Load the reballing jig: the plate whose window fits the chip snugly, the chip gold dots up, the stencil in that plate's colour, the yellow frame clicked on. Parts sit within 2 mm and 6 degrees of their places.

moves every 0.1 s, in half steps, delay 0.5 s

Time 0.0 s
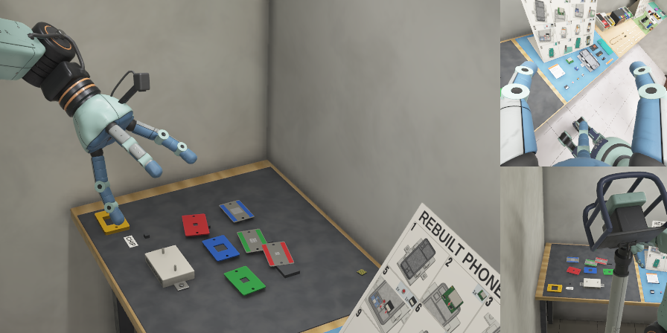C530 R466654503567560456442504418142t500418647i571541647m429541647e393587455

hold
B505501500
B517502500
B532504500
B545506500
B553508499
B554508499
B549507500
B538505500
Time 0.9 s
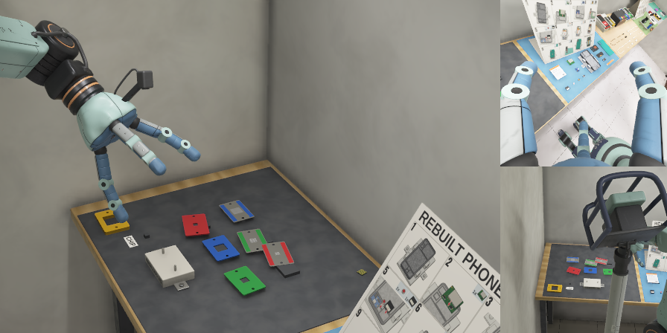C530 R469653505567560456443505418142t500418647i571541647m429541647e396587456

B523503500
hold
hold
hold
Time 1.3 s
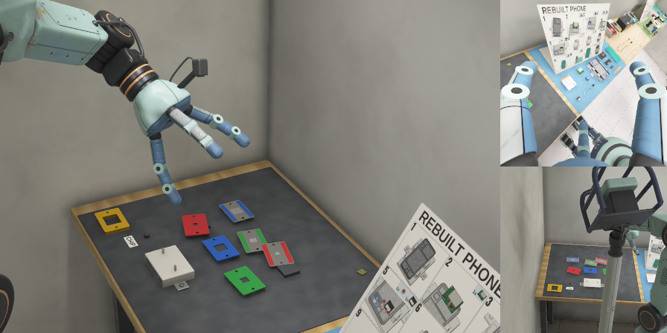C530 R488654518567560456442504418142t500418647i571541647m429541647e413587468

hold
hold
hold
hold
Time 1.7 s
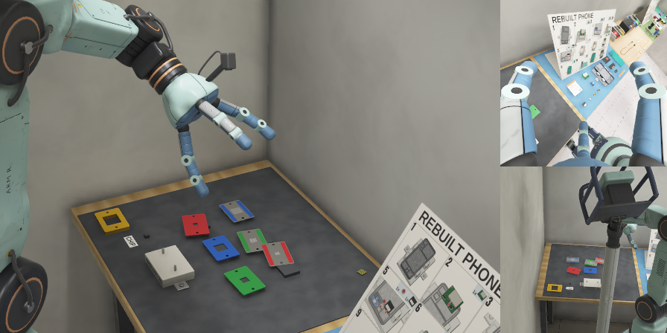C530 R496654523566560456442504418142t500418647i571541647m429541647e423587475

hold
hold
R501512506510508502500t500508500i493496500m507496500
R502524511522518504500t500512500i490494500m510494500
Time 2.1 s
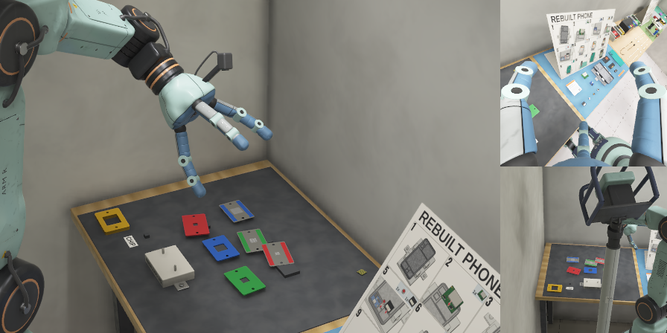C530 R495654523567560456442504418142t500418647i571541647m429541647e423587474

R503534517529528506500t500511500i490495500m510495500
R504540521535534507500t500508499i491495499m509495499
R504542523537536507500t500506500i491495500m509495500
R504542523537538507500t500505500i491494500m509494500
R504544523537540507500t500506500i490494500m510494500
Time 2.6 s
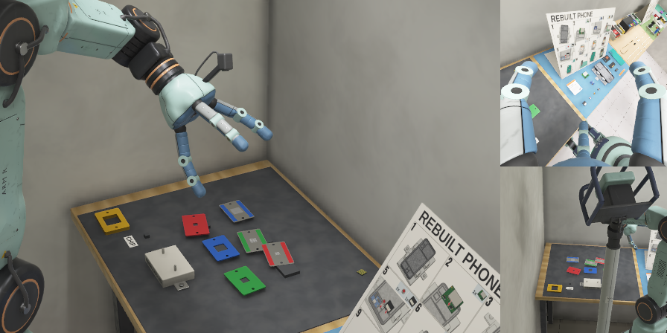C530 R495655523565562456441506420142t500420647i569540647m431540647e423587475

R504544523535542507500t500507500i490494500m510494500
R504542523533544506500t500508500i490494500m510494500
R502544523531544508500t500508500i490494500m510494500
R504544523531544508500t500508500i495497500m505497500
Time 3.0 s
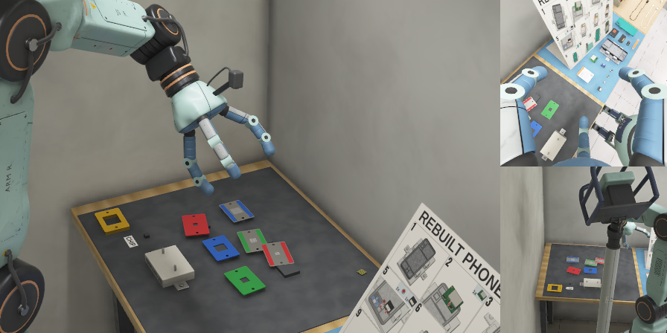C530 R495663527552575459423520440114t500433647i556532647m444532647e425587480

R504544523529546507500t500508500i496498500m504498500
R504542523527548507500t500508500i496498500m504498500
R502544523527548509500t500500499i498499500m502499500
R502544523527550509500t500507499i489494498m511494498
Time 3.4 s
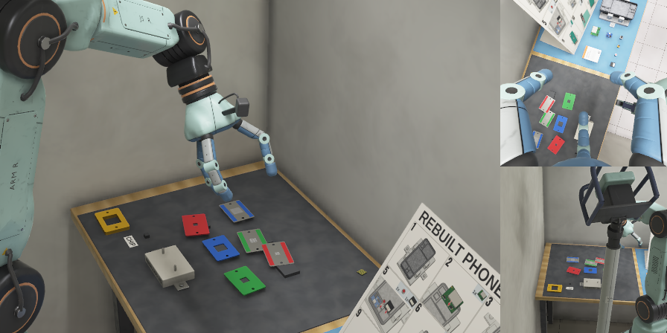C530 R496673533536587466408528474091t500442647i544525647m456525647e429589485

R504544521525550509500t500505500i499499500m501499500
R504544521521550510500
R502544523520552512500t500503501
R502544523520552512500
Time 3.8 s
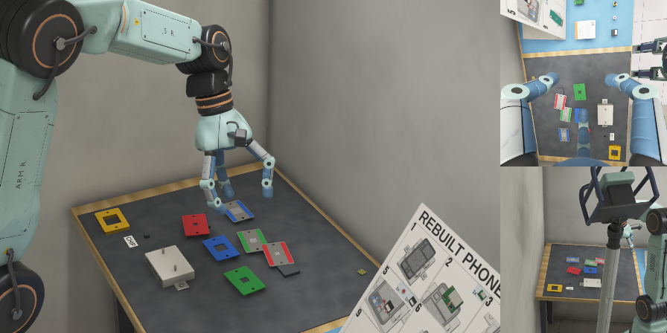C530 R496683538521595476404524513075t500452647i538522647m462522647e433590490

R504544521518552512500t500501500i501501500m499501500
R502546521516554511500
R503546519514554513500
R503546519514556515500
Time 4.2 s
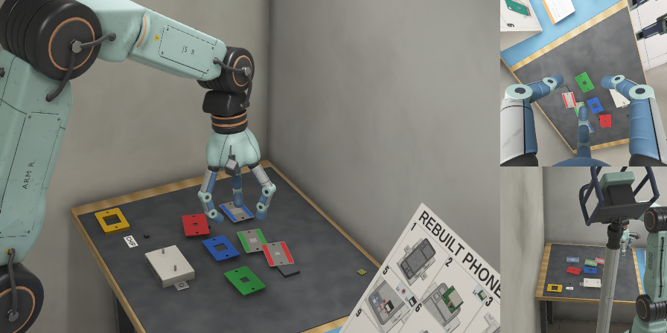C530 R496693543507599488415512552065t500457646i534519647m466519647e438593494

R503546519512556514500
R501546518512554514500
R501546516509556516500
R501548516507556516500
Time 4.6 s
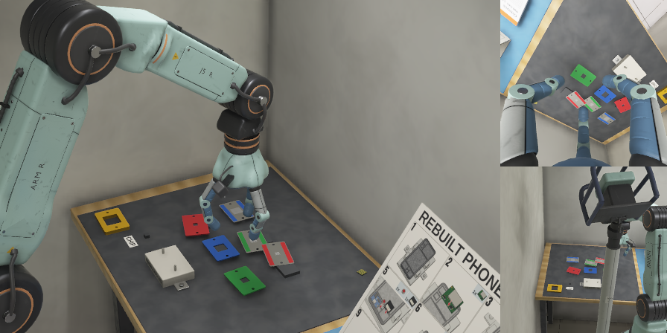C530 R496704549495600502447495584066t500459647i536521647m464521647e446597498

R501548514507556518500
R502550513505558517500
R502548511503556517500
R500538508504544513500
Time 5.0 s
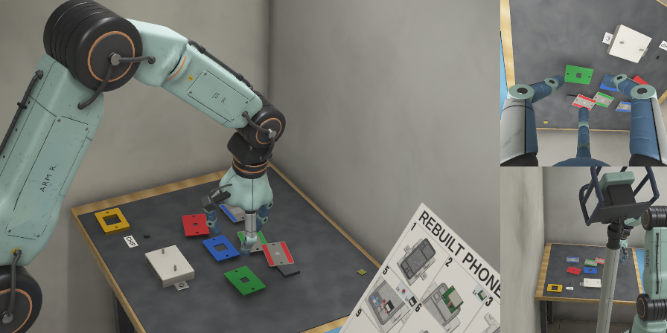C530 R497712553488598513482485597067t500459647i536521647m464521647e450599500

R499526504502530509500
R500514500501516506500
hold
hold
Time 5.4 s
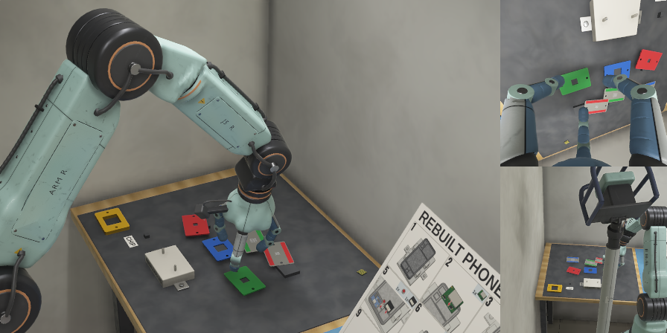C530 R497723557483596524526481595067t500459647i536521647m464521647e457604503

hold
R503510507
R506522511500498498500
R504528509
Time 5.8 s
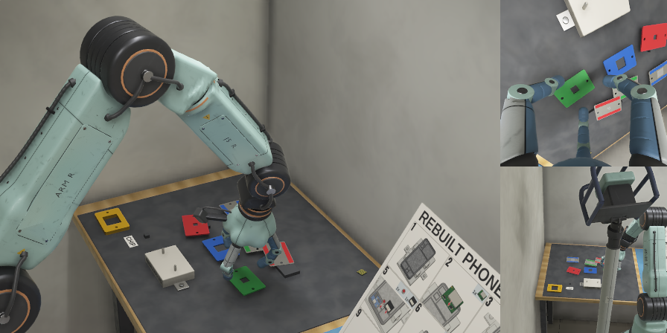C530 R497729558482594529550483585067t500459647i536521647m464521647e460607504

R502528502
R500520500
R500514500
hold
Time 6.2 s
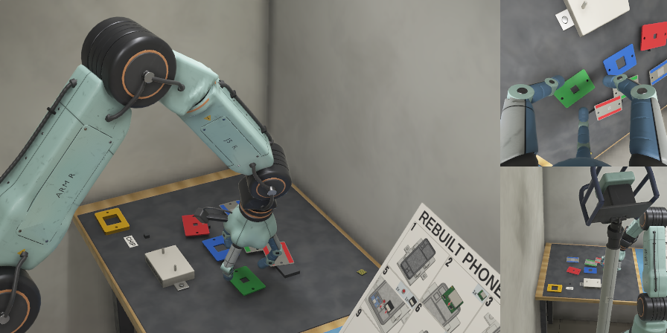C530 R497730558482594529550483585067t500459647i536521647m464521647e461607505

R500504500
hold
hold
hold
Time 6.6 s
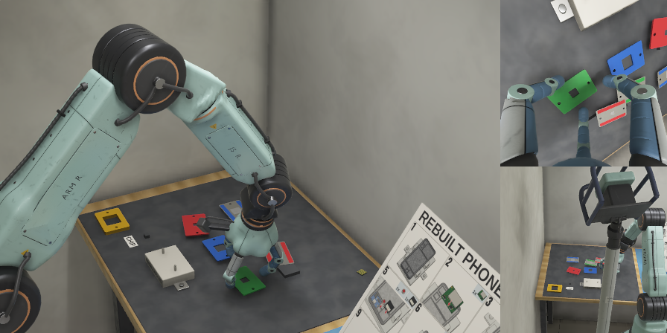C530 R498735559483594529549483585067t500459647i536521647m464521647e463611507

Rt500512500i489494500m511494500
hold
Rt500508500i493496500m507496500
Rt500501498i498499498m503497498
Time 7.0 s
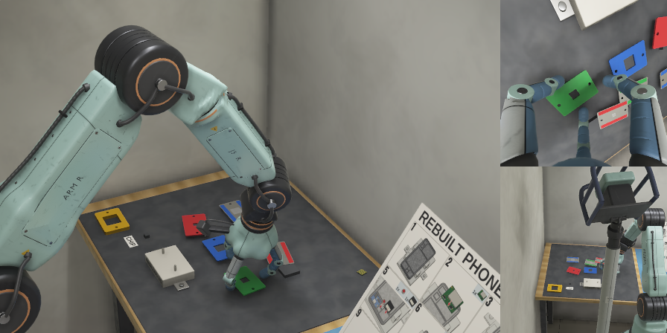C530 R498736559483594529549483585067t500459647i536521647m464521647e464611507

Rt500509497i492495497m510493496
Ri491495497m511492496
Rt500509498i492495497m510493497
R498500500t500508498i494497498m510492497
hold
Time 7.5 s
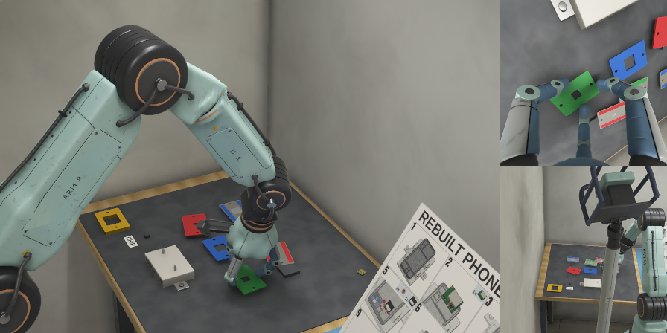C530 R498736559483594529549483585049t500467647i527516647m471518647e464611507

R500498500i498499500
R500496500
R500494500
R500492500
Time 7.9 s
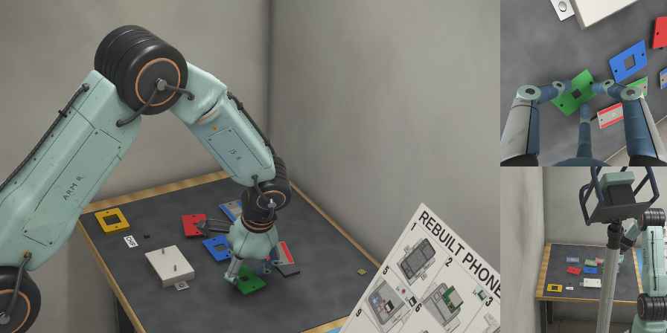C530 R498736559483594529549483585037t500471646i518511643m476518646e464611507

R500488500
R500488500
hold
hold
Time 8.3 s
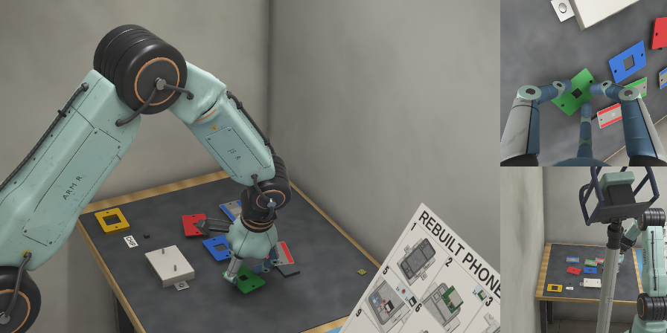C530 R498736559483594529549483585035t500471646i516509643m478518646e463611507

hold
R484476507500504502500
R464456516500508502500
R436452525500510502500
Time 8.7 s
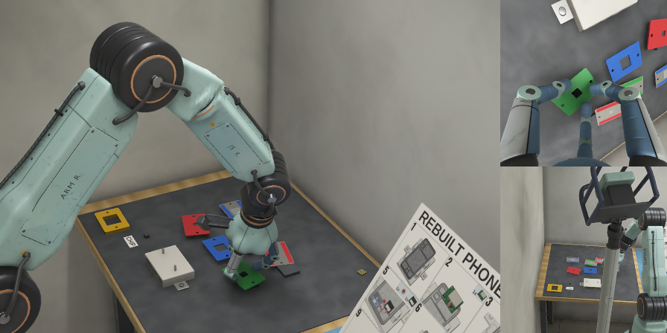C530 R498733559483594529549483585035t500471646i516509643m478518646e462610506

R412460534498514502500
R400472542498516502500
R400486542500514502500
R418496534502510502500
R445500520502506502500
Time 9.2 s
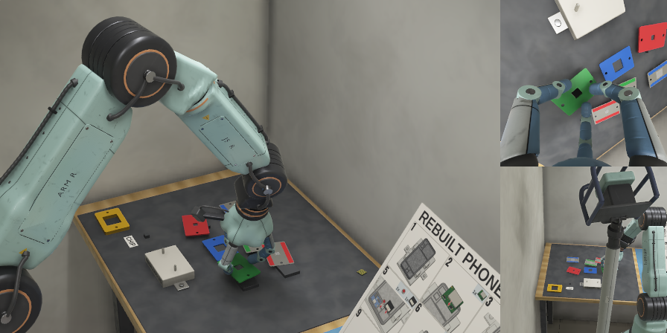C530 R494729561483594530552483584035t500471646i516509643m478518646e459606505

R471502511500504502500
hold
hold
hold
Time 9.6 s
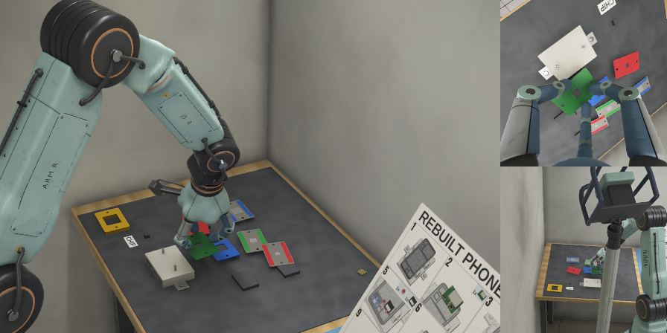C530 R472723570486594530561485577035t500471646i516509643m478518646e445599505

R491506494500500502500
R482514488499500504500
R480520488
R483522491
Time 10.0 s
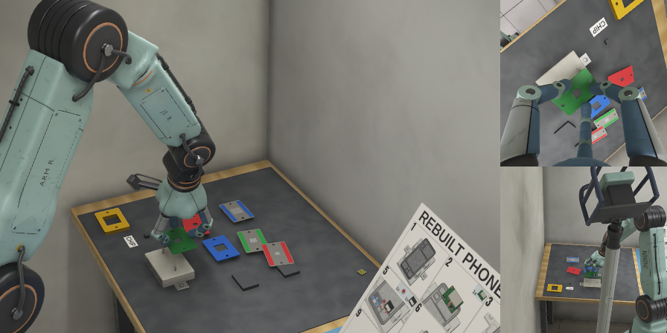C530 R466723572486594531564485576035t500471646i516509643m478518646e444598505

R491520494
R496514497
R500508500
R500502500498500500500
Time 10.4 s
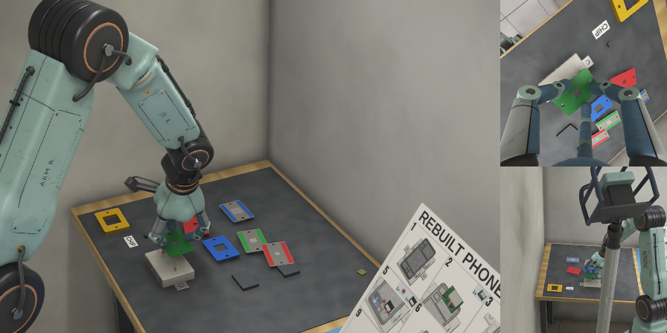C530 R464724571484594530564486576035t500471646i516509643m478518646e444599505

R500500500
hold
hold
R500504500
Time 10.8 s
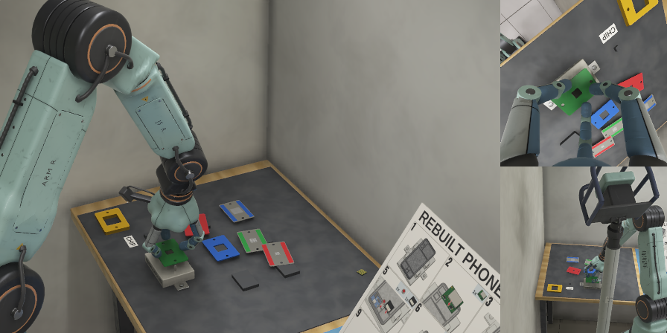C530 R462728569484594530564486576035t500471646i516509643m478518646e445600507

R498508500
R498510500
R498510500
R500510500
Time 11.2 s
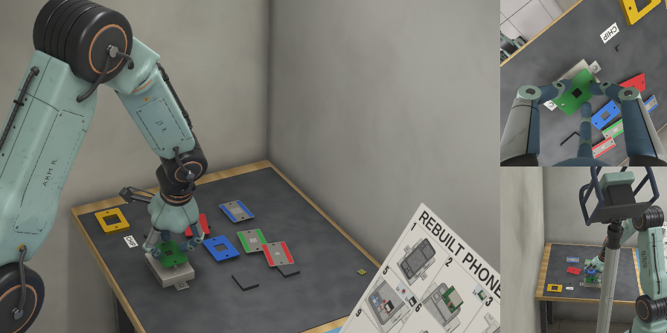C530 R462729569484594530564487576035t500471646i516509643m478518646e445600507

R500510500
R500510500
R500510500
hold
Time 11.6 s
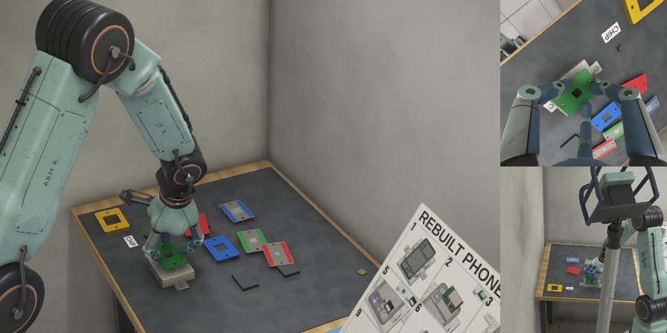C530 R462731569484594530564487576035t500471646i516509643m478518646e446601508

hold
hold
Rt500506498i502501500m506493497
R500502500t500500499i508504502m499497499
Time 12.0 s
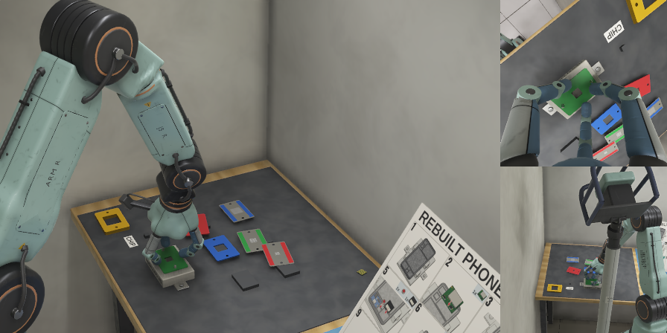C530 R462733569484594530564487576035t500471646i516509643m478518646e447601509

R500498500t500493500i515508503m491501500
R500492500t500490501i516509503m489503501
R500482500m488502501
R500474500m494501501
R500480500t500499500
hold
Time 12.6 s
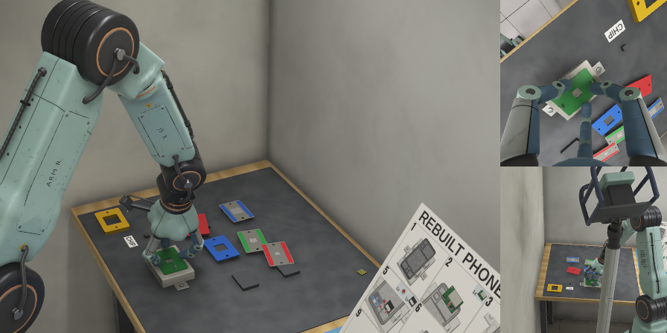C530 R462733569484594530564487576036t500470646i518511643m478518646e447602510

hold
hold
Rt500498501i502501501m498501501
Rt500487503i511506503m489506503
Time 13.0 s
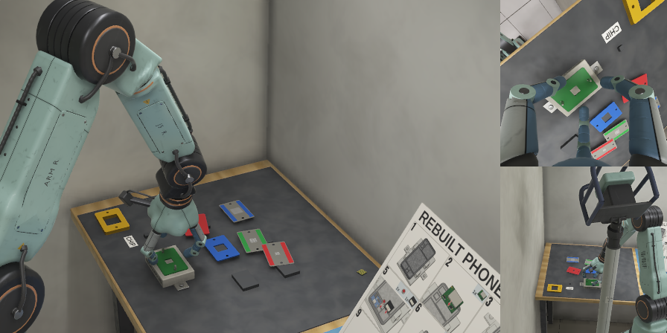C530 R462730569484594530564487576061t500461647i533519646m466520646e445600507

Rt500475503i524514503m476513502
Rt500464500i532518500m469517500
Rt500471497i527516497m474515497
Rt500483497
Rt500492498
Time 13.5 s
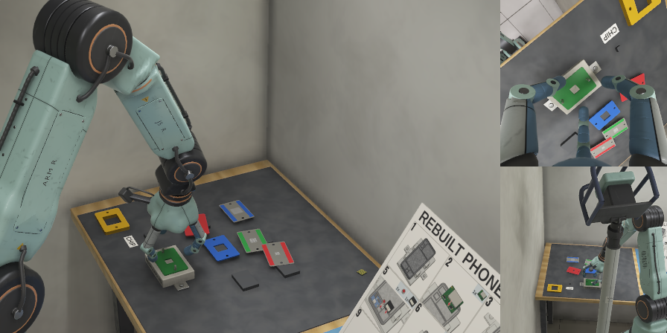C530 R462729569484594530564487576063t500461647i534519646m466520647e445600507

Rt500497499
hold
hold
R519488497505504495500t500513500i490494500m510495500
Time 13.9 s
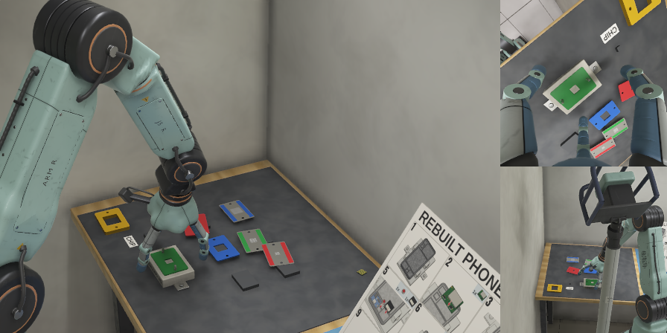C530 R462729569484594530564487576133t500425649i565537649m435537649e445600507

R539476497512508490500
R560474495512512488500t500511500i491494500m509495500
R578482496508514487500t500507499i491495499m508495499
R588488496505514487500t500505500i490495500m509495500
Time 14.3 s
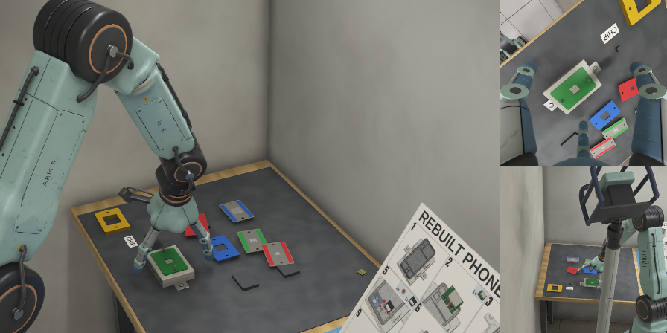C530 R462729569484594530564487576142t500418647i571541647m430540647e445600507

R588492496502516488500t500505500i490495500m509495500
R586494496500516488500t500506500i490494500m510494500
R586498496500514488500t500507500i490494500m509494500
R586502496500514488500t500508500i490494500m509494500
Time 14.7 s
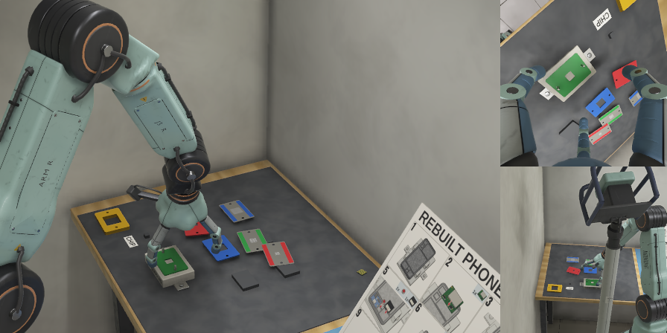C530 R470725569491593536567479571123t500431647i561535647m440535647e445598503

R586504498500514488500t500508500i490494497m510494498
R586506498498514489500t500508500i490494493m510494494
R588506496498516489500t500508500i490494489m511494490
R586506496498516487500t500509499i489494489m511494488
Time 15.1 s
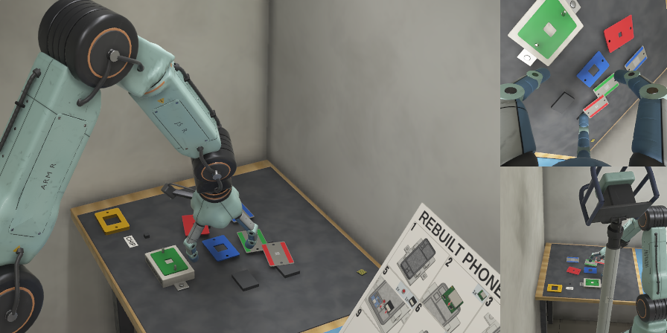C530 R489723568503592538572471563102t500438647i549529647m450529647e448599502

R586508496496514489500t500512493i490494492m510495491
R584512497493514493500t500512490i491494496m509495495
R588514498486514497500t500512488i494497499m509495499
R587514500478514508500t500511492i495497500m505497500
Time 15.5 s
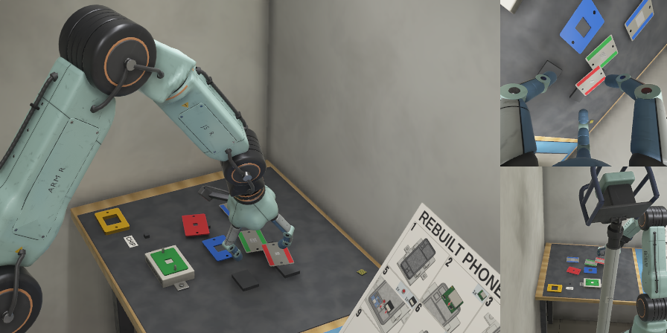C530 R508724568514592537576465556076t500448647i536521644m462521645e454603504

R589516500472514517500t500509496i496498500m504497500
R590522499471514523500t500506499
R584528497475512524500t500505500
R563528500481510523500t500504500
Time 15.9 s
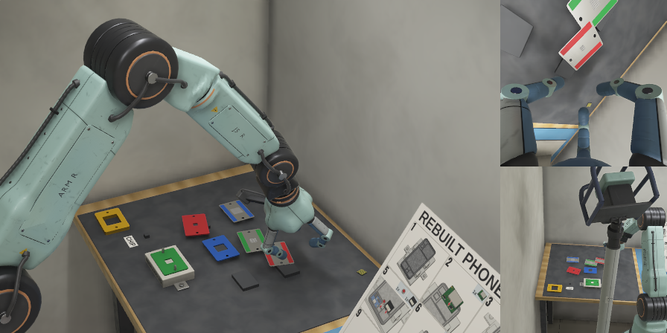C530 R527726567524592532579462548047t500462641i524514633m475514633e462610507

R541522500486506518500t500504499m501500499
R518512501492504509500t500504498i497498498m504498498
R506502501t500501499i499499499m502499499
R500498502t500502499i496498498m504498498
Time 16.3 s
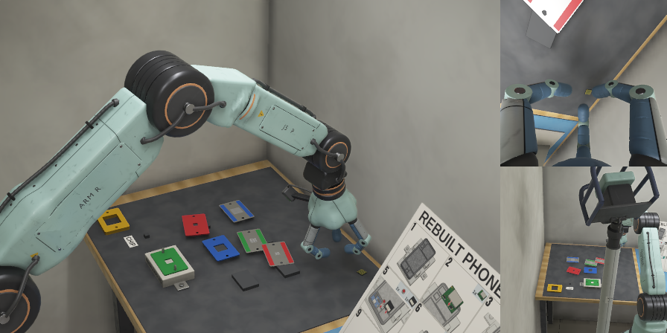C530 R546730566515598512587481546030t500474633i519511633m481511633e474626514

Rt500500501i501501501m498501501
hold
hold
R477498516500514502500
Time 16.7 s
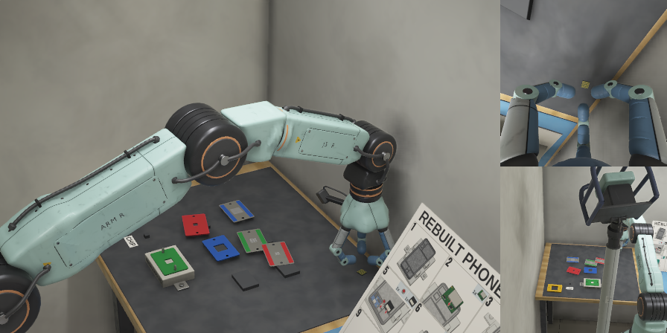C530 R555735566502600501591498542025t500479632i518510632m483510632e484647519

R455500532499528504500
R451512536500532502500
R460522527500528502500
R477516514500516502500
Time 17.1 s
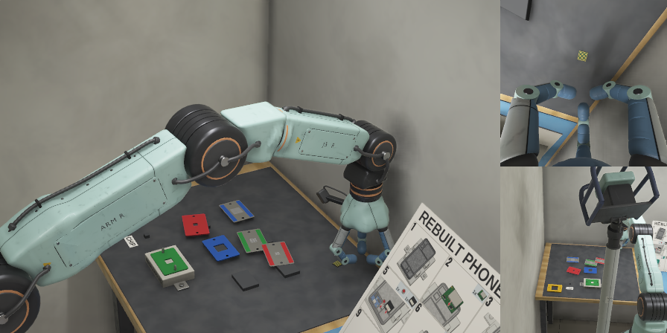C530 R555735566502600501591497542023t500479632i516510632m483509632e484647519

R493506505500506502500
hold
hold
R479492512
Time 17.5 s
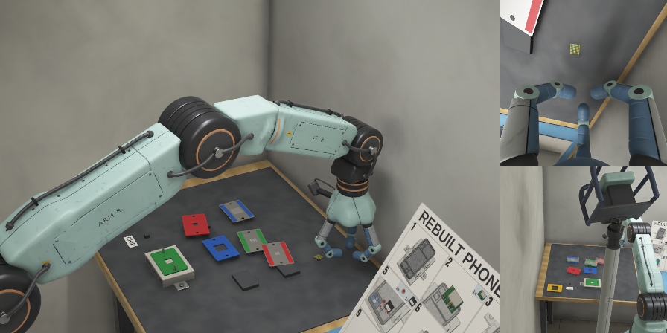C530 R548736571501600500596499527025t500479632i517510632m482510632e481644522

R459488525500498500500
R454496526
R463508522500498500500
R479510512
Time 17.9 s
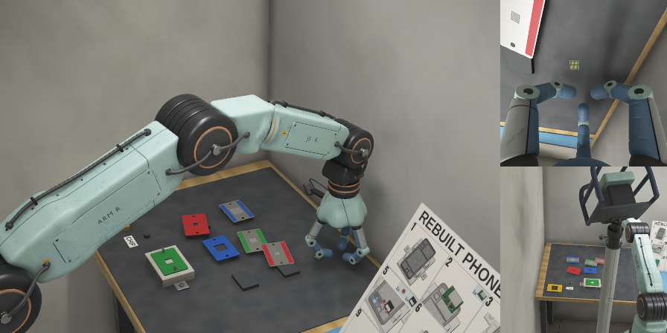C530 R545738573500600500598500519025t500479632i517510632m482510632e481645523

hold
hold
hold
R502516500
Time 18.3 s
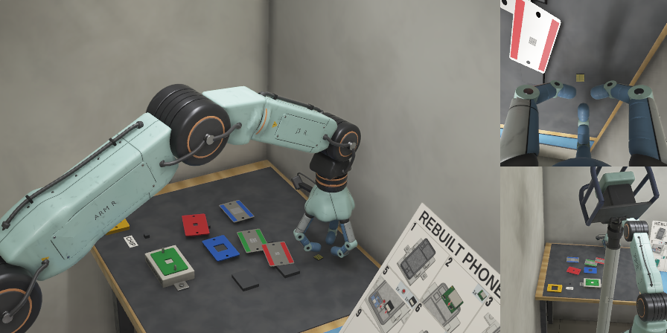C530 R538736577500600500598500520025t500479632i517510632m482510632e477640525

R502530500
R500528500
R500516500
R500510500
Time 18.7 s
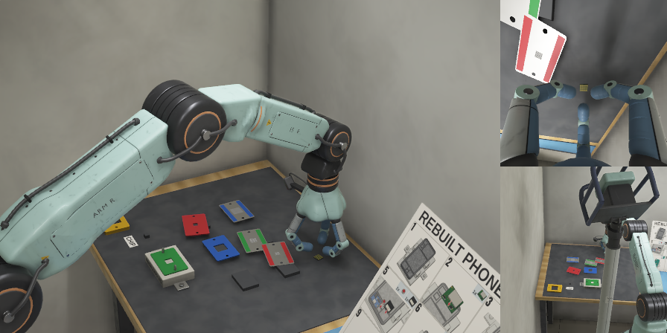C530 R536738578500600500598500521025t500479632i517510632m482510632e476640526

R500508500
hold
hold
Rt500505500i496497500m504498500
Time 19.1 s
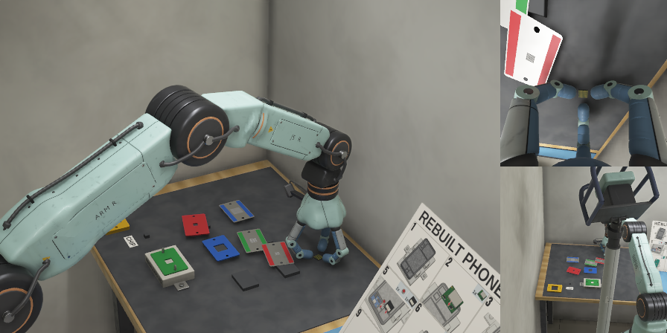C530 R536742578500600500598500521025t500479632i517510632m482510632e477642526

hold
hold
Rt500504500i496498500m504498500
Ri496498500m504498500
Rt500503500
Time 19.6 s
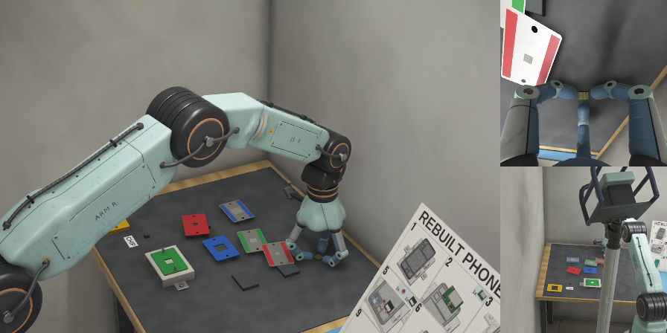C530 R536743578500600500598500521025t500479632i517510632m482510632e477643526

Rt500499500i500500501m504498500
Ri499499500m501500500
Rt500502499i496498498m503498498
Rt500503498i495498497m504498497
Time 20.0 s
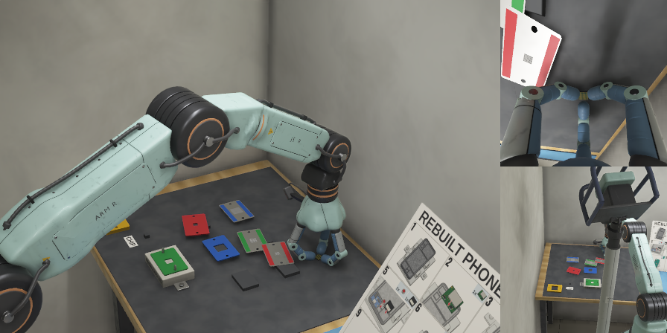C530 R536743578500600500598500521014t500485632i513507632m487508632e477643526

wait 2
R500502500
R500496500
R500488500
R500480500
R500482500
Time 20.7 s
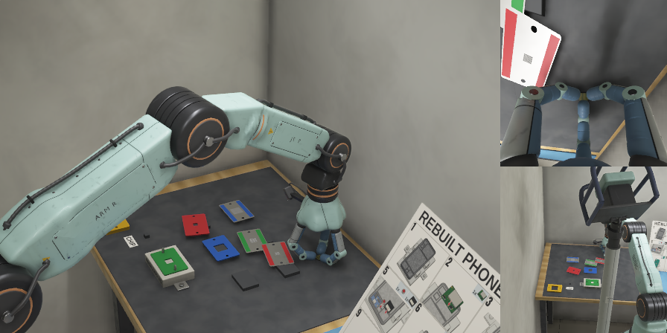C530 R536743578500600500598500521012t500486632i512507632m488507632e477643526

hold
hold
hold
R480484498500488500500
R456470496500474500500
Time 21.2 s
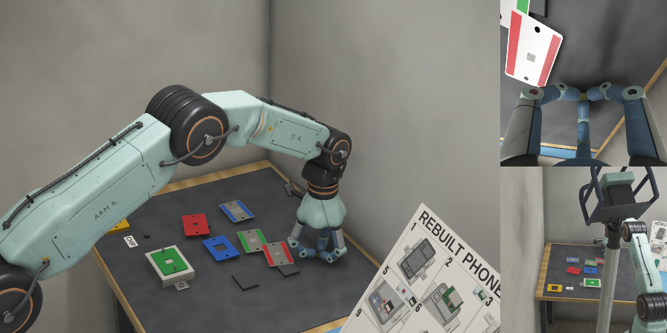C530 R536741578500600500598500521012t500486632i512507632m488506632e477642526

R430466491500462500500
R413470488500454500500
R405474488500450500500
R403480486498450502500
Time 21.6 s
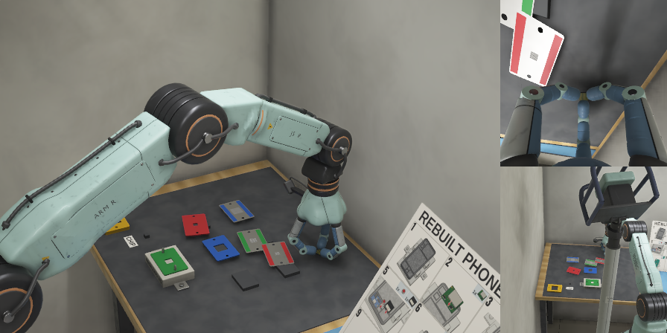C530 R536740578500600500598500521012t500486632i512507632m488506632e477641526

R403484486498452502500
R401488487500450502500
R399490487500450502500
R401494487500452502500
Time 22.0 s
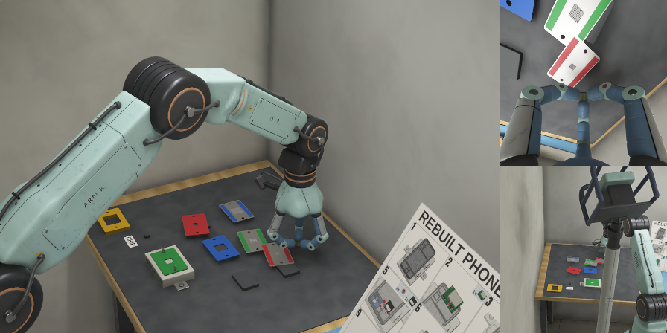C530 R523734577501600500589499545012t500486632i512507632m488507632e469627523

R401496487500450502500
R401498487498450502500
R401502487498450502500
R405506488500452502500
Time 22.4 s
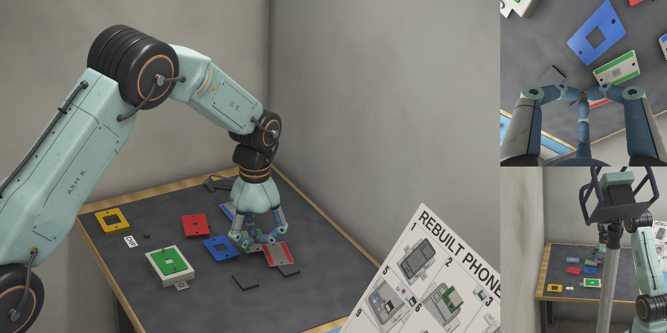C530 R501730573501600500566499575012t500486632i512507632m488507632e458614519

R427510490500462502500
R450512493500474500500
R474508497500488500500
R492502500500496502500
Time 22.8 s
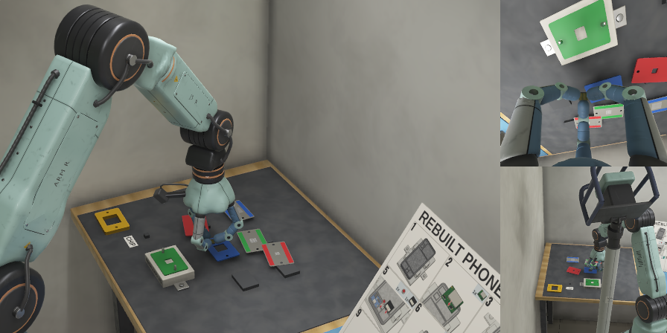C530 R477729570501600500530500596012t500486632i512507632m488507632e446605516

hold
hold
R500514498502500498500
R500526498504500499500
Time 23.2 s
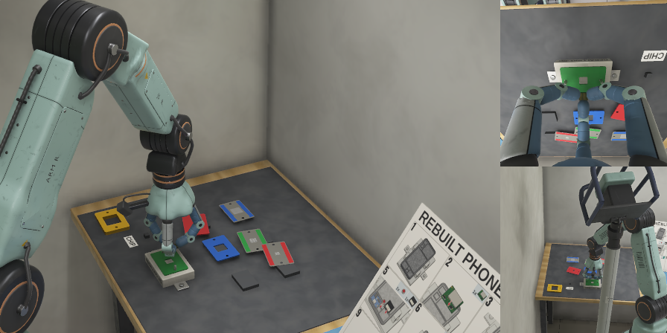C530 R463731568501600500506500600012t500486632i512507632m488507632e442603515

R500528498504500499500
R500520500
R500514500
R500510500
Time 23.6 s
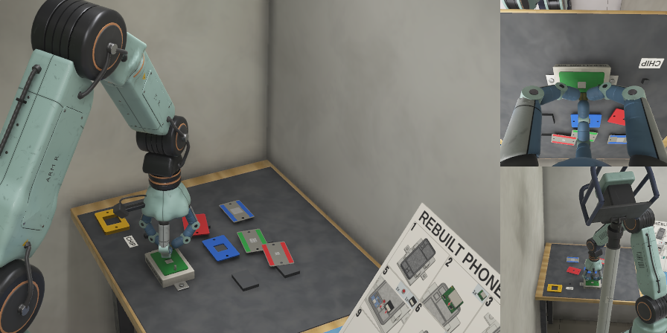C530 R462731568500600500504500600012t500486632i512507632m488507632e442603515

R500506500
R500504500
hold
R500502500
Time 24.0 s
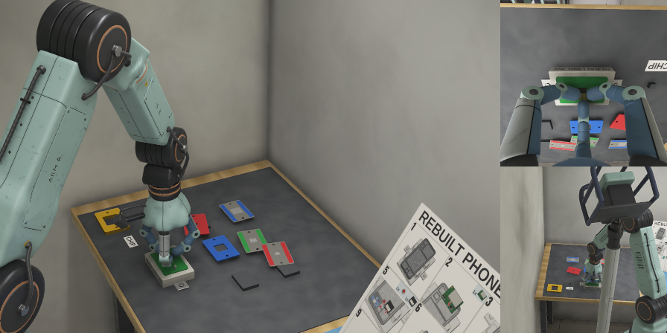C530 R462736568501600502504498600012t500486632i512507632m488507632e443604517

hold
hold
R498502500
R494504497
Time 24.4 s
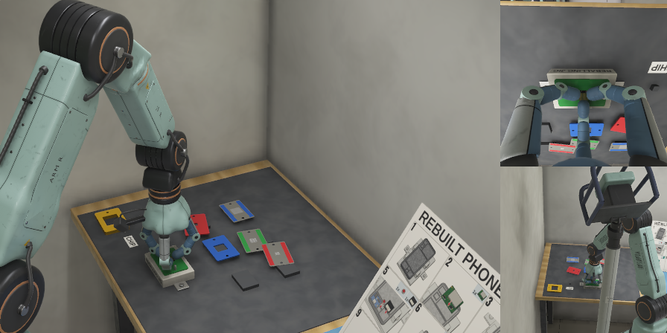C530 R462738568501600502504498600012t500486632i512507632m488507632e444605518

R495504495
R496504491
R500504492
R501504492
R503504493
R505504495t500502499i496496497
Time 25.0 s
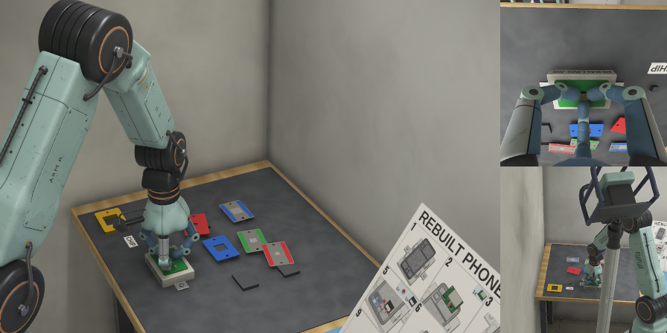C530 R462738568501600503504497600012t500486632i512507632m488507632e444605518

R505504497
R504504499t500501500
R502504500
R500504502
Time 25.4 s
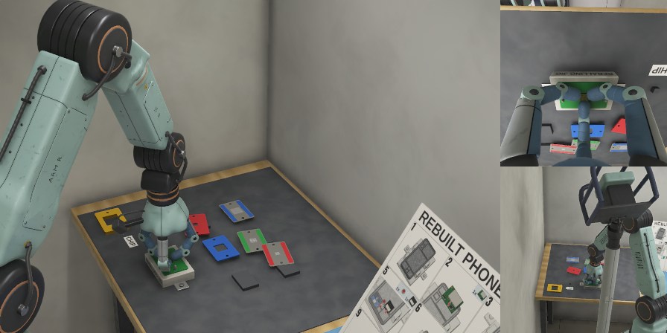C530 R462738567501600503504497600012t500486631i512508632m488508632e444604517

hold
R498504498t500502499
hold
hold
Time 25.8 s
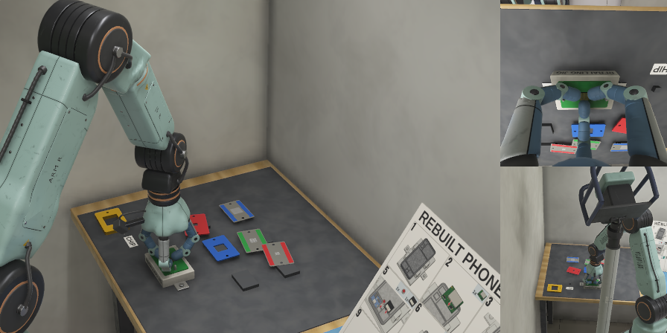C530 R462738567501600503504497600012t500486632i513508632m489507632e444605517

R500500500
hold
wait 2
Ri495498498m503499498
Rt500501500i498499499m501499499
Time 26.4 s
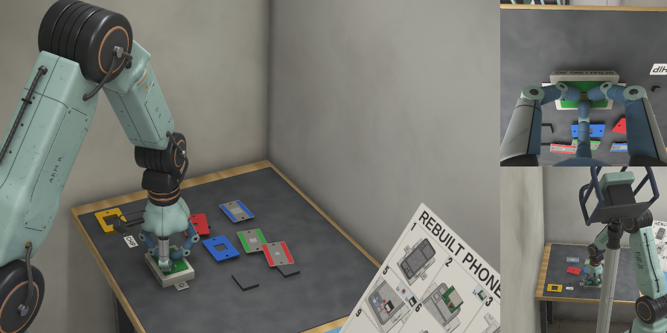C530 R462738567501600503504497600012t500486632i513507632m489507632e444605518

R498502498t500499500i501500500m499500500
Rt500498500i502501500m498501500
hold
hold
hold
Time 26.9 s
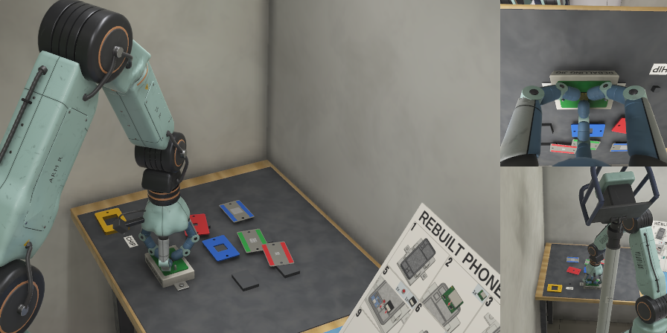C530 R462738567501600502504498600012t500486632i513507632m489507632e444605518

R502496500495500507500t500498500
R502490500487500516500t500498501i502501501
R494490499489500514500i501500500m499501500
R484494497
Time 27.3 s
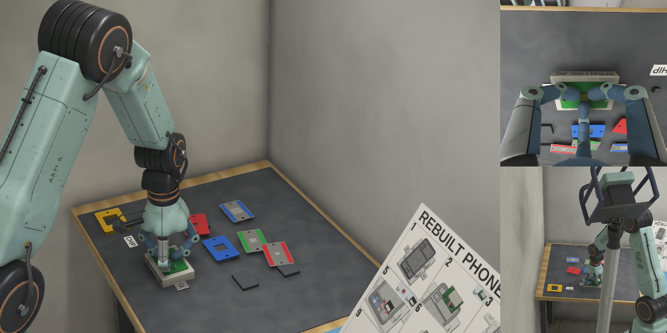C530 R462738567501600502504498600014t500485631i514508632m487508632e444605517

R485500495500500502500m499501500
R491506496
R496508499
R498508500
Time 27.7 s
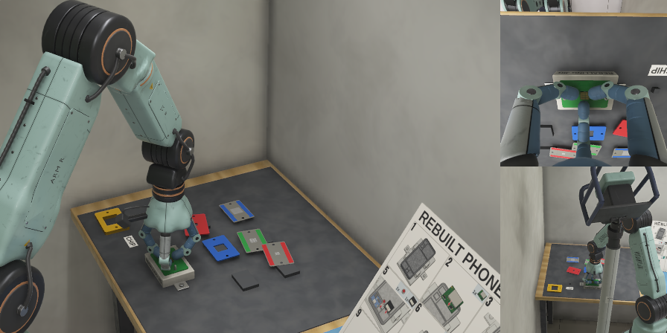C530 R462736567494600497504504600017t500483632i515508632m487508632e445606518

R500508500m499500501
R500508500
Rm498500502
hold
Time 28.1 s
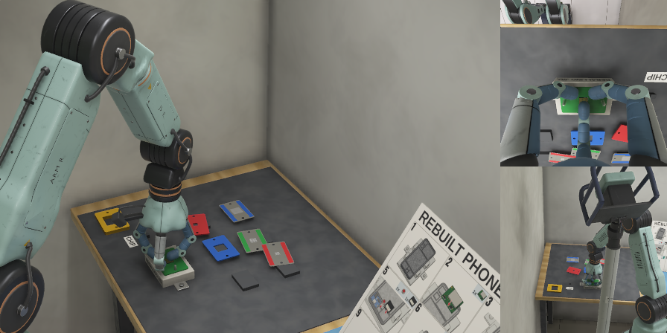C530 R459737566492600496504504600018t500483632i515508632m486509632e445606518

Rm497501503
hold
Rt500496501i503503501m493503504
R498494498503500494500t500493501i505504501m490505504
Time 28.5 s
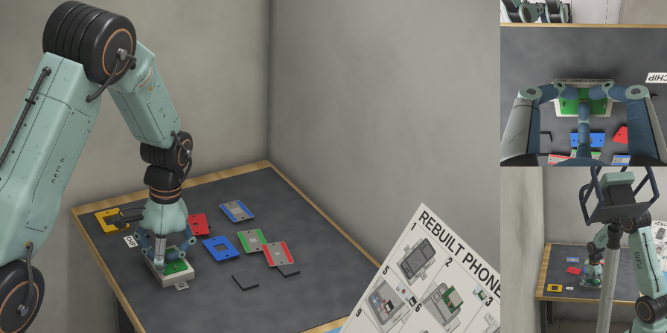C530 R459738566493600496504504600017t500483632i515508632m487508631e445606519

R496482497507500485500t500492501i505503500m488506504
R498468500507500487500t500496500m492504502
R500458500t500500499m500500499
R500468500m503499498
R500486500
hold
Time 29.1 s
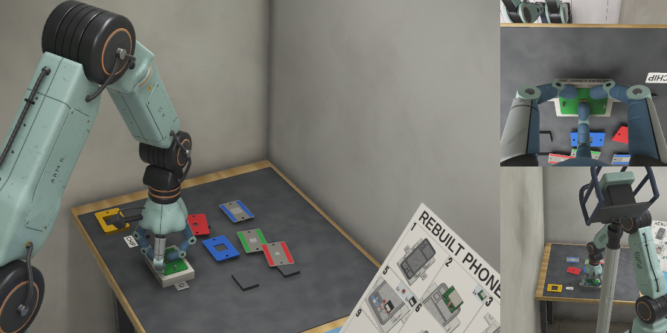C530 R459737566496600498504502600028t500478633i518511633m481511634e443604517

hold
hold
Rt500495504i504503504m497502504
Rt500484511i518510513m483510513
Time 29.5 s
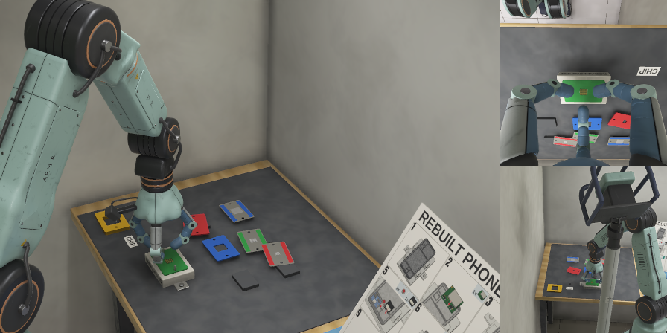C530 R459730566500600500504500600032t500476632i520511632m478512634e440601513

Rt500461516i536521516m464520516
Rt500450510i543525509m457525509
Rt500461503i531518502m469518502
Rt500478497i518511497m482511497
Rm493504498
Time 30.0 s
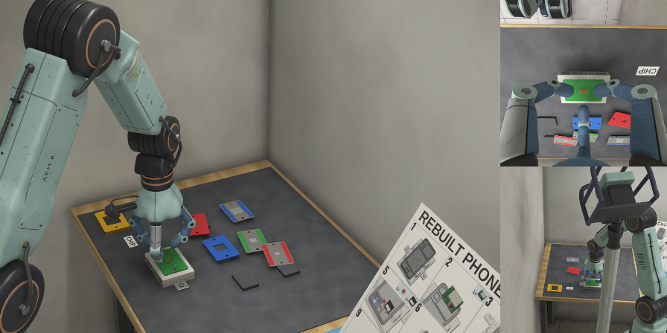C530 R459730566500600500504500600036t500474635i523513635m477513635e440601513

hold
Rt500503500i497498500m502499499
R511488506507508497500t500517500i489494500m510494499
R524474515515516495500t500514500i490494500m510494500
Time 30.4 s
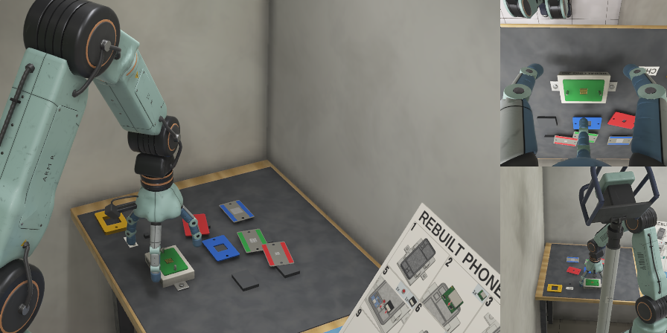C530 R459730566500600500504500600137t500423648i566538648m434538648e440601513

R544468525524524492500t500510500i491494500m510494500
R561472534532528494500t500505500i491494500m510494500
R568482541535530498500i490494500m510494500
R573490544536532501500t500504500i490495500m510494500
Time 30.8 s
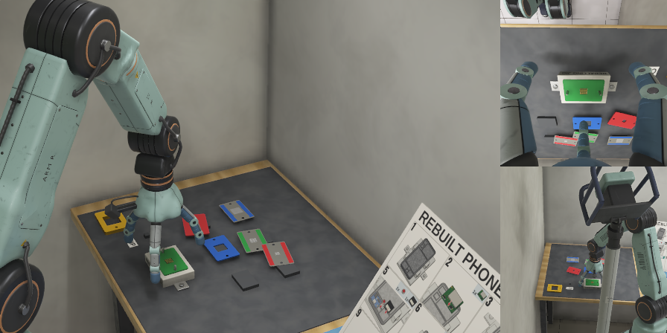C530 R459730566500600500505500600142t500420647i568540647m432540647e440601513

R575498543532530504500t500506500i490495500m510494500
R575502543525530509500t500507500i491495500m509495500
R575508545522530512500t500508500i496498500m504498500
R575512547517528515500t500509500i497498500m503498500
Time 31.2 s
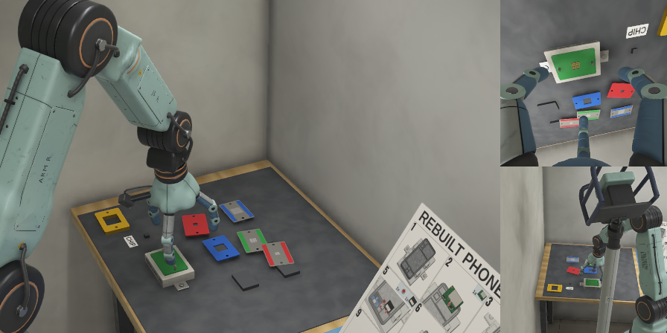C530 R470723572506598519522480595111t500435647i555531647m445531647e440598508

R573520544506526523500t500509500
R571528544496526532500t500499499i495497499m506497499
R555532535488520530500t500501500i499499500m501500500
R532530522485514524500t500503500i497498500m503499500
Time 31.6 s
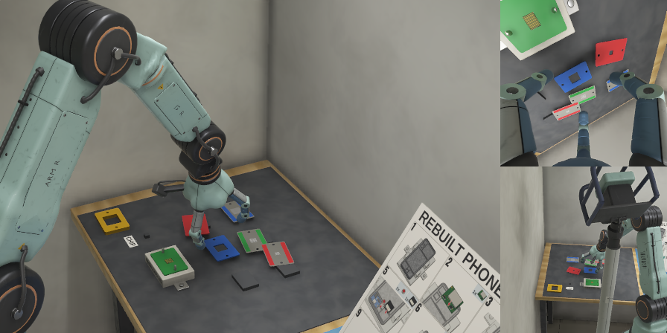C530 R486723583508592538545463581089t500442647i544525647m457525647e446601509

R517518509489508514500t500502500i501501500m498501500
Rt500502500
hold
R498500500
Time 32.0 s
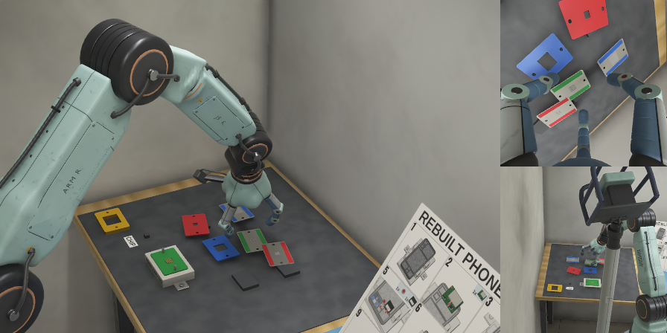C530 R501728592498592539566473570080t500449647i540524646m460523646e458612516

R498502500
R500514500
R500526500
R502526500
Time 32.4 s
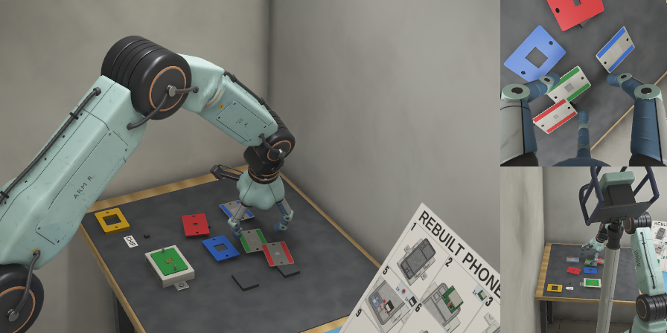C530 R504731594491594533572483568079t500451647i541524646m459524646e463620521

R500518500
R500510498
hold
R500502500
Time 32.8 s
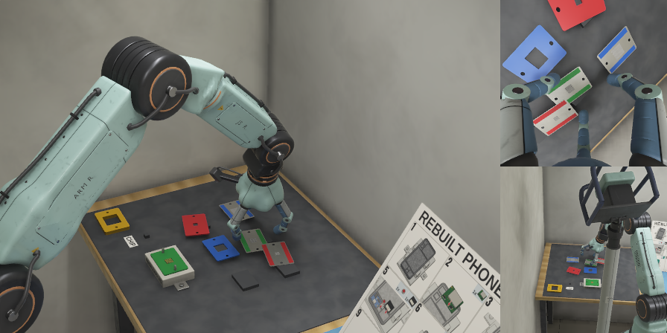C530 R504733594491594533572483568080t500452647i541524646m459524646e464621522

hold
hold
hold
R506500499500504500500t500505500i496497500m504497500
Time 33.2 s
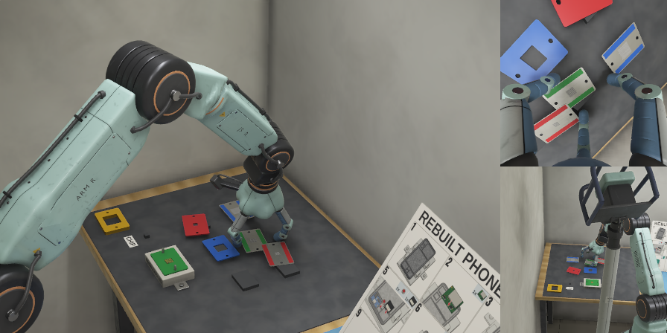C530 R504736594491594533572483568080t500452647i541524646m459524646e465623523

R511500498500506500500
R508502500500506500500t500505500i496497500m504497500
R506502499500506500500t500503500i496498500m504498500
R503500493500510500500t500501500i499500500m501500500
R503500484500516500500t500501500
R502500480500520500500
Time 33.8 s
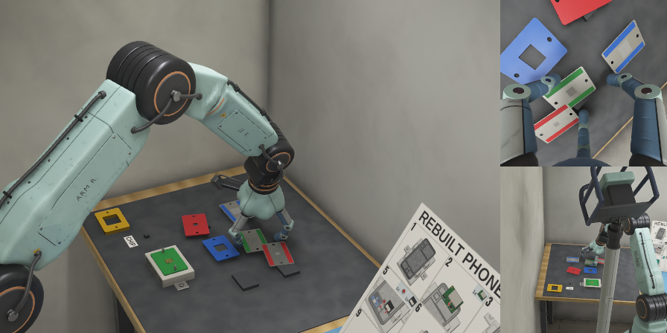C530 R505737594492594533573483567076t500454647i540523646m460523646e465623523

R504500478500520500500
R506498477500520500500
R506500479500518500500
R502500488500512500500
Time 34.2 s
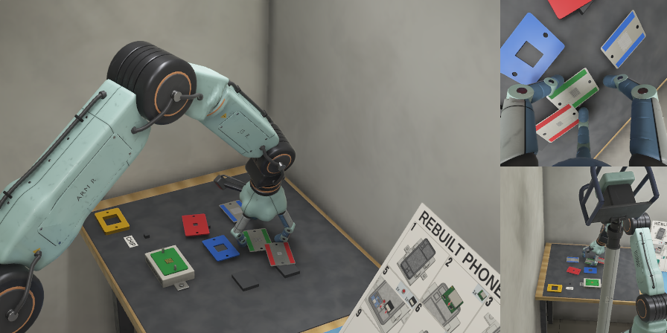C530 R506737592494594534578483560068t500458647i536521646m464521646e465622522

R501500496
hold
hold
R498500510500490500500
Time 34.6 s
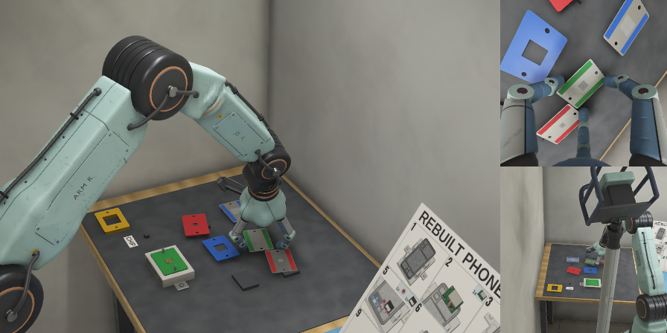C530 R507737588499594534585483549068t500458647i537521646m463521646e464620520

R496500520500482500500
R495500528500476500500
R493500529500474500500
R493500527500476500500
R496500522500482500500
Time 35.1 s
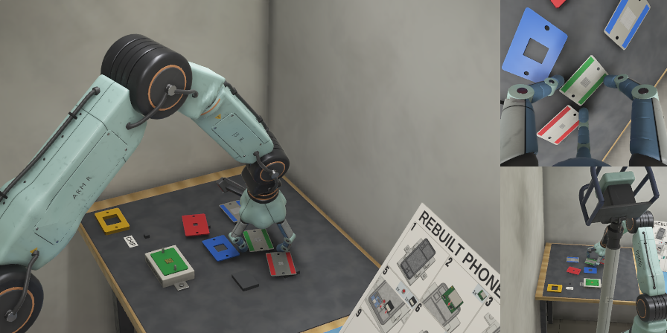C530 R508737587500594534587483546068t500458647i537521646m463521646e464619519

R504500513
R507500505
R506500501
hold
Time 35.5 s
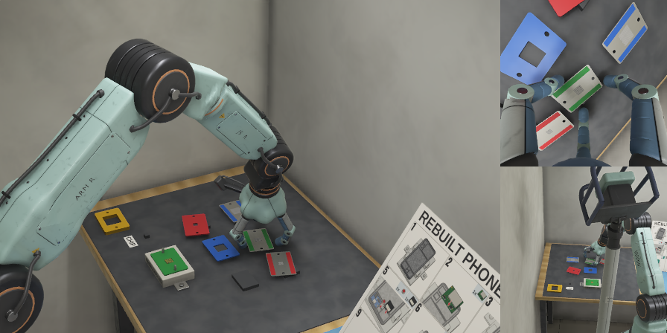C530 R506737592495594534578483560068t500458647i537521646m463521646e465622522

hold
hold
Rt500512500i490494500m510494500
hold
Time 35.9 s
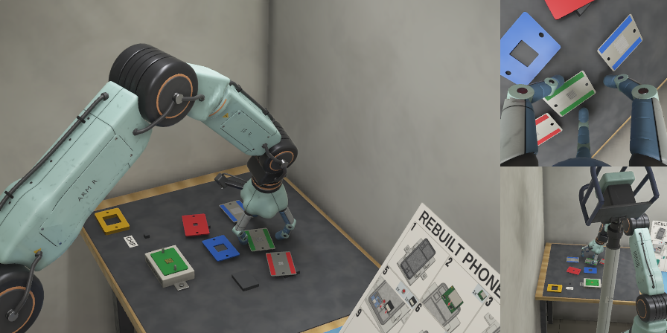C530 R507737595492594533573483566068t500458647i537522646m463521646e466624524

Rt500511500i490494500m510494500
Rt500500499i496497500m499500500
Rt500503499m501498499
Rt500506498i495497498m506496498
Rt500510498i491495497m510493497
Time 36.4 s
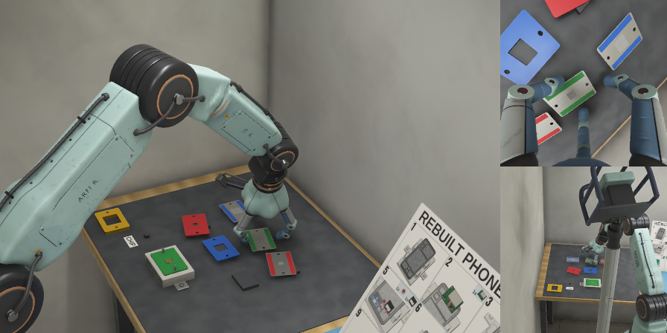C530 R507737595492594533573483566064t500461647i535521647m465520647e466624524

Rt500510497i490494496m511492496
Rm509493497
R500500500i497498499
Rt500506498
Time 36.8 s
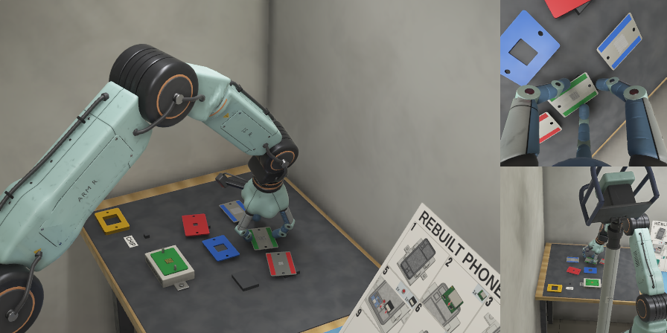C530 R507737595492594533573483566047t500469646i526515647m472517646e466624523

R500498500i501501501m505493498
R500496500t500505499i502502501m503493498
R500494500t500504499i503502501m502494498
R500490500t500503499i504502501m501495499
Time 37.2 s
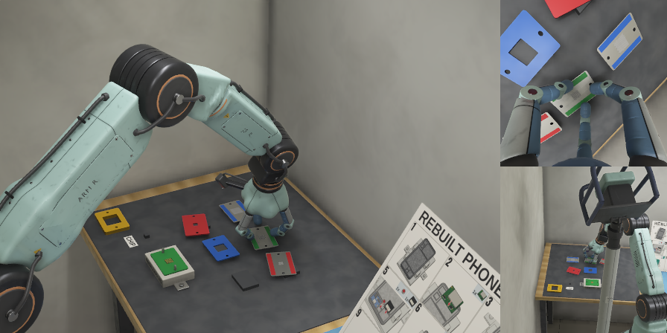C530 R507737595492594533573483566033t500474646i516509643m477517645e466624524

R500486500t500502499i504502501m500496499
R500488500
Rt500503499i500500501m502495499
Rt500506498i496498499m506494498
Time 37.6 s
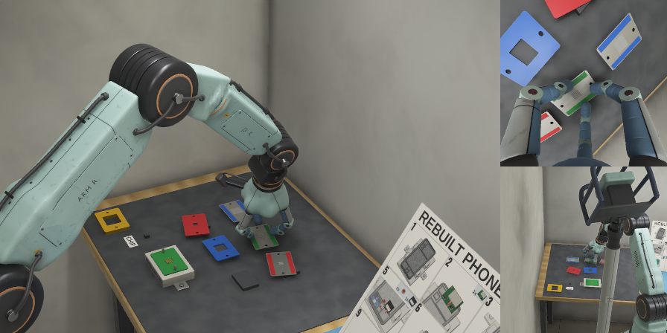C530 R507736595492594533573483566034t500473646i517510643m478517646e466624523

Rt500507498i495497498m507493497
hold
R491492496500498500500t500505499i500500499m505494498
R474478487500496500500t500504499i503501501m503494498
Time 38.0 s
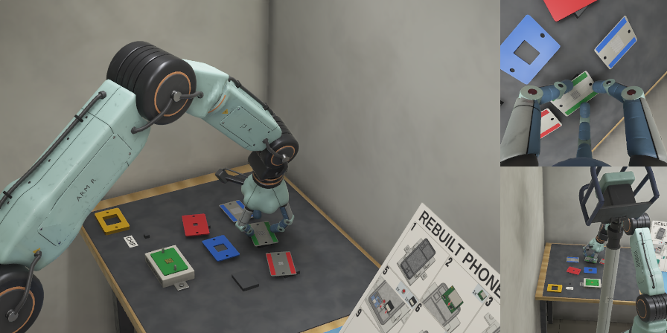C530 R507734595492594533573483566037t500473646i521512644m476516646e465623523

R452468475498494500500t500502499i504502502m501495499
R432468463498492500500i504503502m500496499
R419474454498490500500t500501499i503502501
R415482454498488500500t500502499
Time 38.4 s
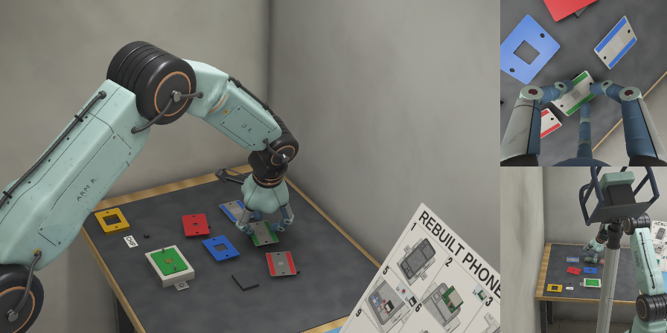C530 R507734595492594533573483566033t500474646i517510643m477517646e465623523

R413488453498488502500t500504499i498499499m505495498
R411492453498490502500t500507498i495497498m507494497
R413496453498490502500m508493497
R413502453498490502500i496498499
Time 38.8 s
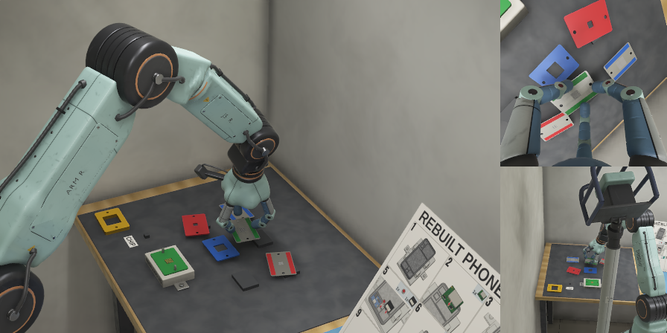C530 R492727587491594532569483570037t500473646i521512645m476516646e457611516

R424508459498490502500t500506498i499499500m506493497
R444514471498492502500t500505499i501501501m504494498
R468514484t500503499i503502501m502495499
Rt500502499i505503501m500496499
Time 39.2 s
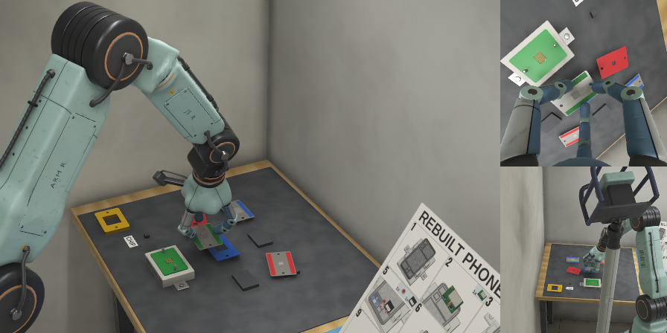C530 R474725577488595530563484576034t500474646i518510643m477517646e448602509

Rt500501500i505503502m499496500
Rt500501500i504502502m499497500
Rt500503499i500499500m503496499
R500502500498500500500t500504498i497498499m504496498
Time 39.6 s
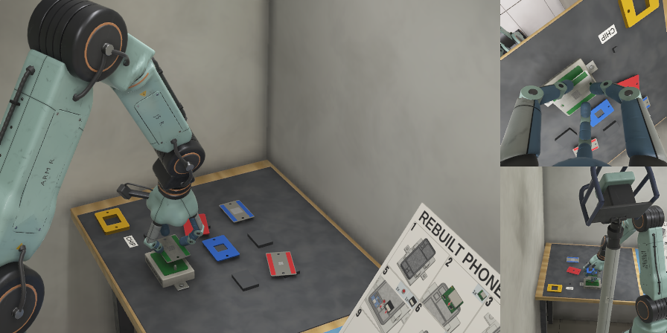C530 R461727570487595529560485579033t500474646i517510644m478517646e444599507

R500508498i498499499
R500510500496500499500t500503499m503496499
R500510500t500504499i499500499m504495498
R500510500t500505498i498499499m505494497
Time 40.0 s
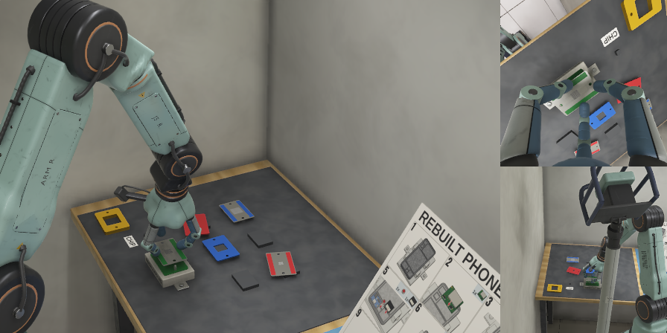C530 R461728570486595528559485579039t500473646i522513646m476516646e444599507

R500512500
R500512500
R500510500t500507498i498499499m506493497
R500508500i497498499m507492497
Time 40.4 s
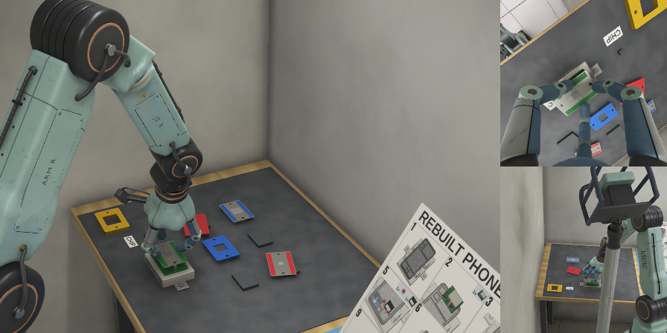C530 R461729570487596526559487579037t500473646i520512644m476517646e444600508

hold
R500502500m507492497
Rt500506498i501500500m506493497
Rt500505499i502501501m505494498
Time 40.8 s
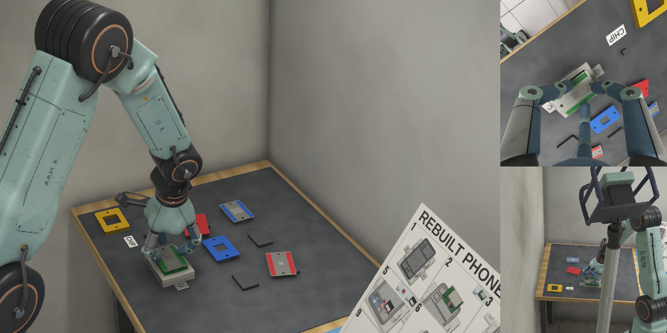C530 R461732570487596526559487579035t500473645i518511644m476517646e445601509

Rt500504498i503502501m504494498
Rt500500499i506504502m500496499
R500502500t500491501i513508503m493500501
R500500500t500486501i516509503m488503501
R500494500t500487501i513508502m488505501
R498482500m488505501
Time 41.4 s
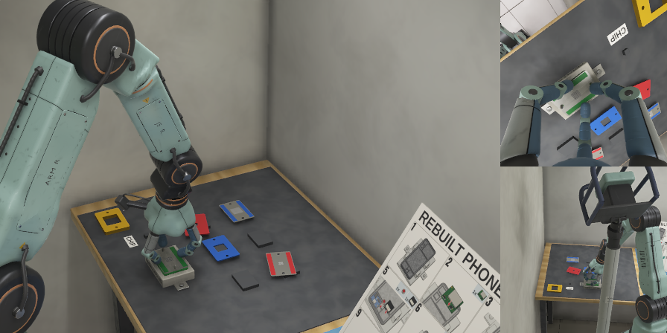C530 R461733570487596526560487579034t500474646i517510643m477517646e445601510

R498474502502500500500m494502500
R485476517509502498500m499500500
R469482537513502494500
R452488558511500496500
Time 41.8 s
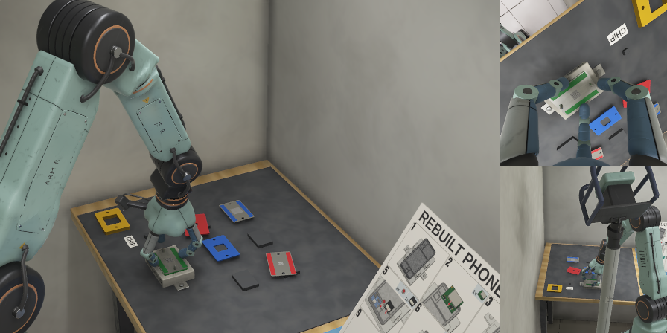C530 R461732570487596526559487579054t500463647i530518646m471518646e445601510

R442492572506498501500
R438496580504498503500
R436498582504498503500
R436502580504498501500
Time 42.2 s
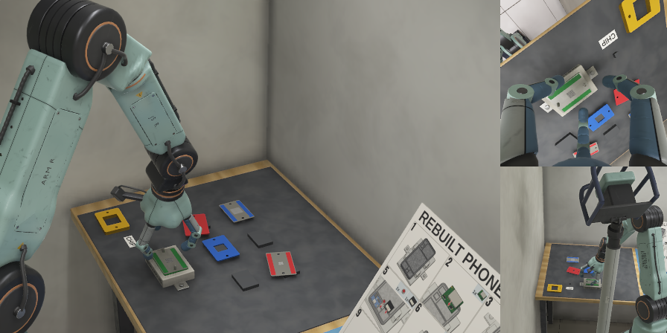C530 R459728572488595530560483578067t500459647i535521647m463521647e443599507

R436504580506498501500
R436510580
R439514574504498503500
R452518558495498503500
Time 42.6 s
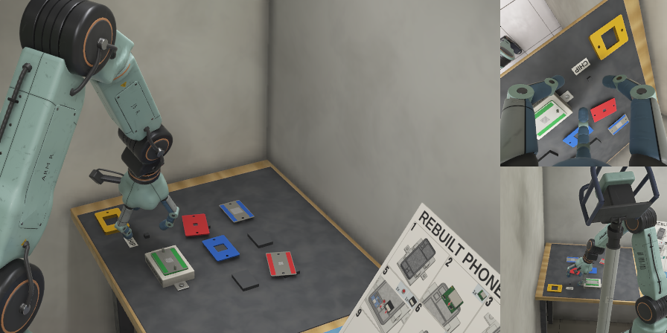C530 R446726588488593534559479578066t500459647i535521647m464521647e439600513

R471518537489498504500
R488512520491498502500
R497504506
hold
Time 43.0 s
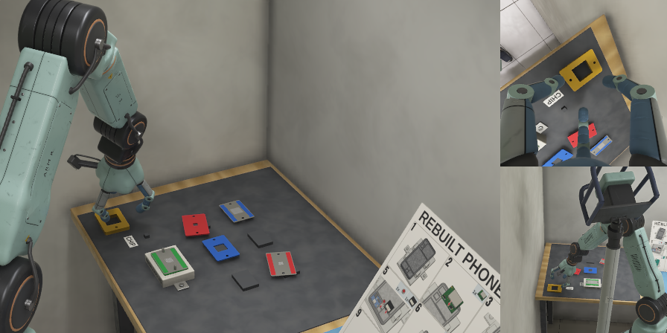C530 R431728607487592536558478578066t500459647i535521647m464521647e434606526

hold
R502516498
R501530496500498500500
R501526496
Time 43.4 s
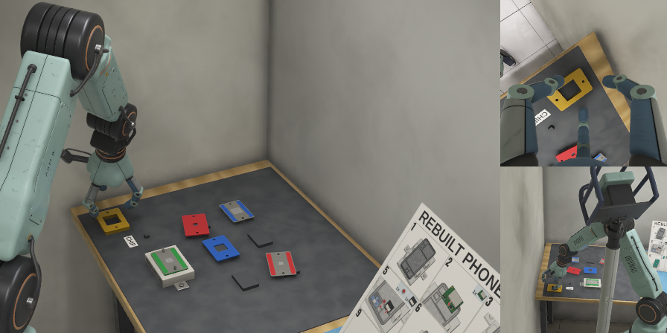C530 R427731612485594530557483580066t500459647i535521647m464521647e432611532

R500514498
R500508500
hold
R500502500
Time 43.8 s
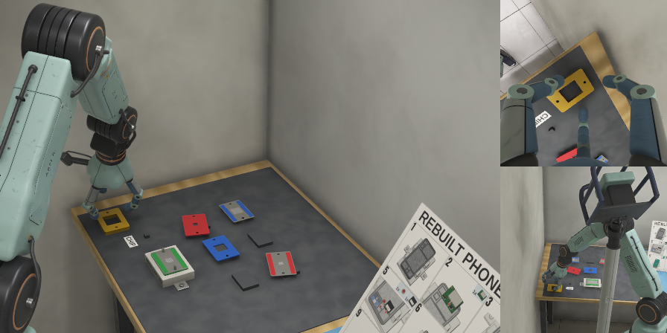C530 R427733612485594530557483580066t500459647i535521647m464521647e433611532

hold
hold
hold
Rt500512500i490493500m510494500
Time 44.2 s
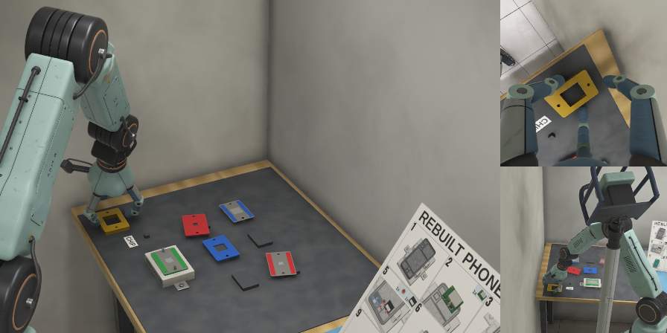C530 R427736612485594530557483581066t500459647i535521647m464521647e433613534

hold
Rt500511500i491494500m510494500
Rt500504499i495497499m505497499
Rt500506498i492496497m509494497
Rt500509496i490495495m513492495
Rt500509497
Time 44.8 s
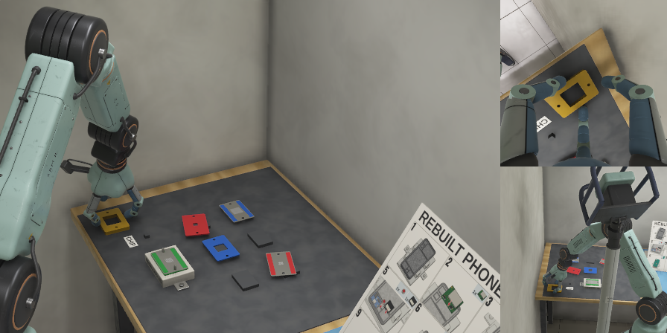C530 R427737612485594530557483581056t500464647i531518647m468518647e433613534

Ri496498498
R500498500
Ri500500501
R500496500
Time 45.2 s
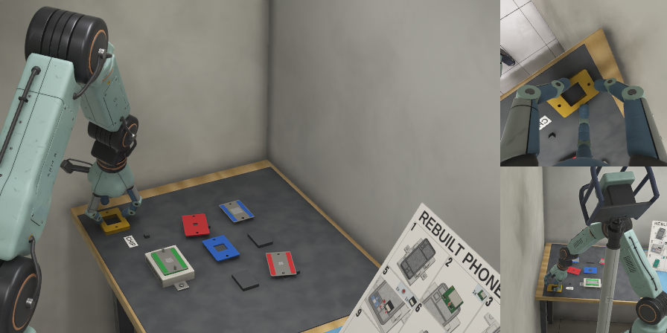C530 R427736611485594530557483581044t500469647i522512645m472518647e433613534

R500494500
R500490500
R500486500
R500488500
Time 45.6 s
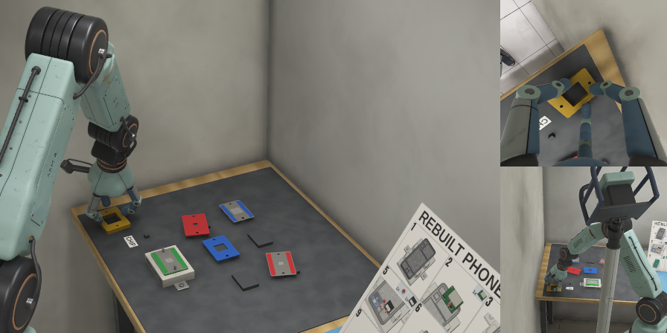C530 R427736611485594530557483581038t500469646i516509642m475520646e433613534

R500494500
hold
hold
R511482484
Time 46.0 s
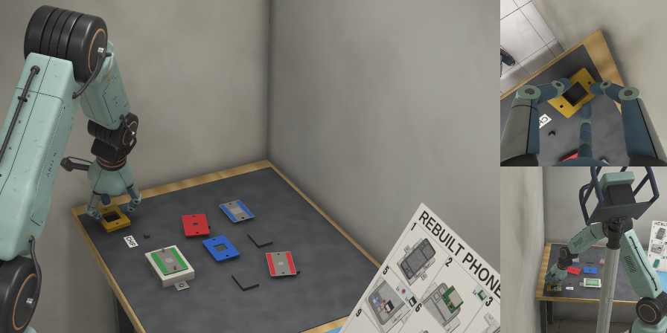C530 R427735612485594531557483581039t500469646i516510643m475520646e433612534

R527466466500502500500
R545460445500504500500
R558466431500504502500
R563474424498504502500
R566482421498504502500
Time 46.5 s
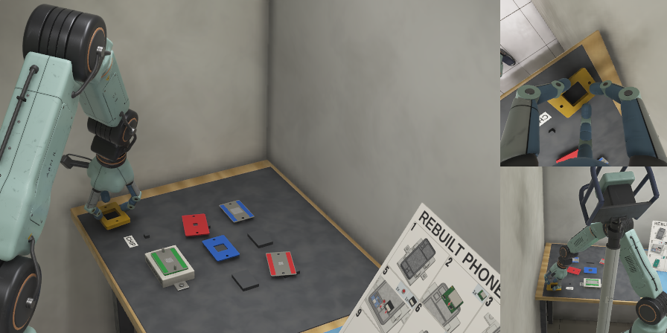C530 R427733611485594530557483581039t500469646i516510643m475520646e433610531

R566488419498504500500
R566492419498504500500
R566498419498504500500
R563504424498504502500
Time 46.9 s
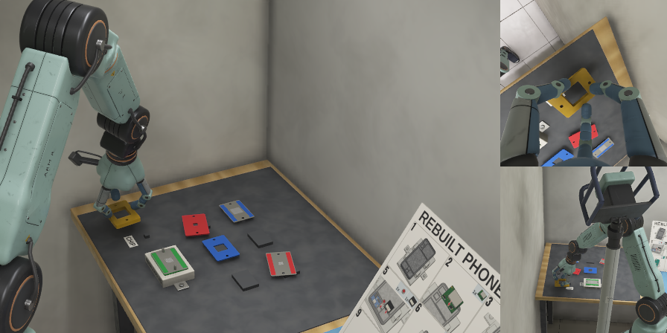C530 R436726601485594531559483579038t500469646i516510643m475520646e436604522

R550510440
R534516460498502500500
R516512481
hold
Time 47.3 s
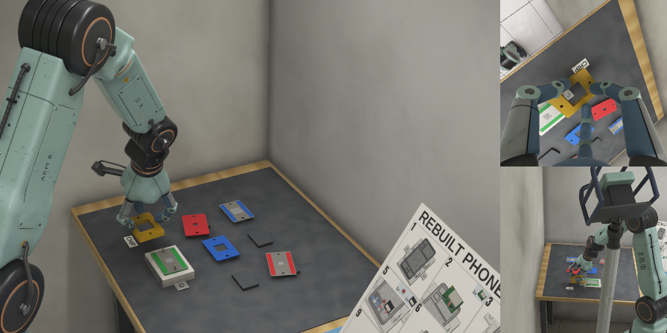C530 R450723584485594531561484578038t500469646i516510643m475520646e439599510

R500500498
hold
hold
R500504500
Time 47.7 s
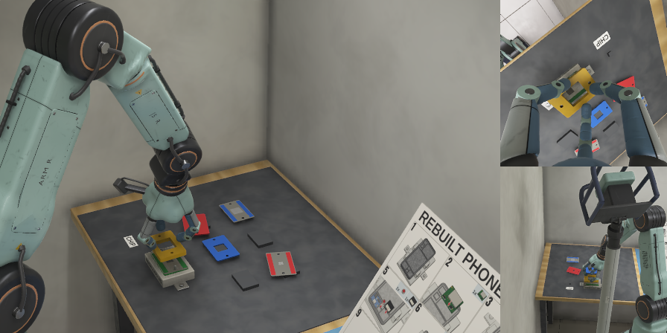C530 R461725571485594531563485576038t500469646i516510643m475520646e443598505

R502510500500502500500
R502512500
R500510500
R500508500
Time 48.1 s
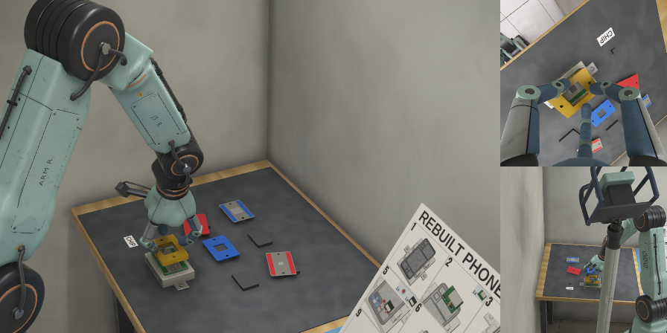C530 R461726570485594530563485576038t500469646i516510643m475520646e443598505

R500508500
R500510500
R500510500
R500508500
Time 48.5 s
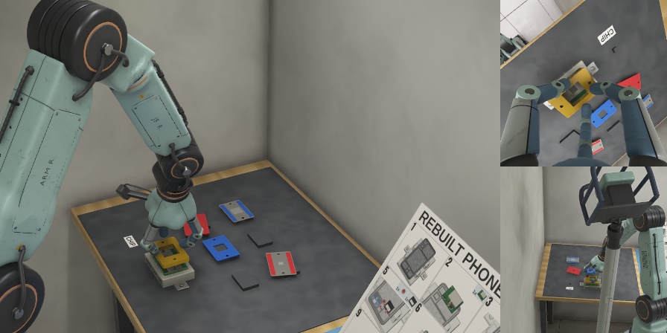C530 R461727570486594531564485576038t500469646i516510643m475520646e444599506

hold
hold
hold
R500504500
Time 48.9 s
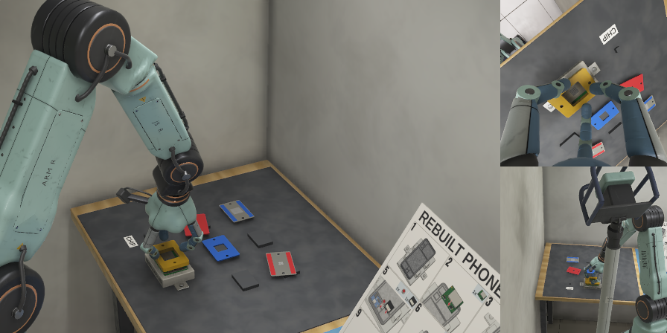C530 R461729570486594531564485576038t500469646i516510643m475520646e445600507

R500508500
R498510500
R498512500
R498514502
R500516502
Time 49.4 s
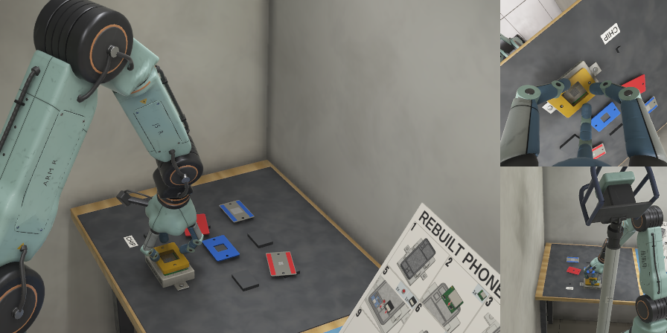C530 R461730570486594531564485576038t500469646i516510643m475520646e445600508

R500518502
R500520502
hold
hold
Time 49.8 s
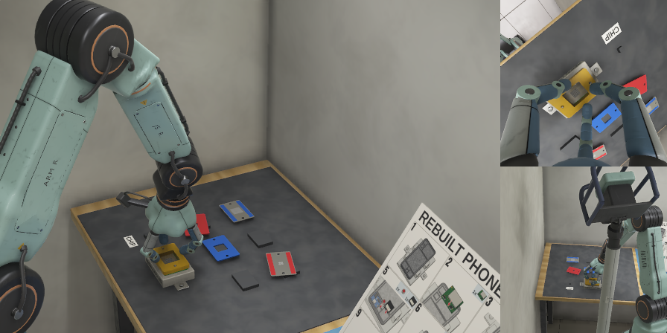C530 R461731570486594531564485576038t500470646i516510643m476522646e445600508

R501510504
R504502503
R502496502
R502494502
hold
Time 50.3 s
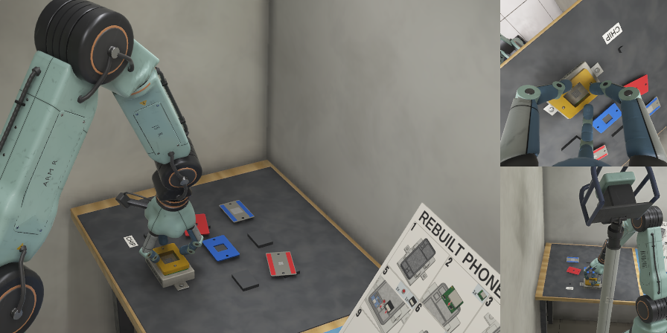C530 R461731569486594530564486575038t500471645i516510643m476523645e446601508

R500496500
R500496500500500500500
hold
hold
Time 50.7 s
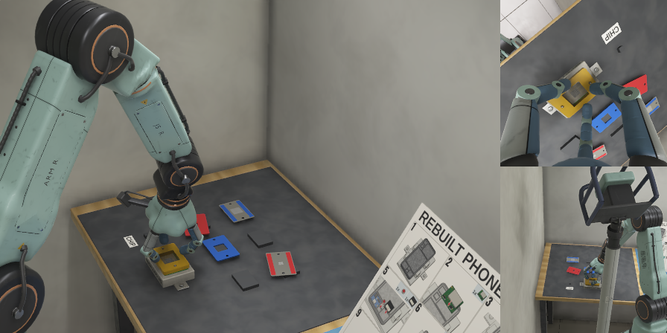C530 R461731570485594530564486576038t500469646i516510643m476521646e445600508

R498498500m508491497
Rt500502499i507504502m502495499
Rt500489500i519511503m490502500
R500498498t500480500i527515503m481507500
R500494498t500480501i523513502m479508500
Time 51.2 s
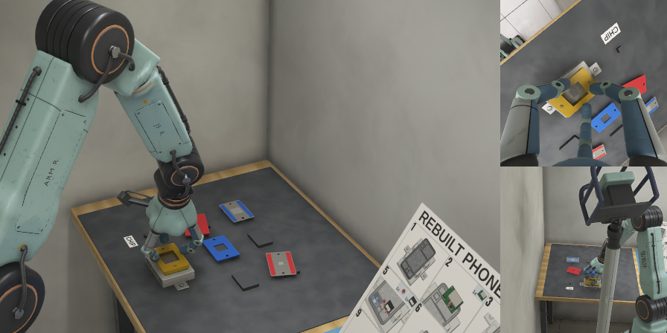C530 R461731570485594530564486576038t500469646i516510643m476520646e445600508

R500486500t500488500i514508500m486505500
R500468502503502493500m494501500
R500448502505502483500
R501426506509504475500
R505412515510506469500
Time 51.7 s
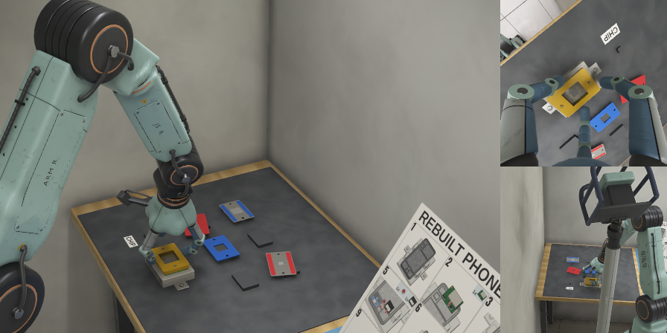C530 R461730570485594530564485576070t500455647i536521647m464523647e445600508

R513412529510506467500
R517420538510506469500
R514438533509506475500
R510454520508504481500
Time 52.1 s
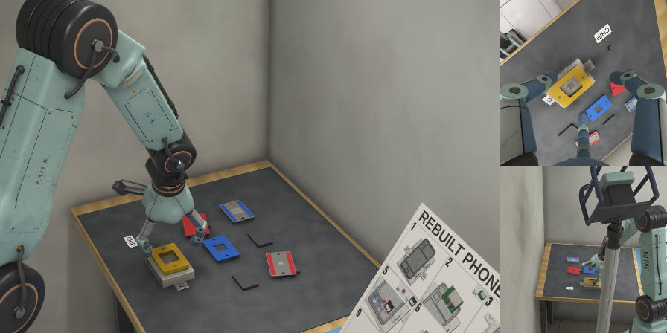C530 R462722570494594533563478575089t500447647i545526646m454526647e441596503

R506476509
hold
hold
hold
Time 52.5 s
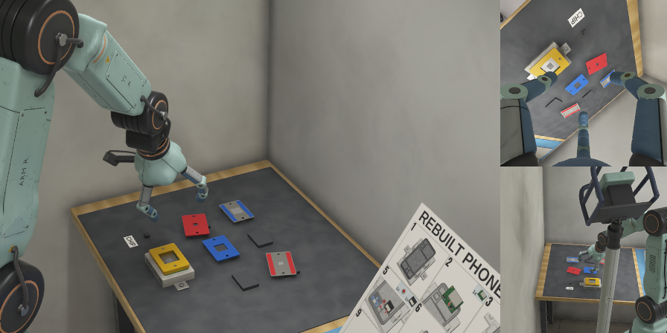C530 R465703577516590540559458569089t500447647i546526646m454526647e431590492

R500500500
hold
hold
hold
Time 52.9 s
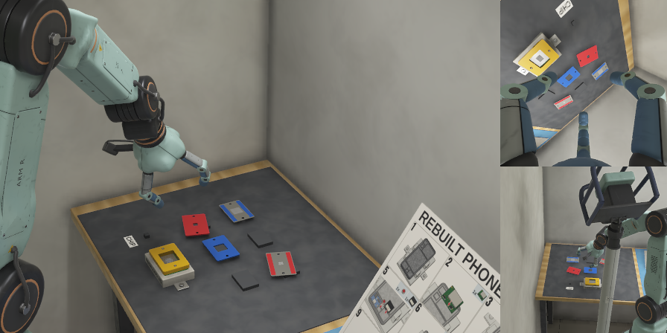C530 R466699579522588542557453568089t500447647i546526646m454526647e429589489

hold
hold
hold
hold
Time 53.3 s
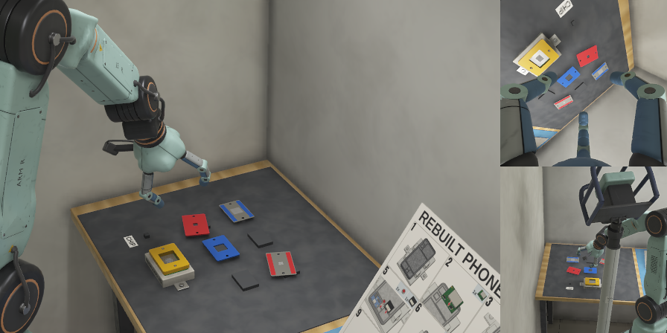C530 R466699579522588542557453568089t500447647i546526646m454526647e429589489

hold
hold
hold
hold
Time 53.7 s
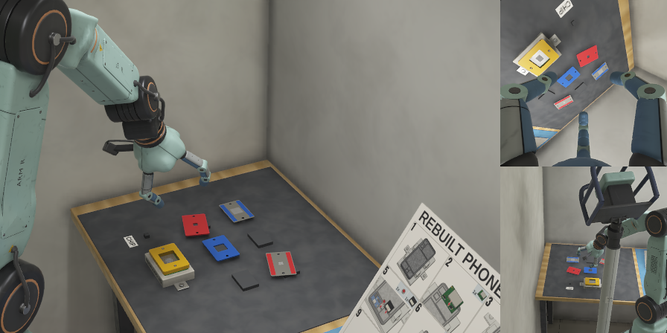C530 R466699579522588542557453568089t500447647i546526646m454526647e429589489

done
